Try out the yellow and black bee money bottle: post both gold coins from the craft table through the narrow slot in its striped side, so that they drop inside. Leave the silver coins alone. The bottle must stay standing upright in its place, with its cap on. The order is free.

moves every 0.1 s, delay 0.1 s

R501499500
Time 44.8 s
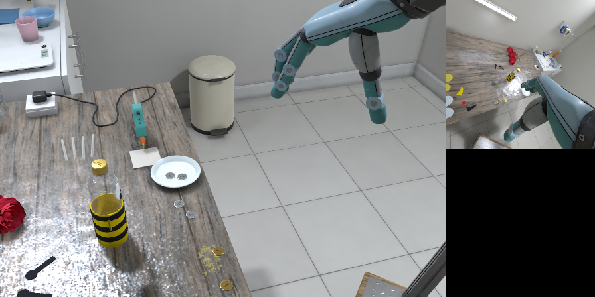C537 R530574367500600500413500549096t515488623i521606624m504606625r487607622l472604602e614494426

Rm500498500
Ri498500500m500481499r500489501l500498501
Ri496500500m500456485r500458494l502476507
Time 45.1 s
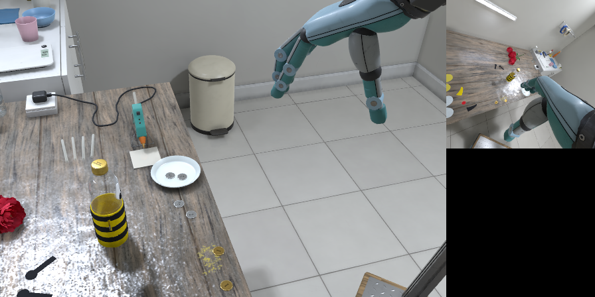C537 R530574367500600500413500549096t515488623i521606624m504605625r487606622l472604602e614494426

Ri495500500m502445462r502437467l506446496
Rm502458456r503449447l507439468
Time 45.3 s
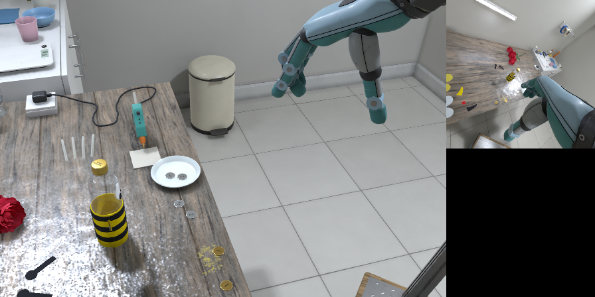C537 R530574367500600500413500549086t515488623i518605624m504573618r487578620l473590608e614494426

Ri498500500m502482468r502476456l505461455
Rr501496479l501489465
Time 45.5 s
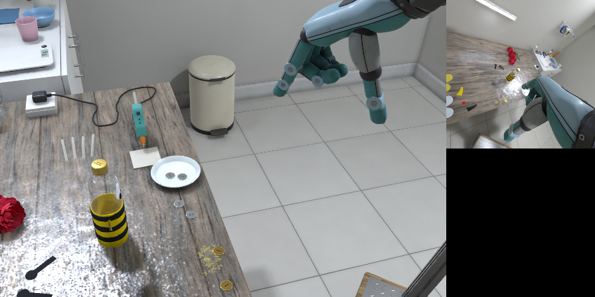C537 R530574367500600500413500549072t515488623i516604624m506545585r490540581l478542587e614494426

Rm500499494l500501483
Ri499500500m500500496r500501495
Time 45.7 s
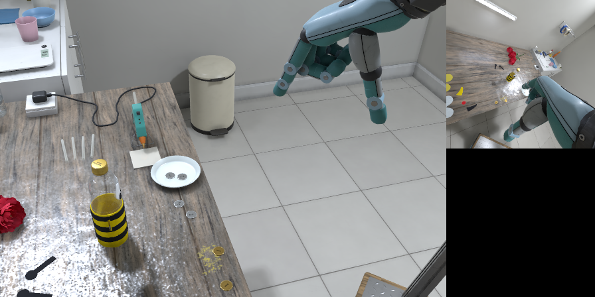C537 R530574367500600500413500549072t515488623i516605624m506544578r490539570l478539564e614494426

R499507503500496500500t500503501i500496501l501500497
R495519506500489500500t500507501i500493501
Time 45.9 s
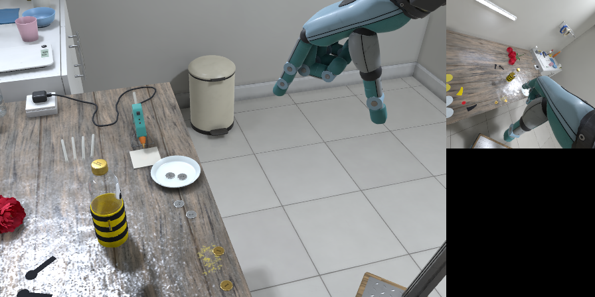C537 R530574367500600500413500549072t515488623i515605624m506544575r490540568l478539561e614494426

R492532509500483500500t500510501i500490501
R489540511500479500500t500511500i500490500
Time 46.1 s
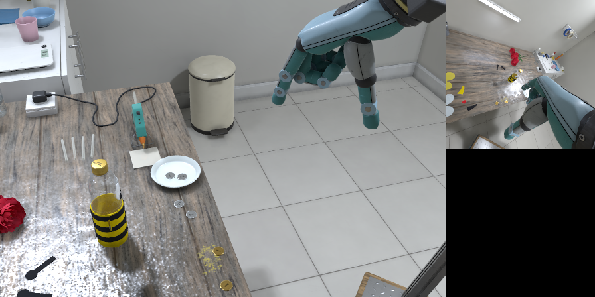C537 R528578368500600500409500543064t515493624i515599625m506544575r490540566l479539560e614493427

R487547513500475500500t500509499i500490496
R485553515500471501500t500509495i500490491
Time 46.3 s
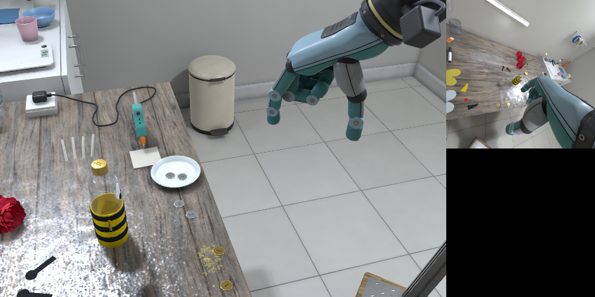C537 R526585370501600501405500530053t515500624i515592625m506544575r490540566l479539560e613493427

R484560517499468501500t500511488i500490487
R483565518499465500500t501512484i501491486
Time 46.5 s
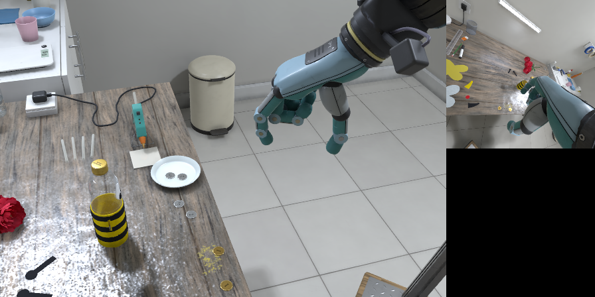C537 R523595373500600501401500513043t515506622i515585619m506544575r490540566l479539560e611494428

R485557516499469500500t501509487i501491491
R490542512499477500500t500508493i501491496
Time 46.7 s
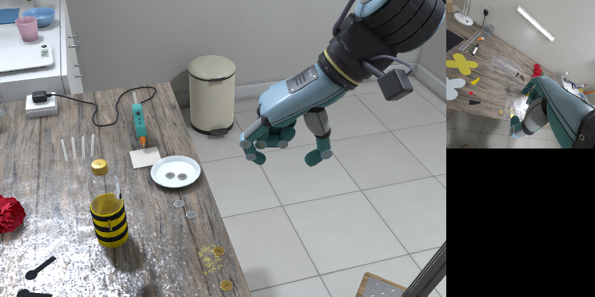C537 R520607376500600501400500492032t516514611i516578610m506544575r490540566l479539560e607495428

R494528508499484500500t500503497i500497499
R495521506500488500500t500504499i500496500
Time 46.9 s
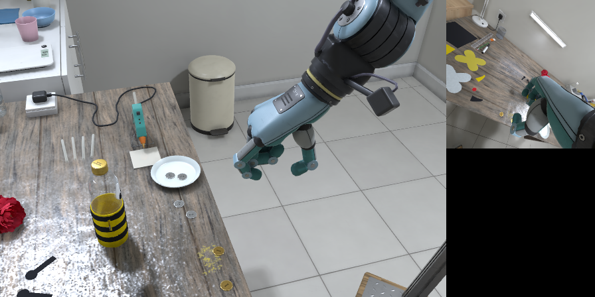C537 R518614378500600500402500478025t516518607i517573608m506544575r490540566l479539560e603497427

R495520506500489501500t500504500i500498500e490507489
R495520506500489500500e487507493
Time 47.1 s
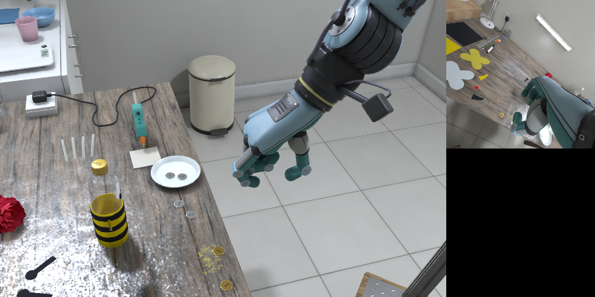C537 R517618379500600500404500472023t516520606i517572608m506544575r490540566l479539560e600498426

R496520506500489500500t500501500e478508508
R495521507500489499500t500501499i500497499m500500499r500500499l500500499
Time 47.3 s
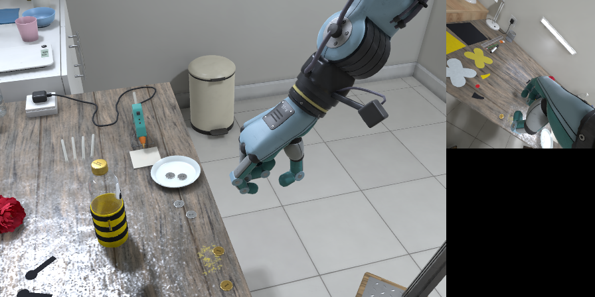C537 R516621380500600500406500465020t516522607i517571608m506544575r490540566l479539560e598499425

R494521506500488500500t501501500i500500499r500499500
R494521506500488500500i500501500r500499500
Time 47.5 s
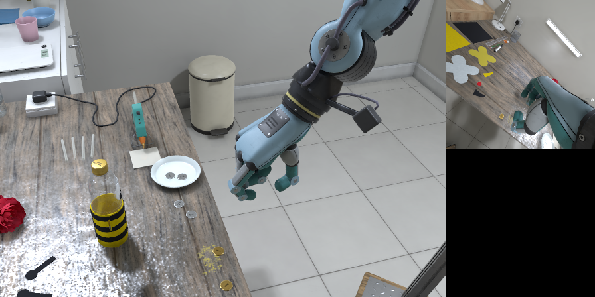C537 R515625382501600501409501459019t516522606i517569607m506544574r490540566l479539559e593501428

R494521505499487501500m500500501r500500501
R494521506499487501500
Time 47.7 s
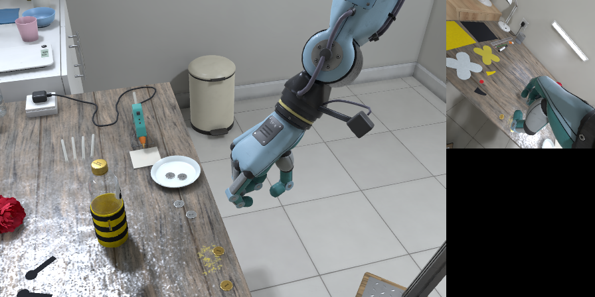C537 R514629383500600501412501452019t517523606i517571607m506544574r490540566l479539559e586503434

R493522507499487500500
R490534509499481500500
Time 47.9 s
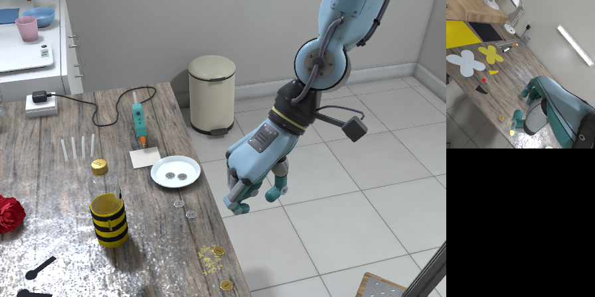C537 R513634384500600501416500445019t517523607i517571607m506544575r490540566l479539559e579507441

R486550514499473500500
R482563518499467500500e434572566
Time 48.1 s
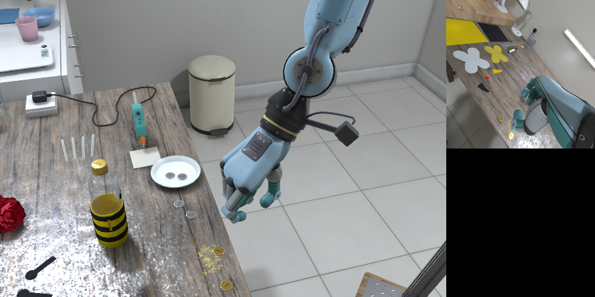C537 R511640385500600501424501436019t517523606i517571607m506544575r490540567l479539559e573511447

R481567519499464500500
R482568517499464500500e451573536
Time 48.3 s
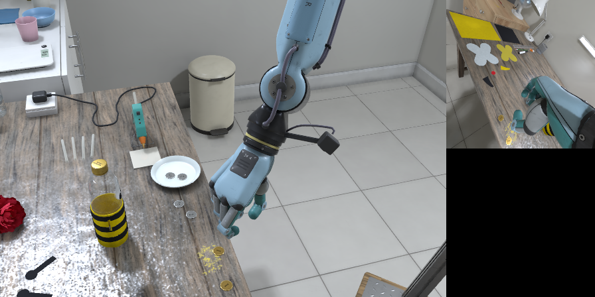C537 R508651388500600501438501421019t517523606i517571607m506544575r490540567l479539559e561523459

R485568515499464500500e460565513
R488563512499467500500e468555495
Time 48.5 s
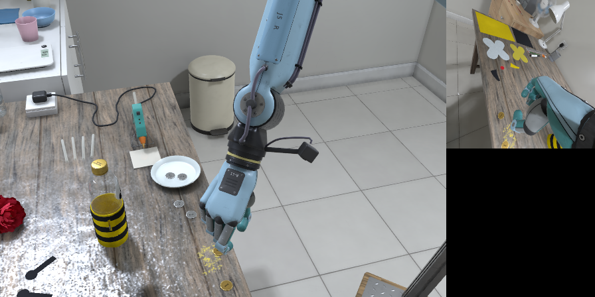C537 R505663392501600501457501410019t517523607i517571607m506544575r490540567l479539559e552536466

R492557509499471501500e474547483
R495548507500476501500e480538478
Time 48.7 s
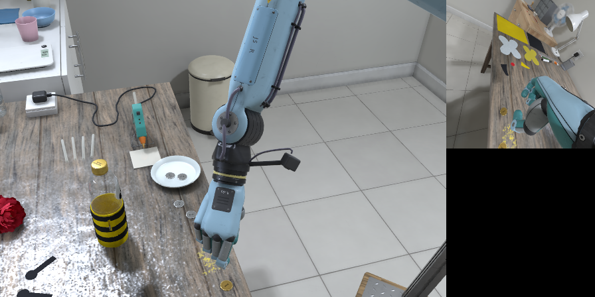C537 R502675394501600500476500403019t517523607i517571607m506544575r490540567l479539559e546546466

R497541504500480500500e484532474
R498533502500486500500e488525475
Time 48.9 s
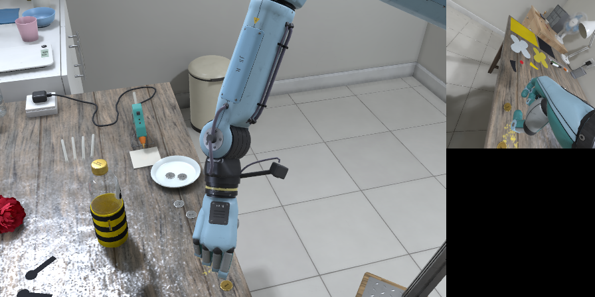C537 R502683395500600500491500400019t517523607i517571607m506544575r490540567l479539559e542553462

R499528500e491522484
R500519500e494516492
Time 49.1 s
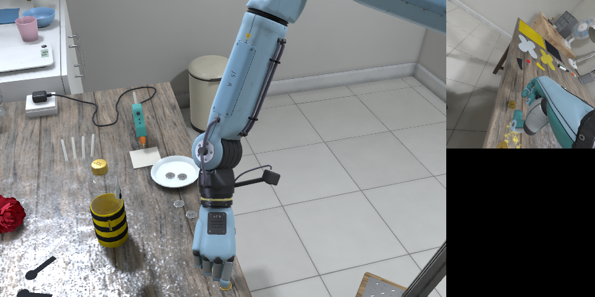C537 R501689395500600500499500400019t517523607i517571607m506544575r490540567l479539559e539558458

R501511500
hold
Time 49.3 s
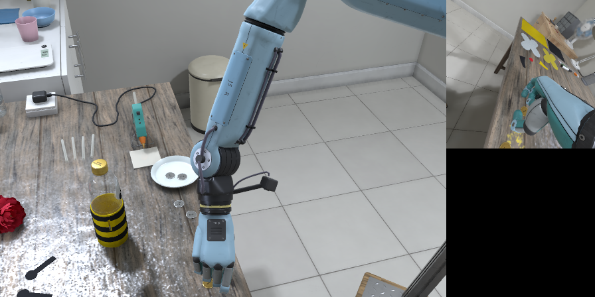C537 R501693395500600500500500400019t517523607i517571607m506544575r490540567l479539559e538562456

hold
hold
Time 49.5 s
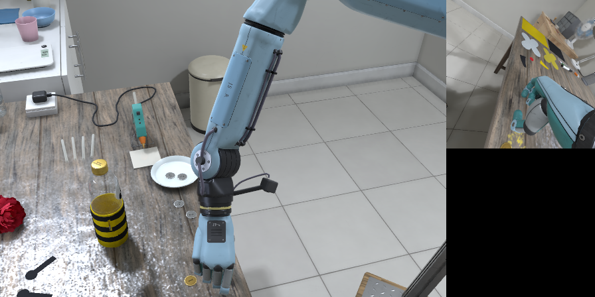C537 R501693395500600500500500400019t517523607i517571607m506544575r490540567l479539559e538562456

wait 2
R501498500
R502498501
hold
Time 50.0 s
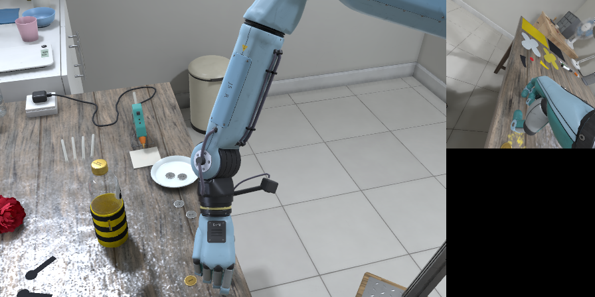C537 R501693395500600500500500400019t517523607i517571607m506544575r490540567l479539559e538562456

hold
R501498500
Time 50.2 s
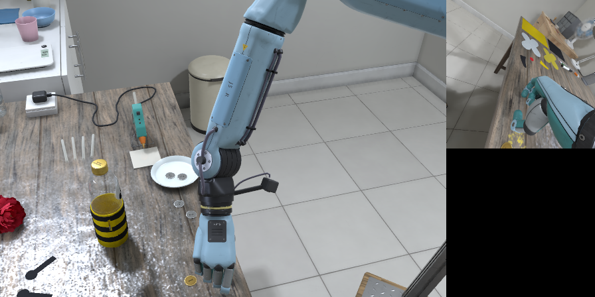C537 R501693395500600500500500400019t517523607i517571607m506544575r490540567l479539559e538562456

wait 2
R493499500500494500500
R484499501500488500500
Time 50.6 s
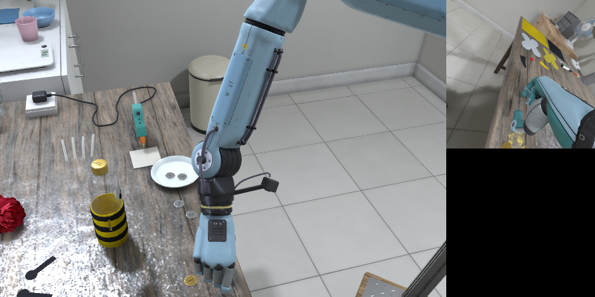C537 R501693395500600500500500400019t517523607i517571607m506544575r490540567l479539559e538562456

R477499502500483500500
R474499503500481500500e495517469
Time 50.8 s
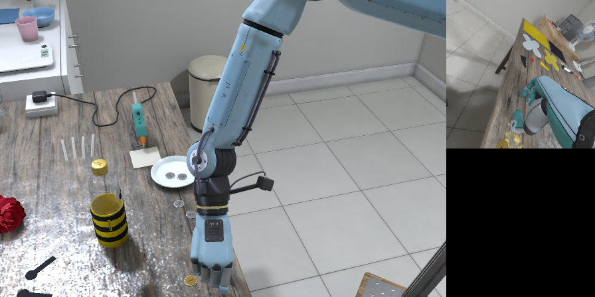C537 R499693395500600500506500400019t517523607i517571607m506544575r490540567l479539559e538563453

R472499503500479500500e497519466
R472499502500479500500e496525465
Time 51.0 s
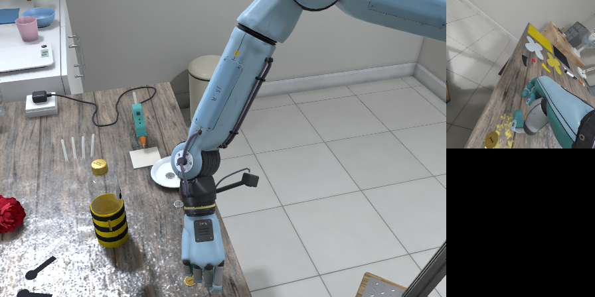C537 R494693396500600500517500401019t517523607i517571607m506544575r490540567l479539559e537566449

R474499503500480500500e496528470
R478499503500483500500e498526475
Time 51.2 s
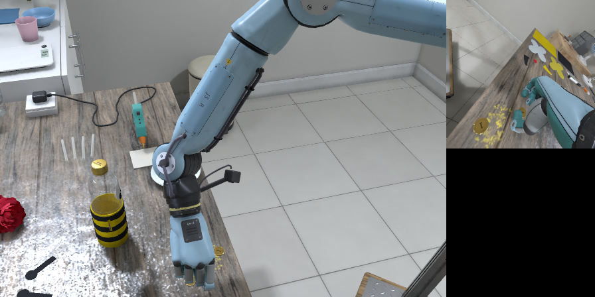C537 R489693397500600500530500405019t517523607i517571607m506544575r490540567l479539559e536570443

R486499501500489501500e498519480
R493499500e500509486
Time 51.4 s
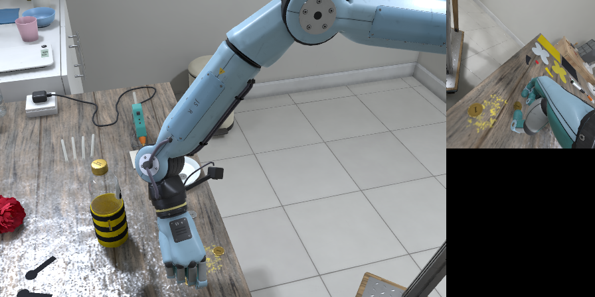C537 R485693397500600499540499409019t517523607i517571607m506544575r490540567l479539559e535575438

R498498500501498500500e500504493
Re500501498
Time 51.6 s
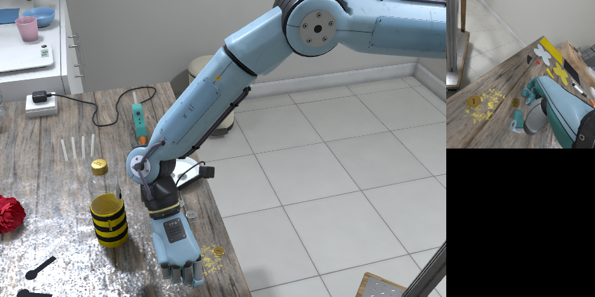C537 R483693397500600499544499410019t517523606i517571607m506544575r490540567l479539559e535577435

hold
hold
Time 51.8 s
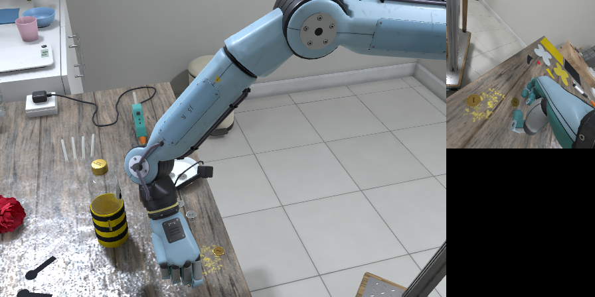C537 R483693397500600500545500411019t517523607i517571607m506544575r490540567l479539559e535577435

hold
R504505497
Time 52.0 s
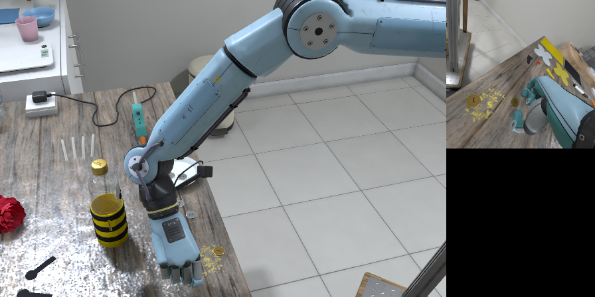C537 R483693397500600500545500411019t517523607i517571607m506544575r490540567l479539559e535577435

R506509494
R506512494
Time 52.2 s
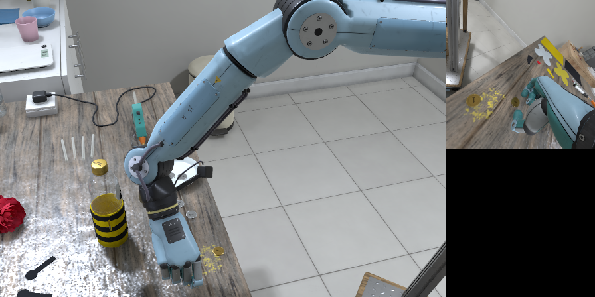C537 R483693397500600500545500411019t517523607i517571607m506544575r490540567l479539559e535577434

R504511497
R502508499
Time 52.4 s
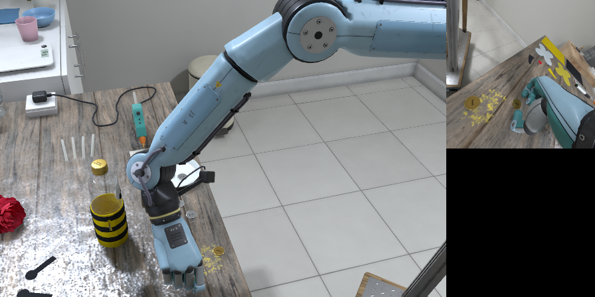C537 R484696396500600500545500411019t517523607i517571607m506544575r490540567l479539559e535579434

R501505500
hold
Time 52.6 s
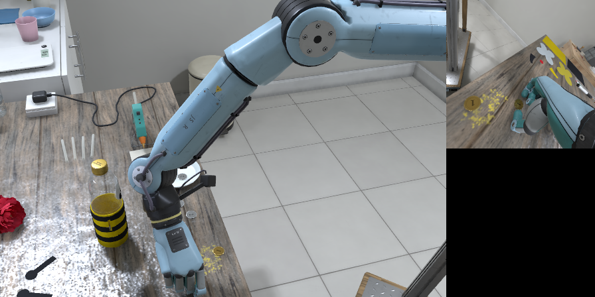C537 R484698396500600500545500411019t517523607i517571607m506544575r490540567l479539559e535580433

Ri500500501
hold
Rt499500500
hold
Rt500502500i500499501
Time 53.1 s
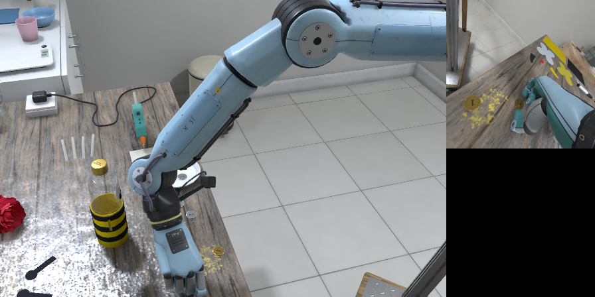C537 R484698396500600500545500411019t517523606i517571607m506544575r490540567l479539559e535581433

Rt501505500i500496501
hold
R501501501i500495500
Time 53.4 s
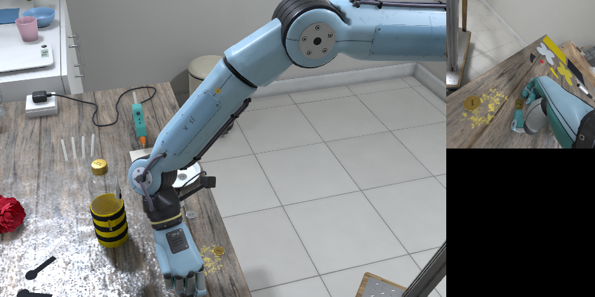C537 R484698395500600500545500411017t517525606i517570607m506544575r490540567l479539559e535581433

Ri500495500
Rt500501500
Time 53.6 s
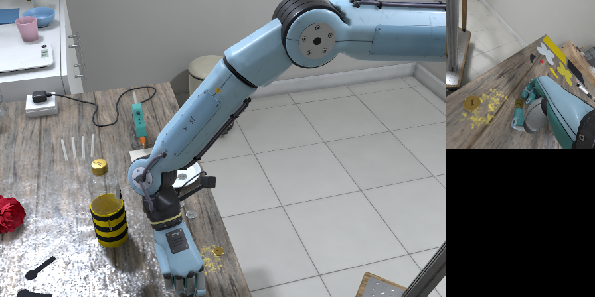C537 R484698395500600500545500411013t518528606i517567607m506544575r490540567l479539559e535581433

Rt500502500i500496501
Rt500503500i500496501
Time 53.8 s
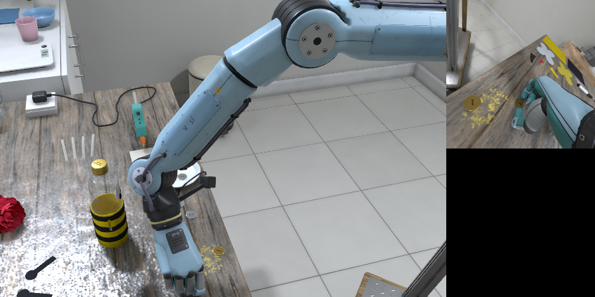C537 R484698396500600500545500411011t517528606i518564607m506544575r490540567l479539559e535581433

Rt500501500i500501500
Rt500501499i500498499m500500499r500500499
Rt500503498i500497498m500500497r500500497l500500497
Rl501500497
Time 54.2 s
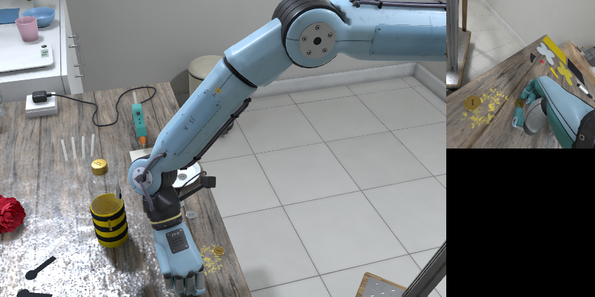C537 R484698396500600500545500411010t517529606i518564607m506544574r490540566l479539559e535581433

Rm500500497r500500497
Rm500500497r500500497l501501498
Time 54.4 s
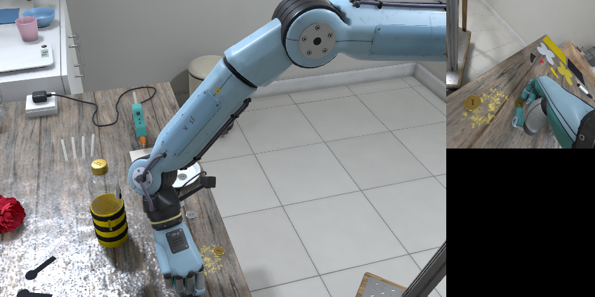C537 R484698396500600500545500411009t517529606i518564607m506544572r490540564l479539557e535581433

hold
Rm500500497r500500497l500500498
Rm500500497r500500497l500500498
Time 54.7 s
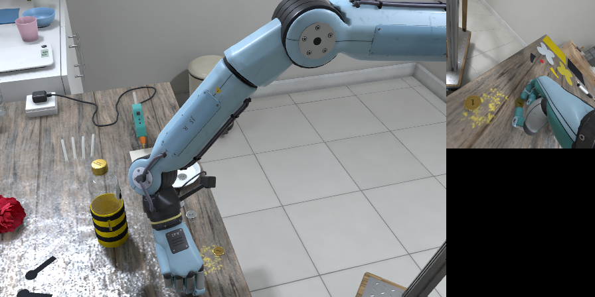C537 R484698396500600500545500411009t517530606i518564607m506544569r490540562l479540555e535581433

R501499500
R501496500m500500497r500501498l500501498
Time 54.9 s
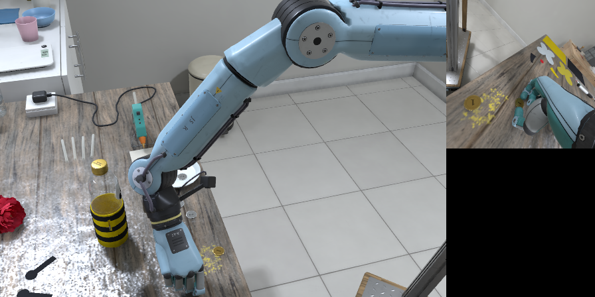C537 R484698396500600500545500411009t517530606i518564607m506544567r490540560l479540554e535581433

R501493500
R501489500t500501500i500497500r500502499
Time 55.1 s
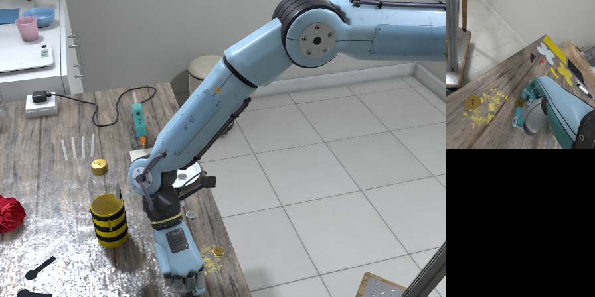C537 R484698396500600500545500411009t517530606i518564607m506544566r490540559l479541553e535580433

R501486500500499502500m500500501r500501500l500500501
R501484500501498504500m500500502r500501501l500500502
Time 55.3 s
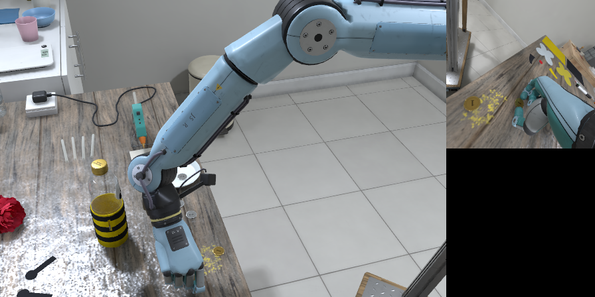C537 R484696396500600500545500411009t517530606i518564608m506544565r490541558l479541552e535579433

R500482499503494509500t500501499e507474488
R498480499505491513500m500500502r500500502e512467480
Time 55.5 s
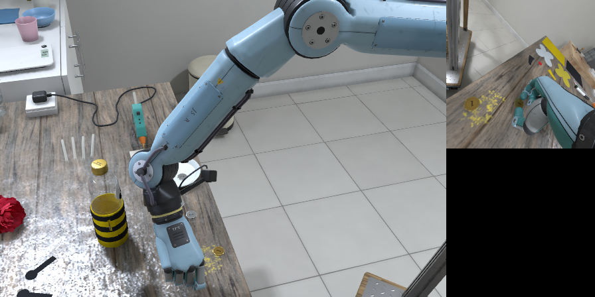C537 R484693396497600501547502412009t517529607i518563608m506544566r490542559l478541554e535576433

R497478499507488518500
R494477500509487521500
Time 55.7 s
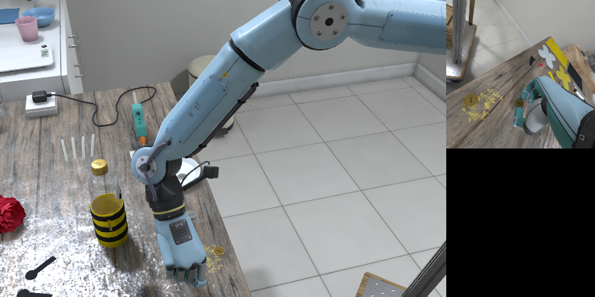C537 R483690396489599504551509415009t517529607i518564608m506544567r490542560l478541554e537571430

R490477500510484524500e520461473
R485478500511483526500t500503499i501495498m500500499r499500499e520466473
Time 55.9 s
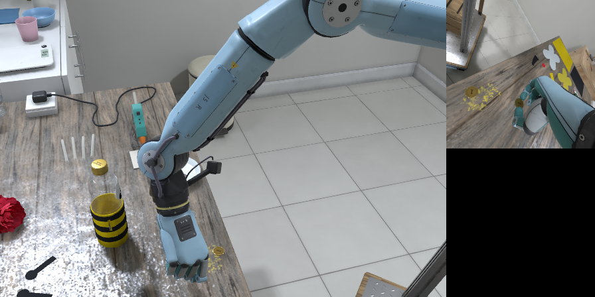C537 R481686396475597508556521420009t517530606i518564608m506544568r490541560l478541554e540564426

R481480500511482528500e520470475
R479483501511482528500t500504499m500500498r500501498l500500499e518476478
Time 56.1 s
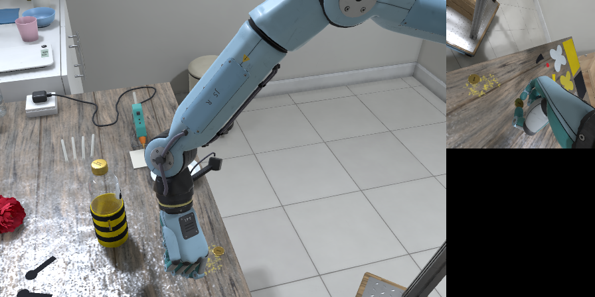C537 R478682396459591510560535428009t517529607i518563608m506544567r490541560l478541554e543557421

R477486501512481529500
R475489501512481529500m500501498r500501498l501500498
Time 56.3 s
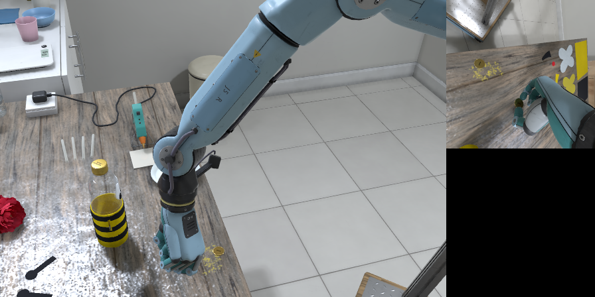C537 R473679396443581511560550438009t517529607i518563608m506544566r490542559l478541554e546553418

R474492502512482529500t501504498e504494497
R473494503511482528500e497499509
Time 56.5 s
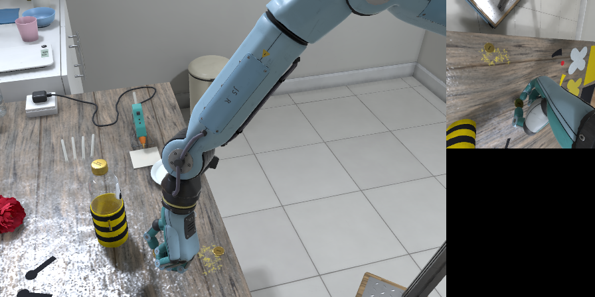C537 R468677396428569509556565449009t517529607i518563608m506544565r490542558l479541553e548551416

R473497505511482528500
R472499507511481528500
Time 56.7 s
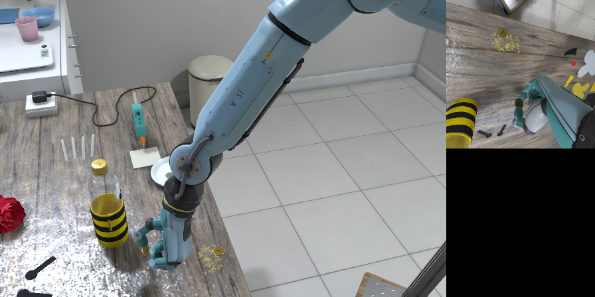C537 R462676397417556505549577460010t518529607i518563608m506545565r490542558l479541552e548550416

R473501510511481529500e475521562
R474501513511482528500e474529572
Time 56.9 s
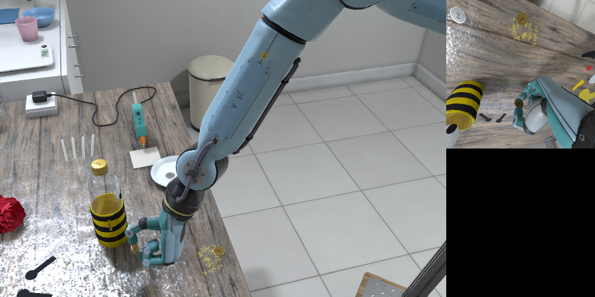C537 R457676398409541498540587471010t518529607i518563608m506545565r490542558l479541552e545552422

R476502516510484526500e476537576
R479503517509485524500e480544574
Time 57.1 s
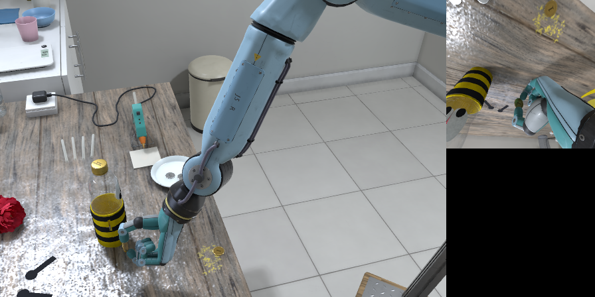C537 R452676400404526490527594482010t518529607i518563608m506545565r490542558l479541552e541556434

R485506516507487521500e485547569
R490507515506488518500
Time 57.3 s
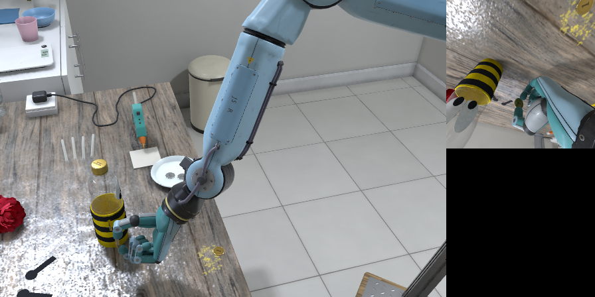C537 R448676403402513483515598489010t518529607i518563608m506545565r490542558l479541552e538563446

R492506516504492513500
R492506519e503559576
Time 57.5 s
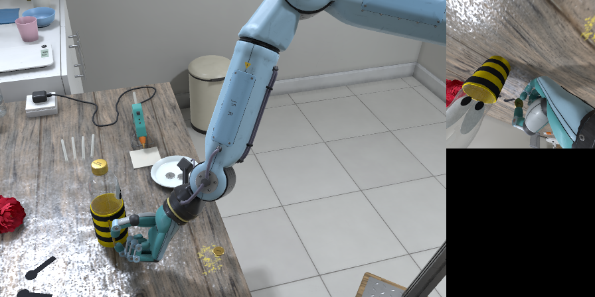C537 R447677405403504476506600494010t518529607i518563608m506545565r490542558l479541552e536571457

R494504516500498504500e505544555
Re504526530
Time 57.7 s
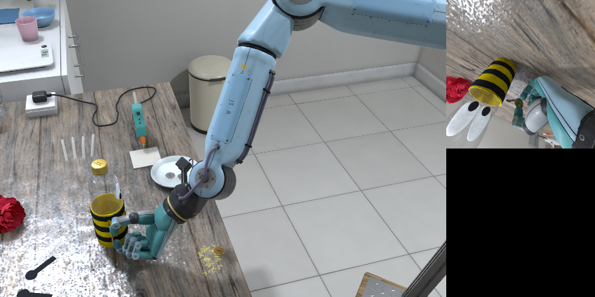C537 R445679408403501475503600495010t518529607i518563608m506545565r490542558l479541552e536581470

Rt500503498
Rt500502499i501497499m500500501l500500501
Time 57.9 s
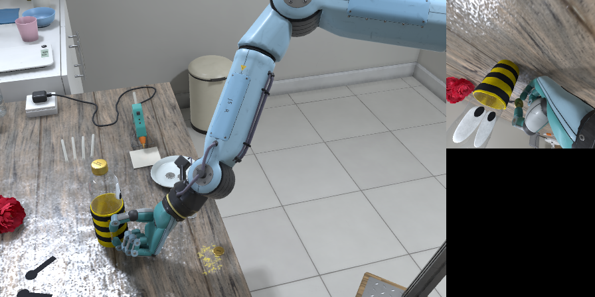C537 R445679409403500474501600495010t518529607i518563608m506545565r490542558l479541552e537586477

Rm500499502r500499501
Rr500499502l500500502
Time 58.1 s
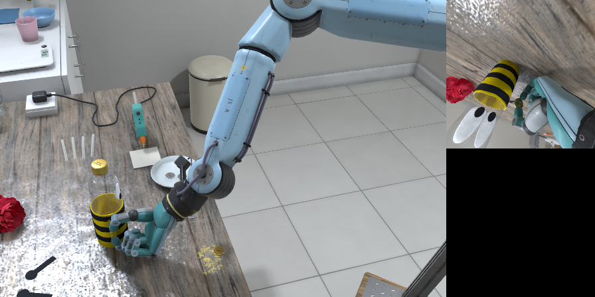C537 R445679409403500474501600495010t518529607i518563608m506545565r490542558l479541552e537587477

Rm500499502
R501499500
hold
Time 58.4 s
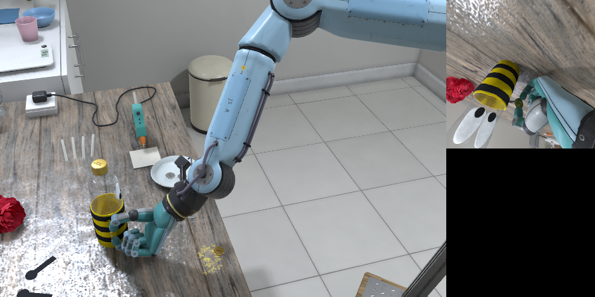C537 R445679409403500474501600495009t518529607i518563608m506544567r490542560l478541554e537587477

R500498501
R500498503500499499500
R499498505501498498500
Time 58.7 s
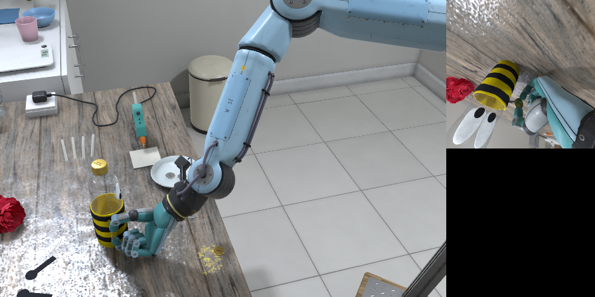C537 R445679409403500474501600495009t518529607i518563608m506544568r490542560l478541554e537587477

R499498507
R499498507
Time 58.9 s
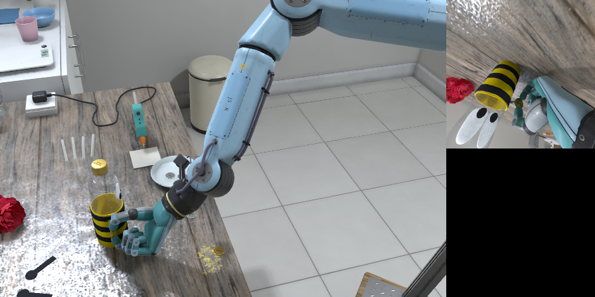C537 R444679410404501473502600495009t518529607i518563608m506544568r490542560l478541554e537586478

R499499507
R499499506
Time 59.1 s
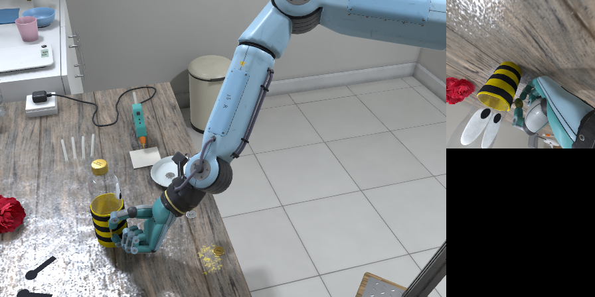C537 R444679411404502472503600496009t518529607i518563608m506544568r490542560l478541554e537585478

R499499505
R500499504
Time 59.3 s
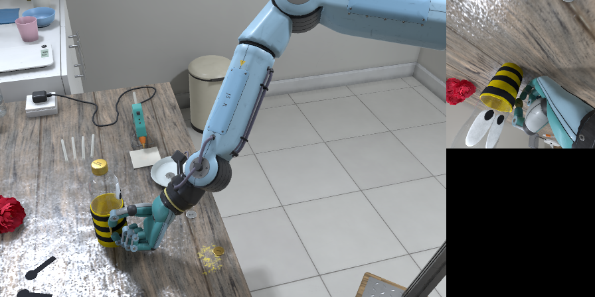C537 R444679413404502472503600496009t518529607i518563608m506544568r490542560l478541554e537585479

R500499504
R500499504
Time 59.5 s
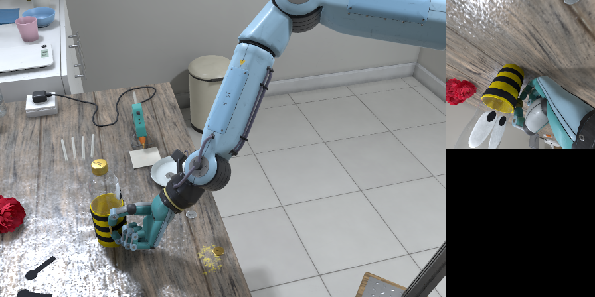C537 R444679413404502472503600496009t518529607i518563608m506544568r490542560l478541554e538585479

hold
hold
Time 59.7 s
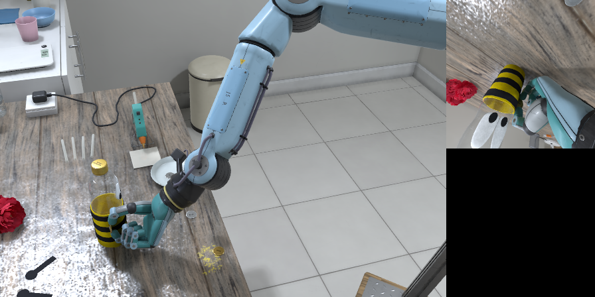C537 R443679414404502472503600496009t518529607i518563608m506544568r490542560l478541554e538585480

hold
R501498500t500501499i500498499
R501497500t500501500i500499500
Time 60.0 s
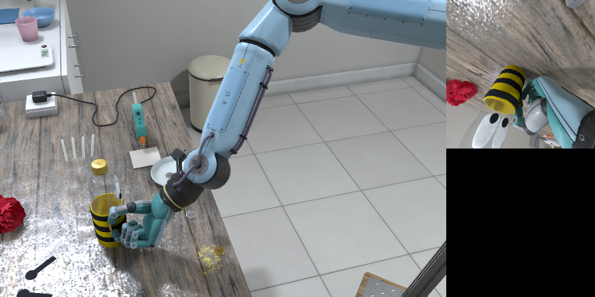C537 R443679415404502472503600496009t518529607i518563608m506544568r490542560l478541554e538585480

Rt500499500i500501500
R501498499499500500500
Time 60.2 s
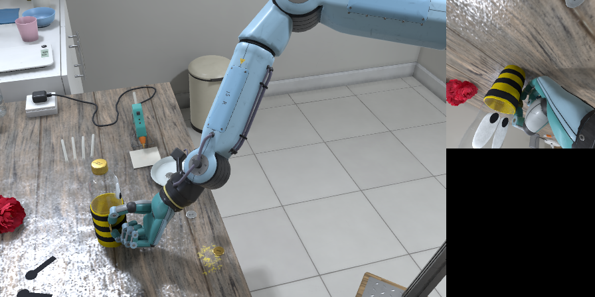C537 R443679415404502472503600496009t518529607i518563608m506544568r490542560l478541554e538585480

R501498499498500499500t500498500i500502500e501506506
R501498499496500499500t500498500i500502500e502507509
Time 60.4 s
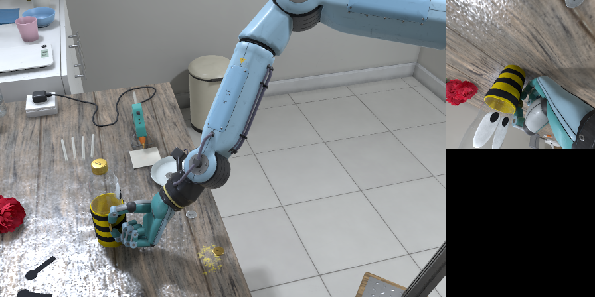C537 R443679414404502472503600495010t518529607i518564608m506544568r490542560l478541554e538585480

R501498499495500499500e503509512
R501499499495500499500
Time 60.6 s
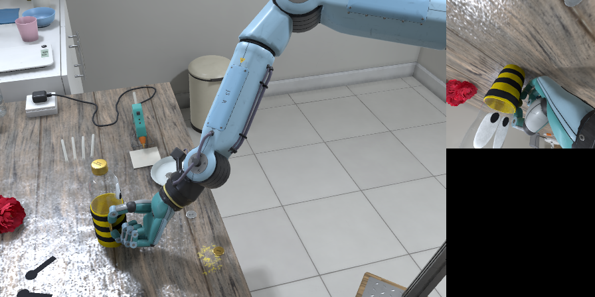C537 R443678414404502472504600493012t518528607i518565608m506544568r490542560l478541554e538586482

Ri500501500m500500501r500500501
R501498499l500500501
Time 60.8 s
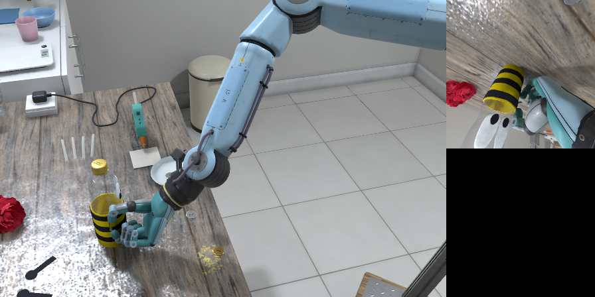C537 R443679414404502472505599490013t518527607i518566608m506544568r490542560l478541554e539588484

Rt500501500m500500503r500500502l500500502
Ri499500500m500500504
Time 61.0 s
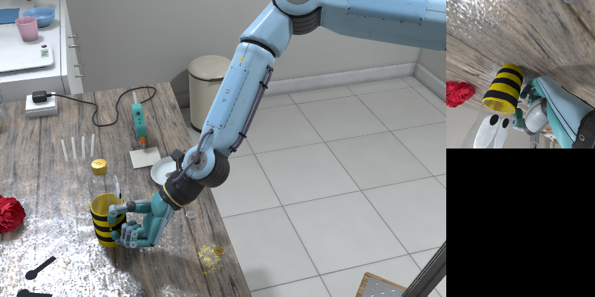C537 R443679414404502472505599489013t518527607i518566608m506543568r490542560l478541555e539588484

Rm500500504r500500502l500500502
R501498499t499499499i499501499m500500503r500500502
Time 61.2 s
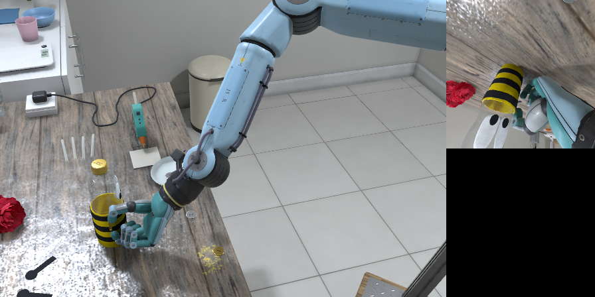C537 R443678414404502472505599489012t518528607i518566608m506543571r490542562l478541556e539588484

R503495494t499495499i499504499m500500502r500500502l500500502e501504503
R505492488r500500502e501505503
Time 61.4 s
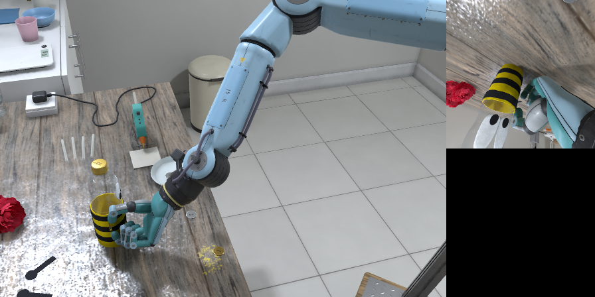C537 R443678414404502472505599489013t517527606i517567608m506543573r490541563l478541557e539588484

R508490484499500498500e500498499
R510489483497500495500i500501500r500499501l501499501e499487494
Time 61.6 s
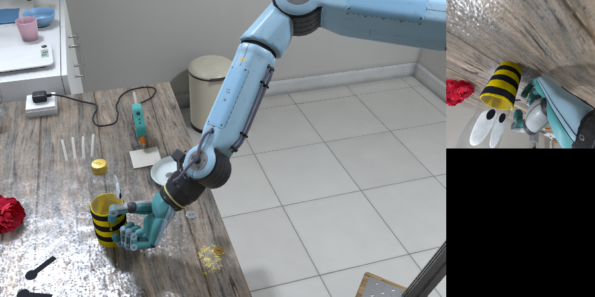C537 R444677412404502472505599489018t517523606i517570607m506543574r490541564l478541558e539589485

R513487483495501489500r500499501e498473487
R517487484493502483500e499459481
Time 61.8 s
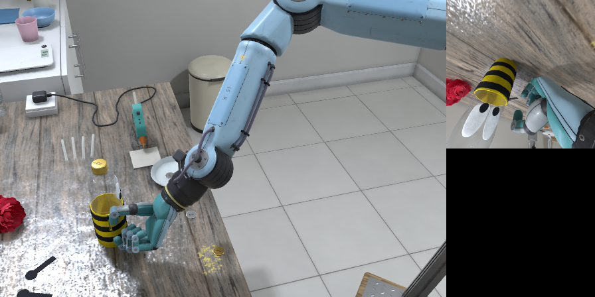C537 R446675409404505472509599487019t517523606i517570607m506543574r490541565l478540559e539588484

R523487486491502478500r500499501l500499501
R528489490489503475500e505432462
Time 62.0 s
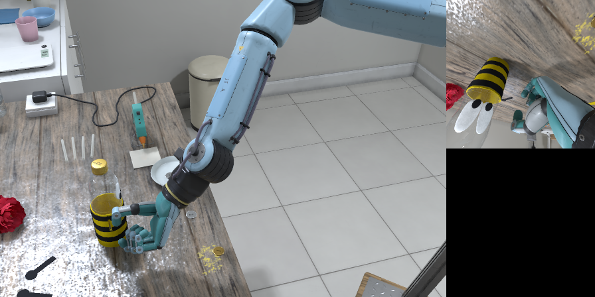C537 R449674406405514473519597482019t517523606i517571607m506543574r490541565l479540559e539581481

R530491496490504474500r500500501e507429447
R528493500491506475500
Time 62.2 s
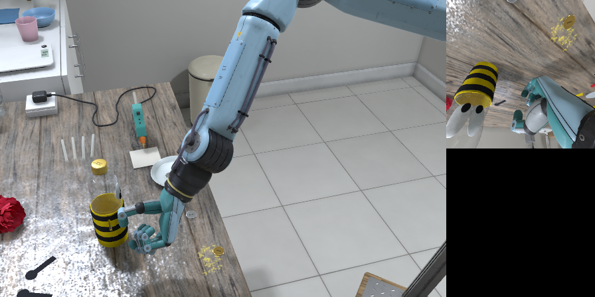C537 R454673404407526473533591475019t517523606i517571607m506543574r490540566l478539560e539571476

R525493503492508477500e515437414
R526492506492510475500e518450409
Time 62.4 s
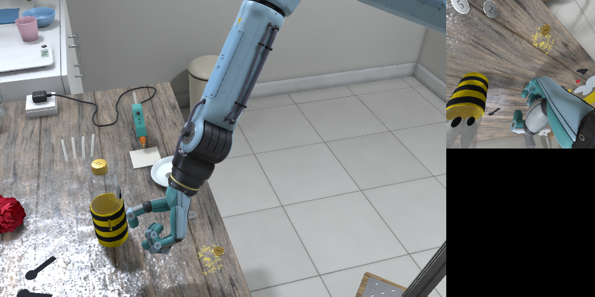C537 R460673404412539474546584470019t517523606i517571607m506543574r490540566l478539560e540559465

R531494511492512471500e519465418
R535496513493514468500
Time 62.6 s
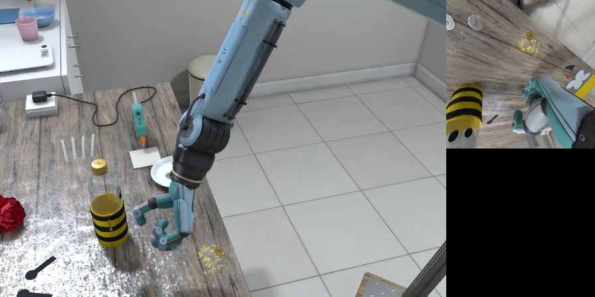C537 R464673405417550477555574462019t517523606i517571607m506543574r490540566l478539560e543549450

R536497513494517467500
R536499513496518467500
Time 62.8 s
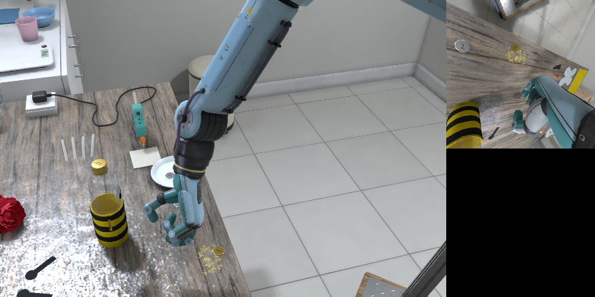C537 R471673407426564481564561453019t517523606i517571607m506543574r490540566l478539560e546545438

R535502513497519468500
R535505513498520469500
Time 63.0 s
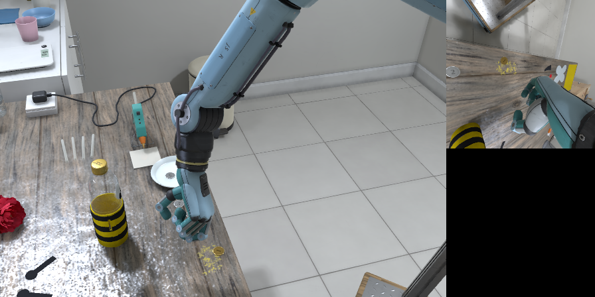C537 R477673409438577486569546444019t517523606i517571607m506543574r490540566l478539560e547544432

R534508513498521470500
R531513512499521471500
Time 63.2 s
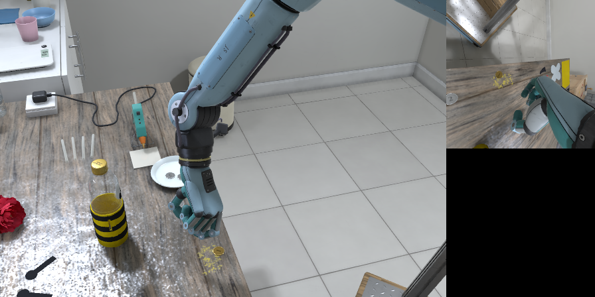C537 R484675412452587492569532435019t517523606i517571607m506543574r490540566l478539560e547545429

R527517510499521472500
R522521508500520474500
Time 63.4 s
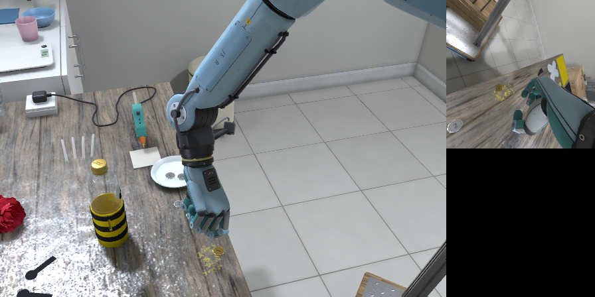C537 R490677414467594496564519426019t517523606i517571607m506543574r490540566l478539560e546547428

R516522507500518477500
R511522505500516481500
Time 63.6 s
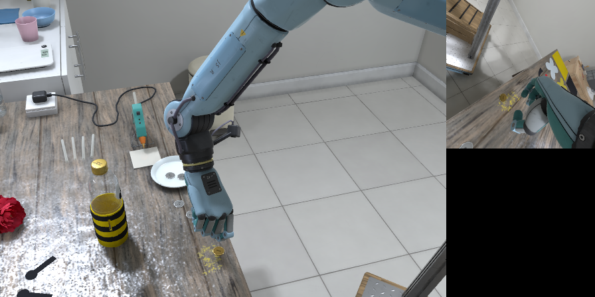C537 R494681415482598499557509418019t517523606i517571607m506543574r490540566l478539560e544552428

R507522503500513484500
R504522501500508490500
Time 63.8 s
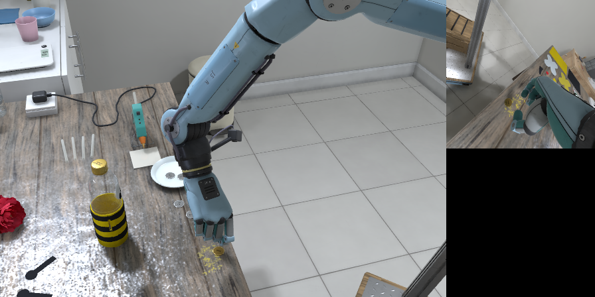C537 R496685416493600500550503413019t517523606i517571607m506543574r490540566l478539560e541558428

R502522501
R502516501
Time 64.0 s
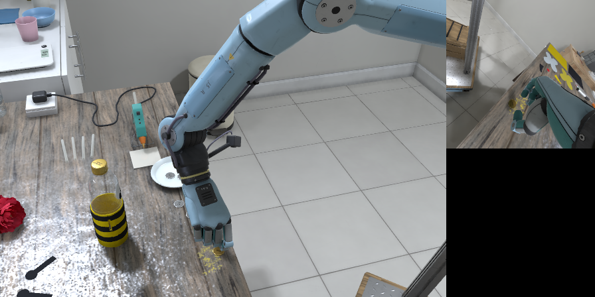C537 R497690416500600500546500411019t517523606i517571607m506543574r490540566l478539560e540563429

hold
R501502500
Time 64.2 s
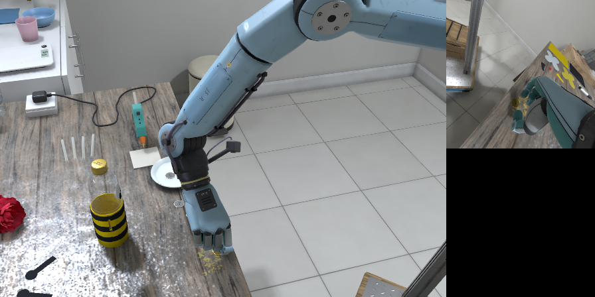C537 R497693416500600500545500411019t517523606i517571607m506543574r490540566l478539560e539566429

hold
hold
hold
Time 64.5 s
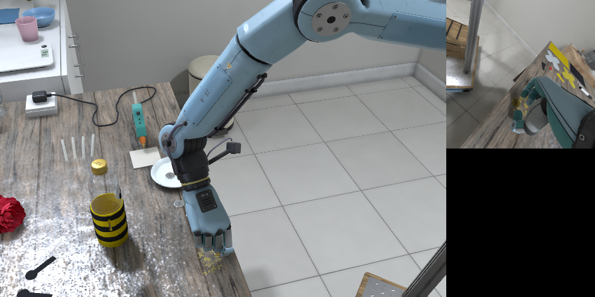C537 R497693416500600500545500411019t517523606i517571607m506543574r490540566l478539560e538567429

R503504497
R504509494
R504512494
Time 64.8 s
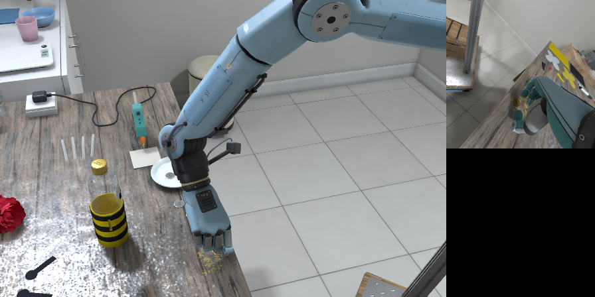C537 R497693416500600500545500411019t517523606i517571607m506543574r490540566l478539560e538567429

R502511496
R501508499
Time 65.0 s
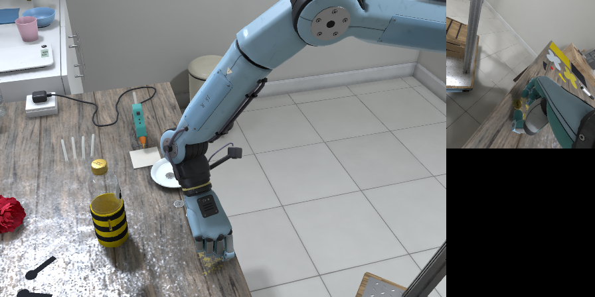C537 R498696415500600500545500411019t517523606i517571607m506543574r490540566l478539560e538568428

R501506500
hold
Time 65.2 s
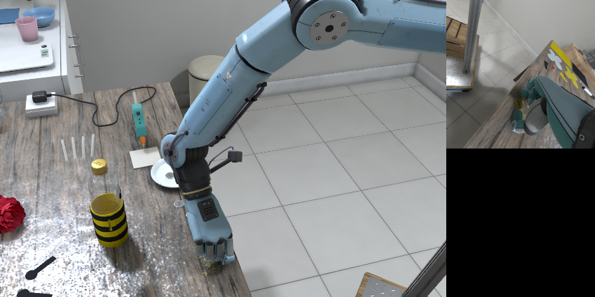C537 R498698415500600500545500411019t517523606i517571607m506543574r490540566l478539560e538570428

hold
Rt500500501
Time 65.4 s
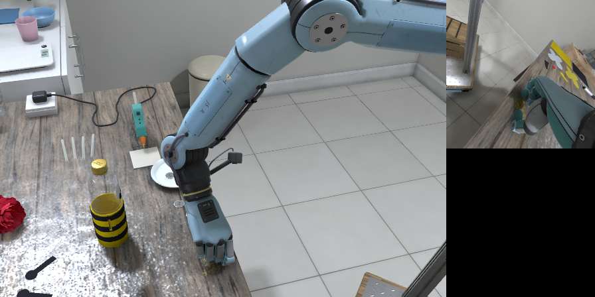C537 R498698415500600500545500411019t517523606i517570607m506543574r490540566l478539560e538570428

hold
Ri500500502
Rt500501500i500499501
R501501500t500505500i500496501
Ri500495501
hold
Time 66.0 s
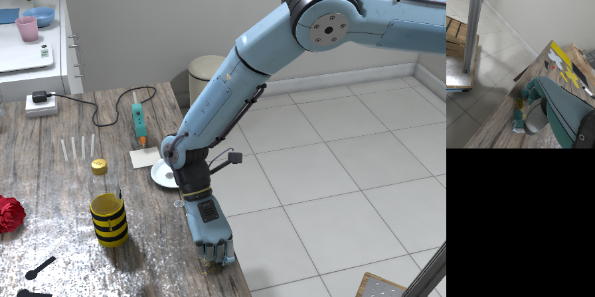C537 R498698415500600500545500411017t517524606i517570607m506543574r490540566l478539560e538570428

Ri500496500
Rt500501500i500496500
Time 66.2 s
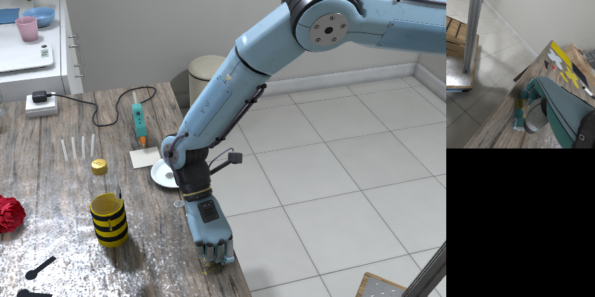C537 R498698414500600500545500411013t517527606i517566607m506543574r490540566l478539560e538570428

Rt501502500i501496500
Rt501503500i501496501
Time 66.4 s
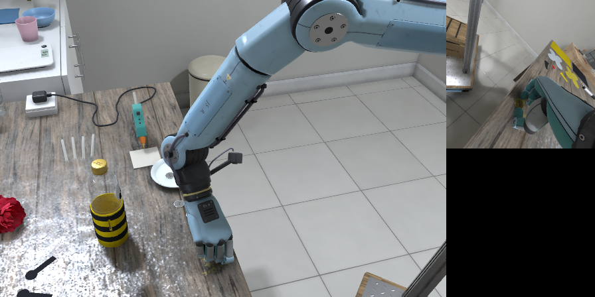C537 R498698415500600500545500411011t517528606i518564607m506543574r490540566l478539560e538570428

Rt501500501i500501501
Rt500501499i500498499m500500499r500500499l501500499
Rt500503499i500497499m500500497r500500497l501500497
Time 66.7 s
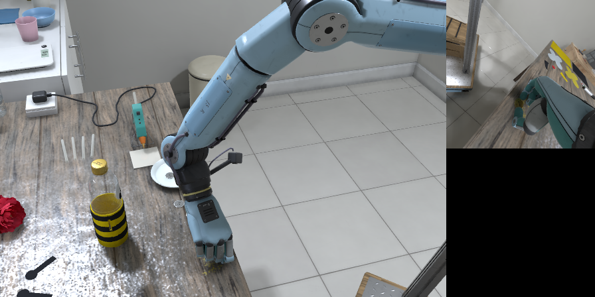C537 R498698415500600500545500411010t517529606i518563607m506543574r490540566l478539560e538570428

hold
Rt500503499i500496499m500500497r500500497l501500497
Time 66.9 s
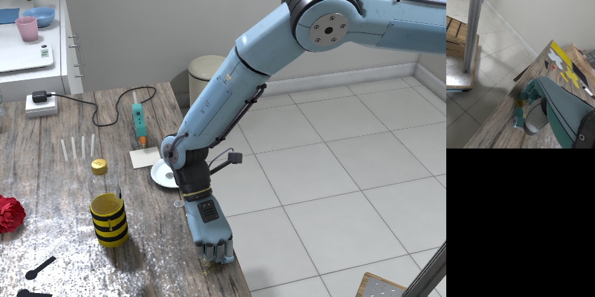C537 R498698415500600500545500411009t517529606i518563607m506543572r490540564l479539558e538570428

Rm500500497r500500497l501500497
hold
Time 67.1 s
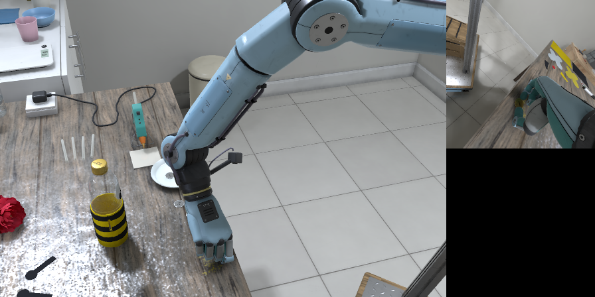C537 R498698415500600500545500411009t517529606i518563607m506543570r490540563l479539556e538570428

Rm500500497r500500497l500500498
hold
R501499500m500500497r500501498l500501499
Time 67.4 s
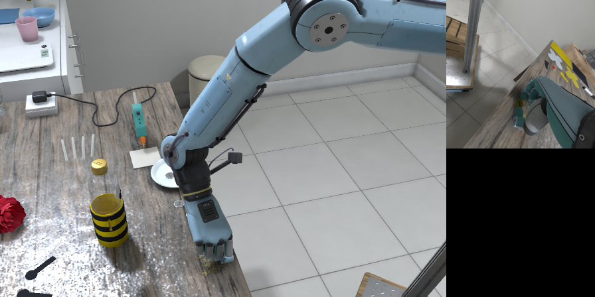C537 R498698415500600500545500411009t517529606i518563607m506543568r490540560l479539554e538570428

R501497500
R501493500
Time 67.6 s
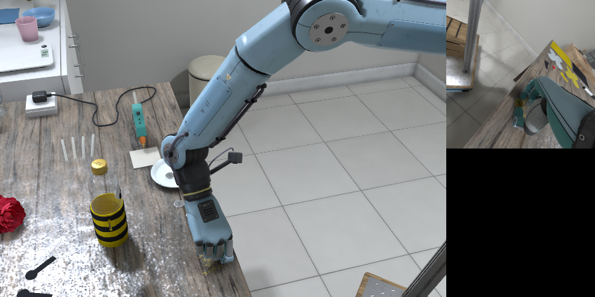C537 R498698415500600500545500411009t517529606i518563607m506543566r490540559l479540554e538570428

R501489500m500501499r499501498l500501499
R500485500501499501500
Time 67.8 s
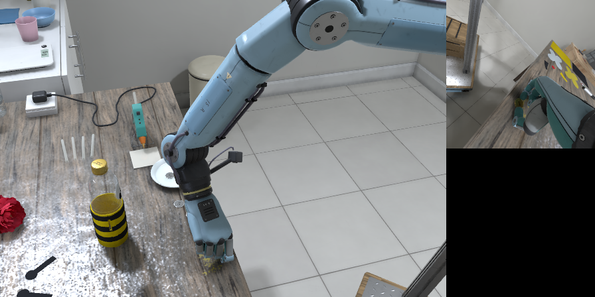C537 R498697415500600500545500411009t517529607i518563608m506543565r490541559l479540553e538570428

R500483499502498503500
R499480498503495508500
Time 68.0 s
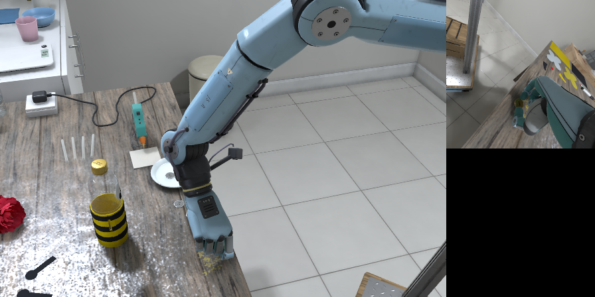C537 R498695415499600500546501411009t517529607i518563608m506544565r490541558l478541552e538568428

R497477497505492514500e513467491
R493475495507488518500
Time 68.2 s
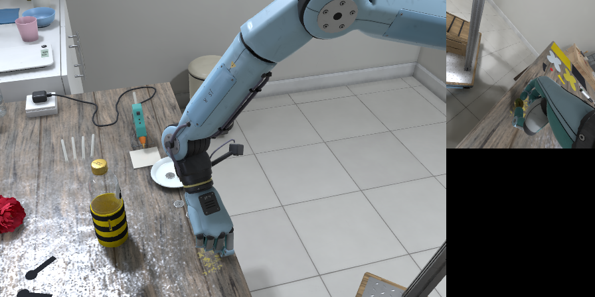C537 R497691414494600502549505413009t517529607i518563608m506544565r490541558l478541552e540564427

R489474493509486521500
R483475491510484524500
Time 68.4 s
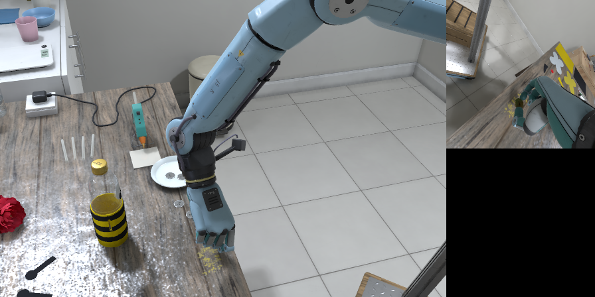C537 R495687414482598506554515417009t517530607i518563608m506544565r490541558l478541552e542558425

R477478490511483527500
R472482488511482528500
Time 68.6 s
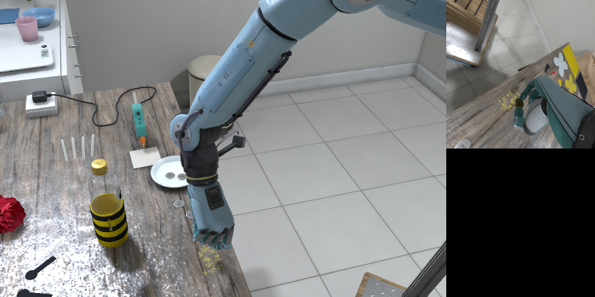C537 R491683412467594509558528424009t517530607i518563608m506544565r490541558l478541552e546552421

R470487487511481528500
R469490487511481528500
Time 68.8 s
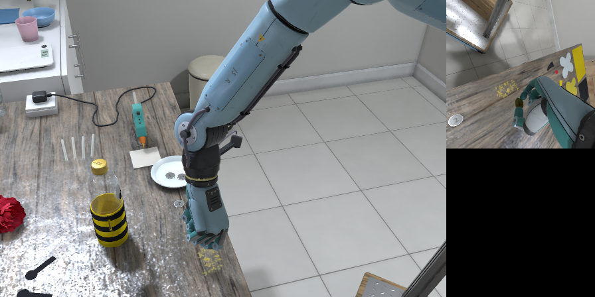C537 R485680410450586511560543433009t517530607i518563608m506544565r490541558l478541552e549547418

R468493487511481529500
R467494487511482529500
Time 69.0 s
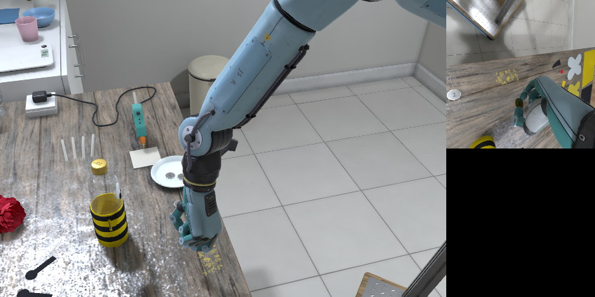C537 R479678408435576510559558444009t517530606i518563608m506544565r490541558l478541552e550546416

R466496488512482529500
R466497489512481528500
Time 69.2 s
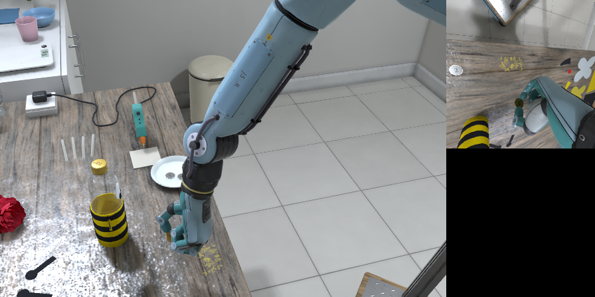C537 R472677406422563507553571454009t517530606i518563608m506544565r490541558l478541552e550545418

R465497491512481528500e472524572
R463496494511482529500e472535571
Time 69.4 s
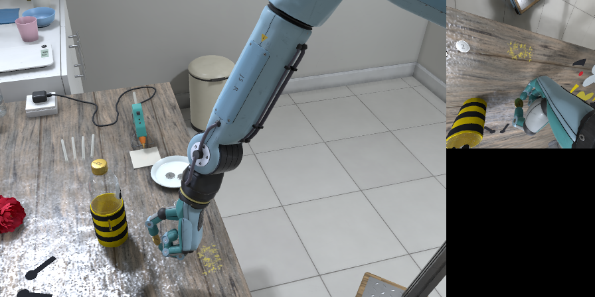C537 R466677404413549502545583467009t517530606i518563608m506544565r490541558l478541552e547547426

R462496495509482529500e477540560
R464500501508483527500e481543550
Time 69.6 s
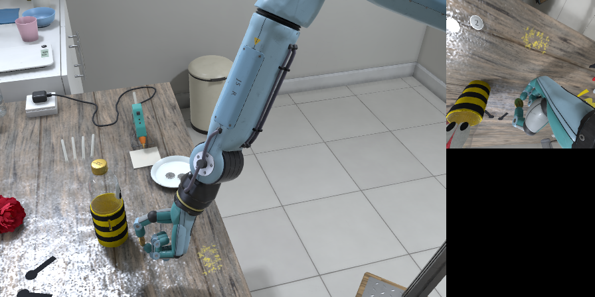C537 R459676402406533495534591478009t517530606i518563608m506544565r490541558l478541552e542552438

R469503506508484524500e484545546
R476507511507486521500e487549553
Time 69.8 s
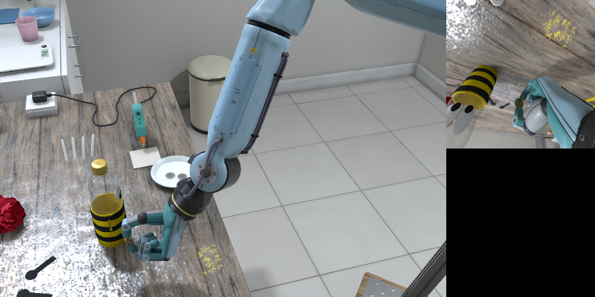C537 R452675402403519486521597486009t517530606i518563608m506544565r490541558l478541552e539559446

R483510514506488518500
R487509518504492513500e498566579
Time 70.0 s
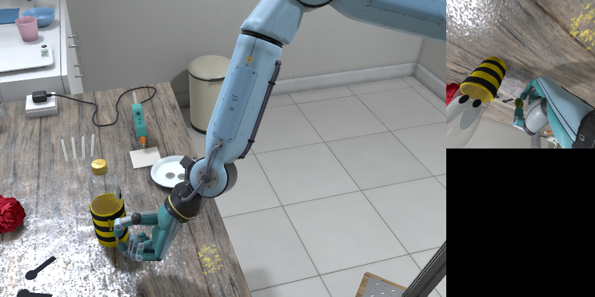C537 R448676404403508479510599492009t517530606i518563608m506544565r490541558l478541552e537567454

R491508520e504559571
R494504516e505540546
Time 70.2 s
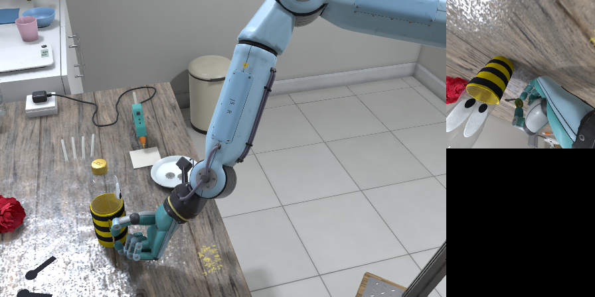C537 R446678406403502474503600495009t517530606i518563608m506544565r490541558l478541552e536577467

R497501509
Rt500501499i501497499r500501500
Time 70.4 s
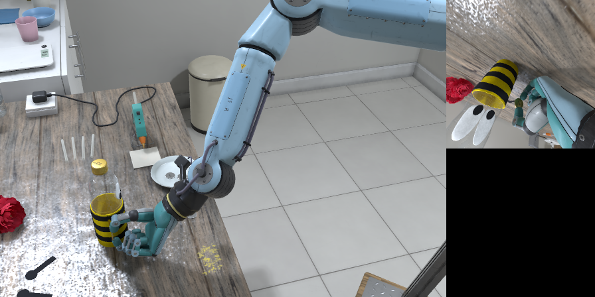C537 R445679409403501474502600495009t517530606i518563608m506544565r490541558l478541552e537586476

R501500501m500500502r500501501l500500501
R501500501500500501500r500500502
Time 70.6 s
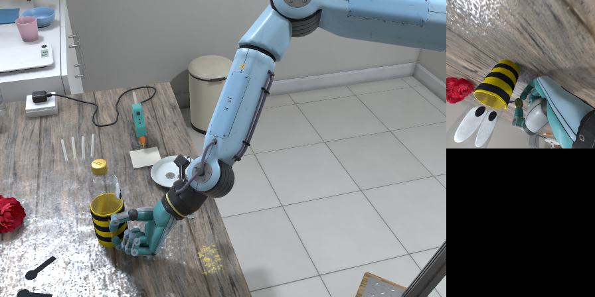C537 R445679410404501474502600495009t517530606i518563608m506544565r490542558l478541552e537587478

R501499500m500500502l501500502
Rm500500502
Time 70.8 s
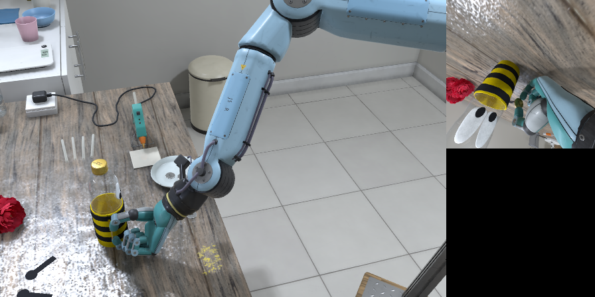C537 R445679410404500474502600495009t517530606i518564608m506544566r490542559l478541553e537587478

hold
hold
hold
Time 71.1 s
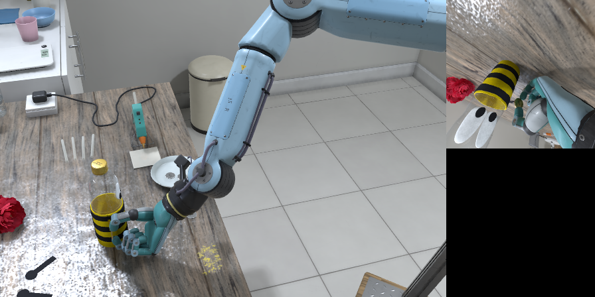C537 R445679410404500474501600495009t517530606i518564608m506544568r490541560l479541554e537588479

hold
R501499499
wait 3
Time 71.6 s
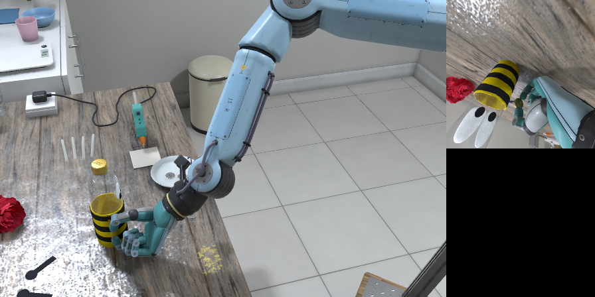C537 R445679410404500474501600495009t517530606i518564608m506544568r490541560l479541554e537588478

R500498501500499499500
R499498503500498498500
R498498506501498498500
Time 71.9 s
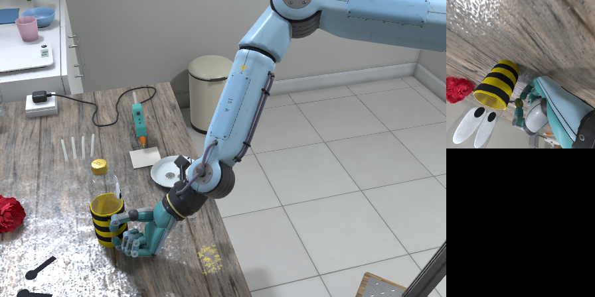C537 R445679410404500473502600495009t517530606i518564608m506544568r490541560l479541554e537587478

R499499507
R499499506
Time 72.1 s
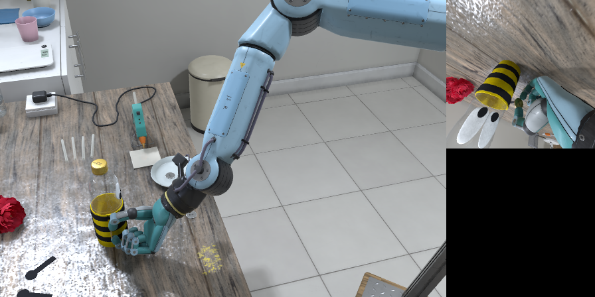C537 R444679410404502472503600495009t517530606i518564608m506544568r490541560l479541554e537586479

R500499505
R499498504
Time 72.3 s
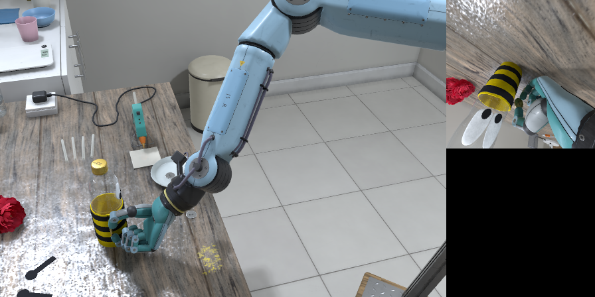C537 R444679412404502472504600496009t517530606i518564608m506544568r490541560l479541554e537586479

R500498505
R499498505
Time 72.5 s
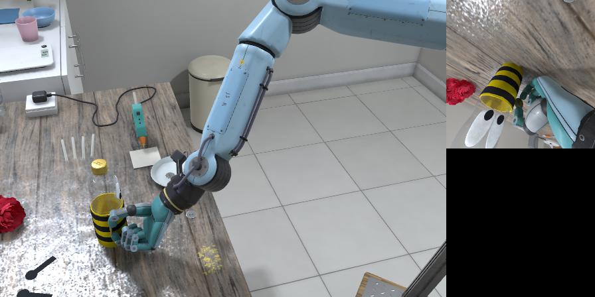C537 R444679413404502472504600496009t517530606i518564608m506544568r490541560l479541554e538586480

R500499505
R500499503
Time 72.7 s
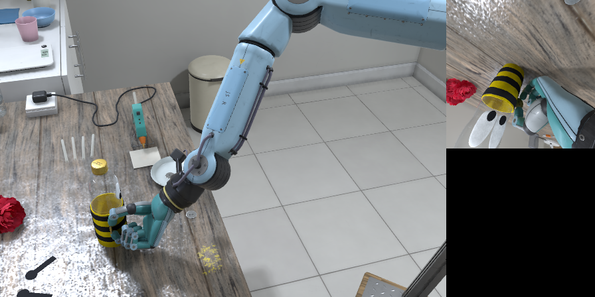C537 R443679414404502472504600496009t517530606i518564608m506544568r490541560l479541554e538586480

hold
hold
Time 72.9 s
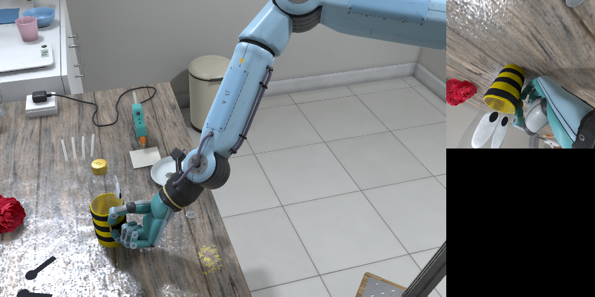C537 R443679414404502472504600496009t517530606i518564608m506544568r490541560l479541554e538586481

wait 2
R501498500t499500500i500498499
R501497500t501500500i500499500
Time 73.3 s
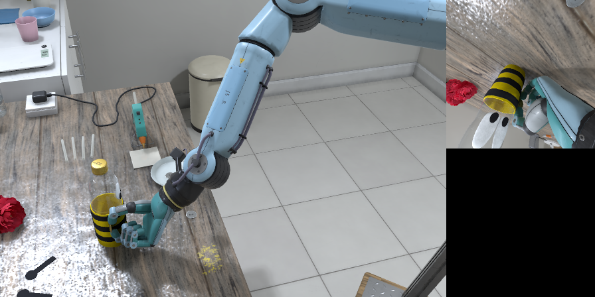C537 R443679414404502472504600496009t517530606i518564608m506544568r490541560l479541554e538586481

Rt500499500i500501500
hold
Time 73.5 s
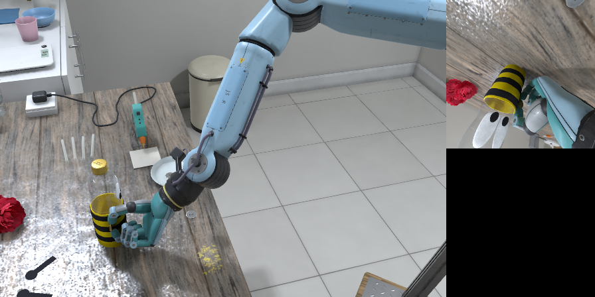C537 R443679414404502472504600496010t517529607i518563608m506544568r490541560l479541554e538586481

R501499499498500499500t500498500i500502500e501505505
R501498499496500499500t500499500e502510510
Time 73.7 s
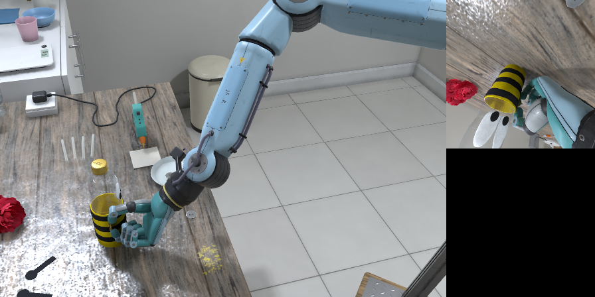C537 R443679414404502472504600496011t517529606i518564608m506544568r490541560l479541554e538585481

R501499499495500499500i500502500m500500503r500500502l500500502e503513513
R501498499495500499500m500499504l500498503
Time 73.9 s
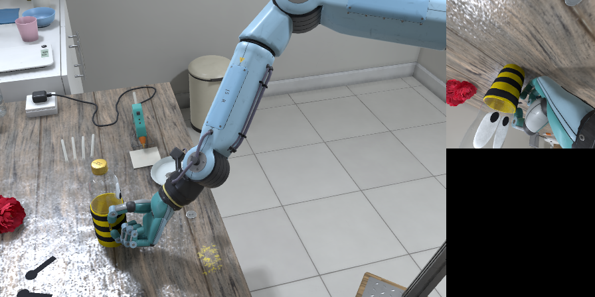C537 R443679414404502472505600493012t517528606i518565608m506544568r490541560l479541554e538587482

R501498498496500499500i499501500m500499505l500499504e502509508
Rr500500502l500499503
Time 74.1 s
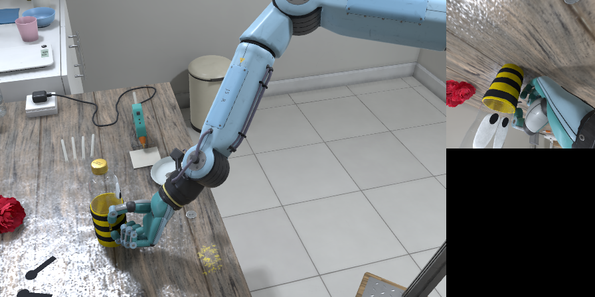C537 R443678414404502472505599490012t517528606i518566608m506544571r490541562l479540557e539589484

Rm500500502r500500502
Rr500500502
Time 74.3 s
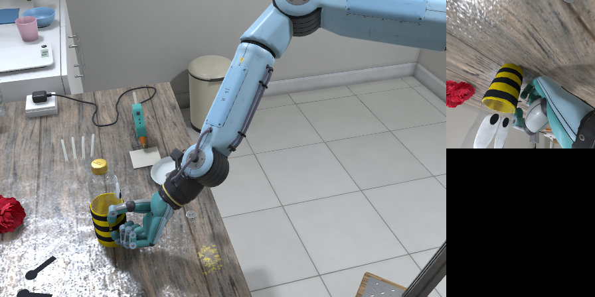C537 R443678414404502472506599489012t517528606i517566608m506543573r490541563l478539558e539590485

Rr500500502
Rl501500501
Rr500499501
R502498497t500496500i500503500r500499501
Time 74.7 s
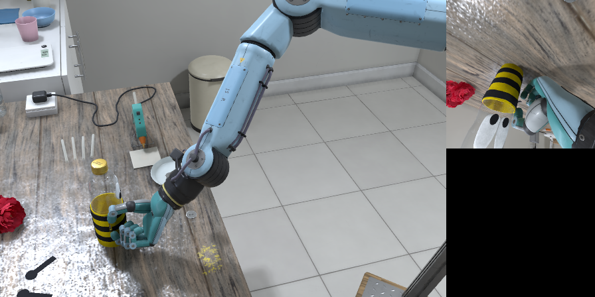C537 R443678414404502472506599489012t517528606i517567608m506543574r490541565l479539559e539590486

R504495491t499493501i499506499
R506493484t498490501i499509500
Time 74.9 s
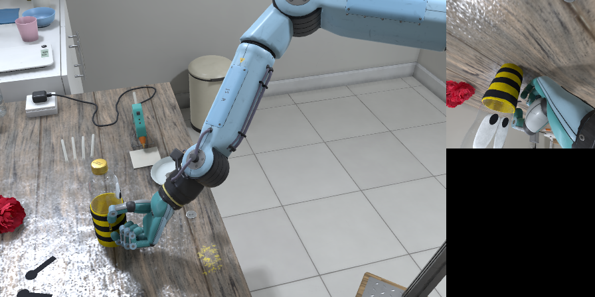C537 R443678413404502472506599489015t518526606i517568608m506543574r490541565l479539560e539590486

R507490480t498489502i498511502
R507487477t498489507i499510507
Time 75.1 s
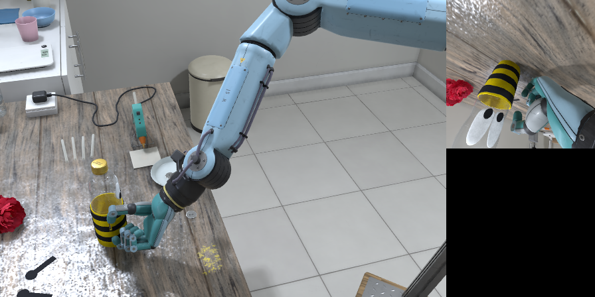C537 R444677410404502472506599489024t516519607i516574608m506543574r490540566l479539560e539589484

R508482473t499489512i499511512
R510477469t500490514i500511515
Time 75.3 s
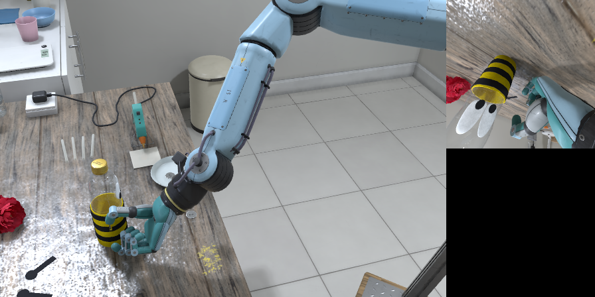C537 R445675406404502472506599489035t515512612i515581613m506543574r490540566l479539560e538587482

R511471466t502493510
R510468467t501497505
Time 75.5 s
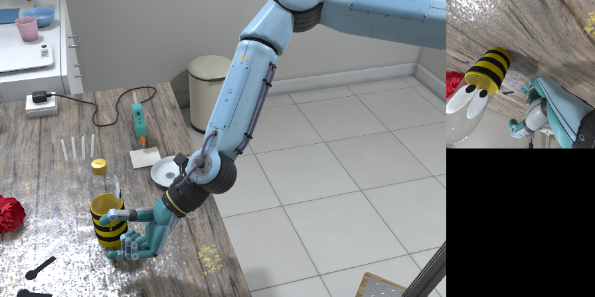C537 R447671401404502472506599489046t515505621i515590623m506543574r490540566l479539560e537584479

R509468470
R508470475t500499501
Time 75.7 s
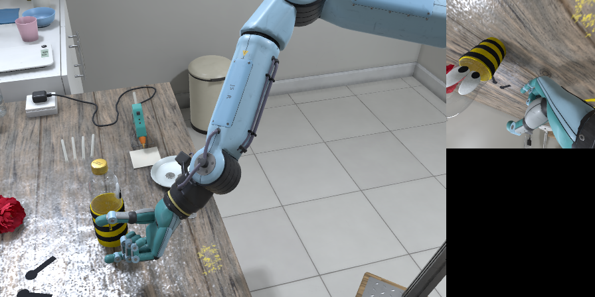C537 R449665395404502472506599489048t516504624i515591626m506543574r490540566l479539560e537580474

R507472479e501480486
R506477484t499499500
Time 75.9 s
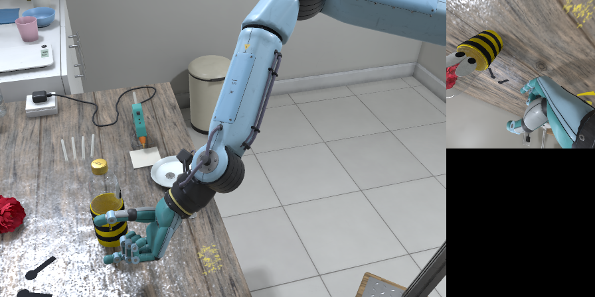C537 R450660391404502472506599489049t516503625i515591626m506543574r490540566l479539560e537575471

R504485491
hold
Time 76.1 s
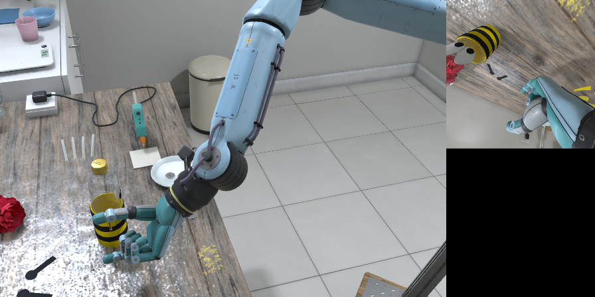C537 R451657388404502472506599489049t516503625i515591626m506543574r490540566l479539560e537572469

hold
hold
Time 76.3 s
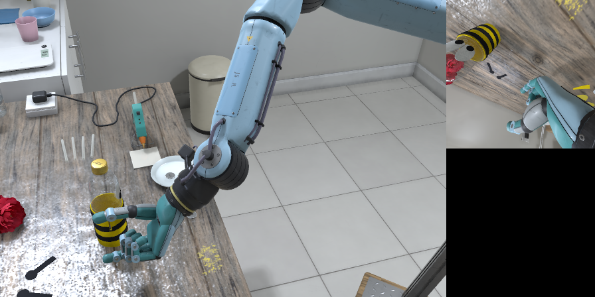C537 R451656387404502472506599489049t515503625i515591626m506543574r490540566l479539560e537571469

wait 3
R501499501
hold
hold
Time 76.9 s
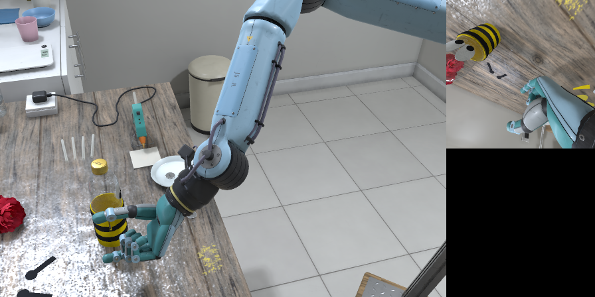C537 R451656387404502472506599489049t515503625i515591626m506543574r490540566l479539560e537571469

hold
hold
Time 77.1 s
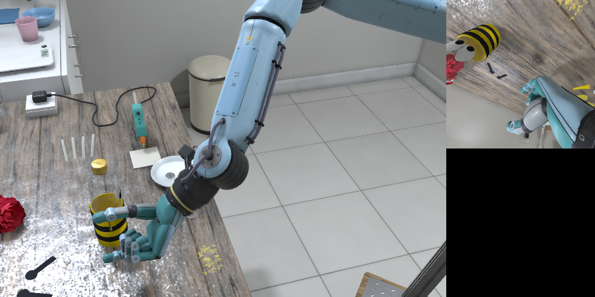C537 R451656388404502472506599489049t515503625i515591626m506543574r490540566l479539560e537571469

hold
hold
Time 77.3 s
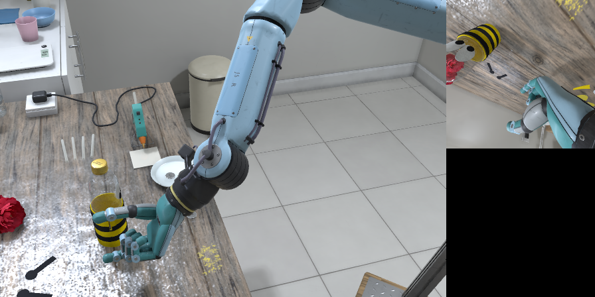C537 R451656388404502472506599489049t515503625i515591626m506543574r490540566l479539560e537571469

hold
hold
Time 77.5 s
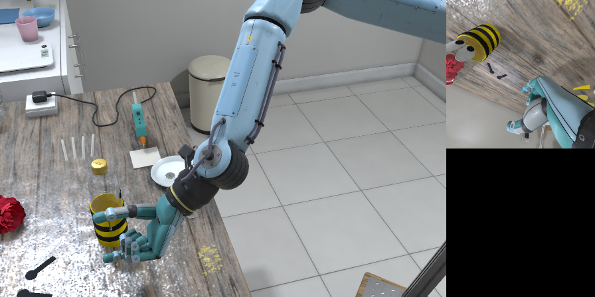C537 R451656388404502472506599489049t515503625i515591626m506543574r490540566l479539560e537571469

hold
hold
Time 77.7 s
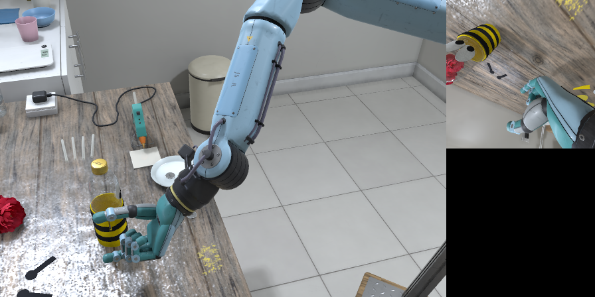C537 R451656388404502472506599489049t515503625i515591626m506543574r490540566l479539560e537571469

done
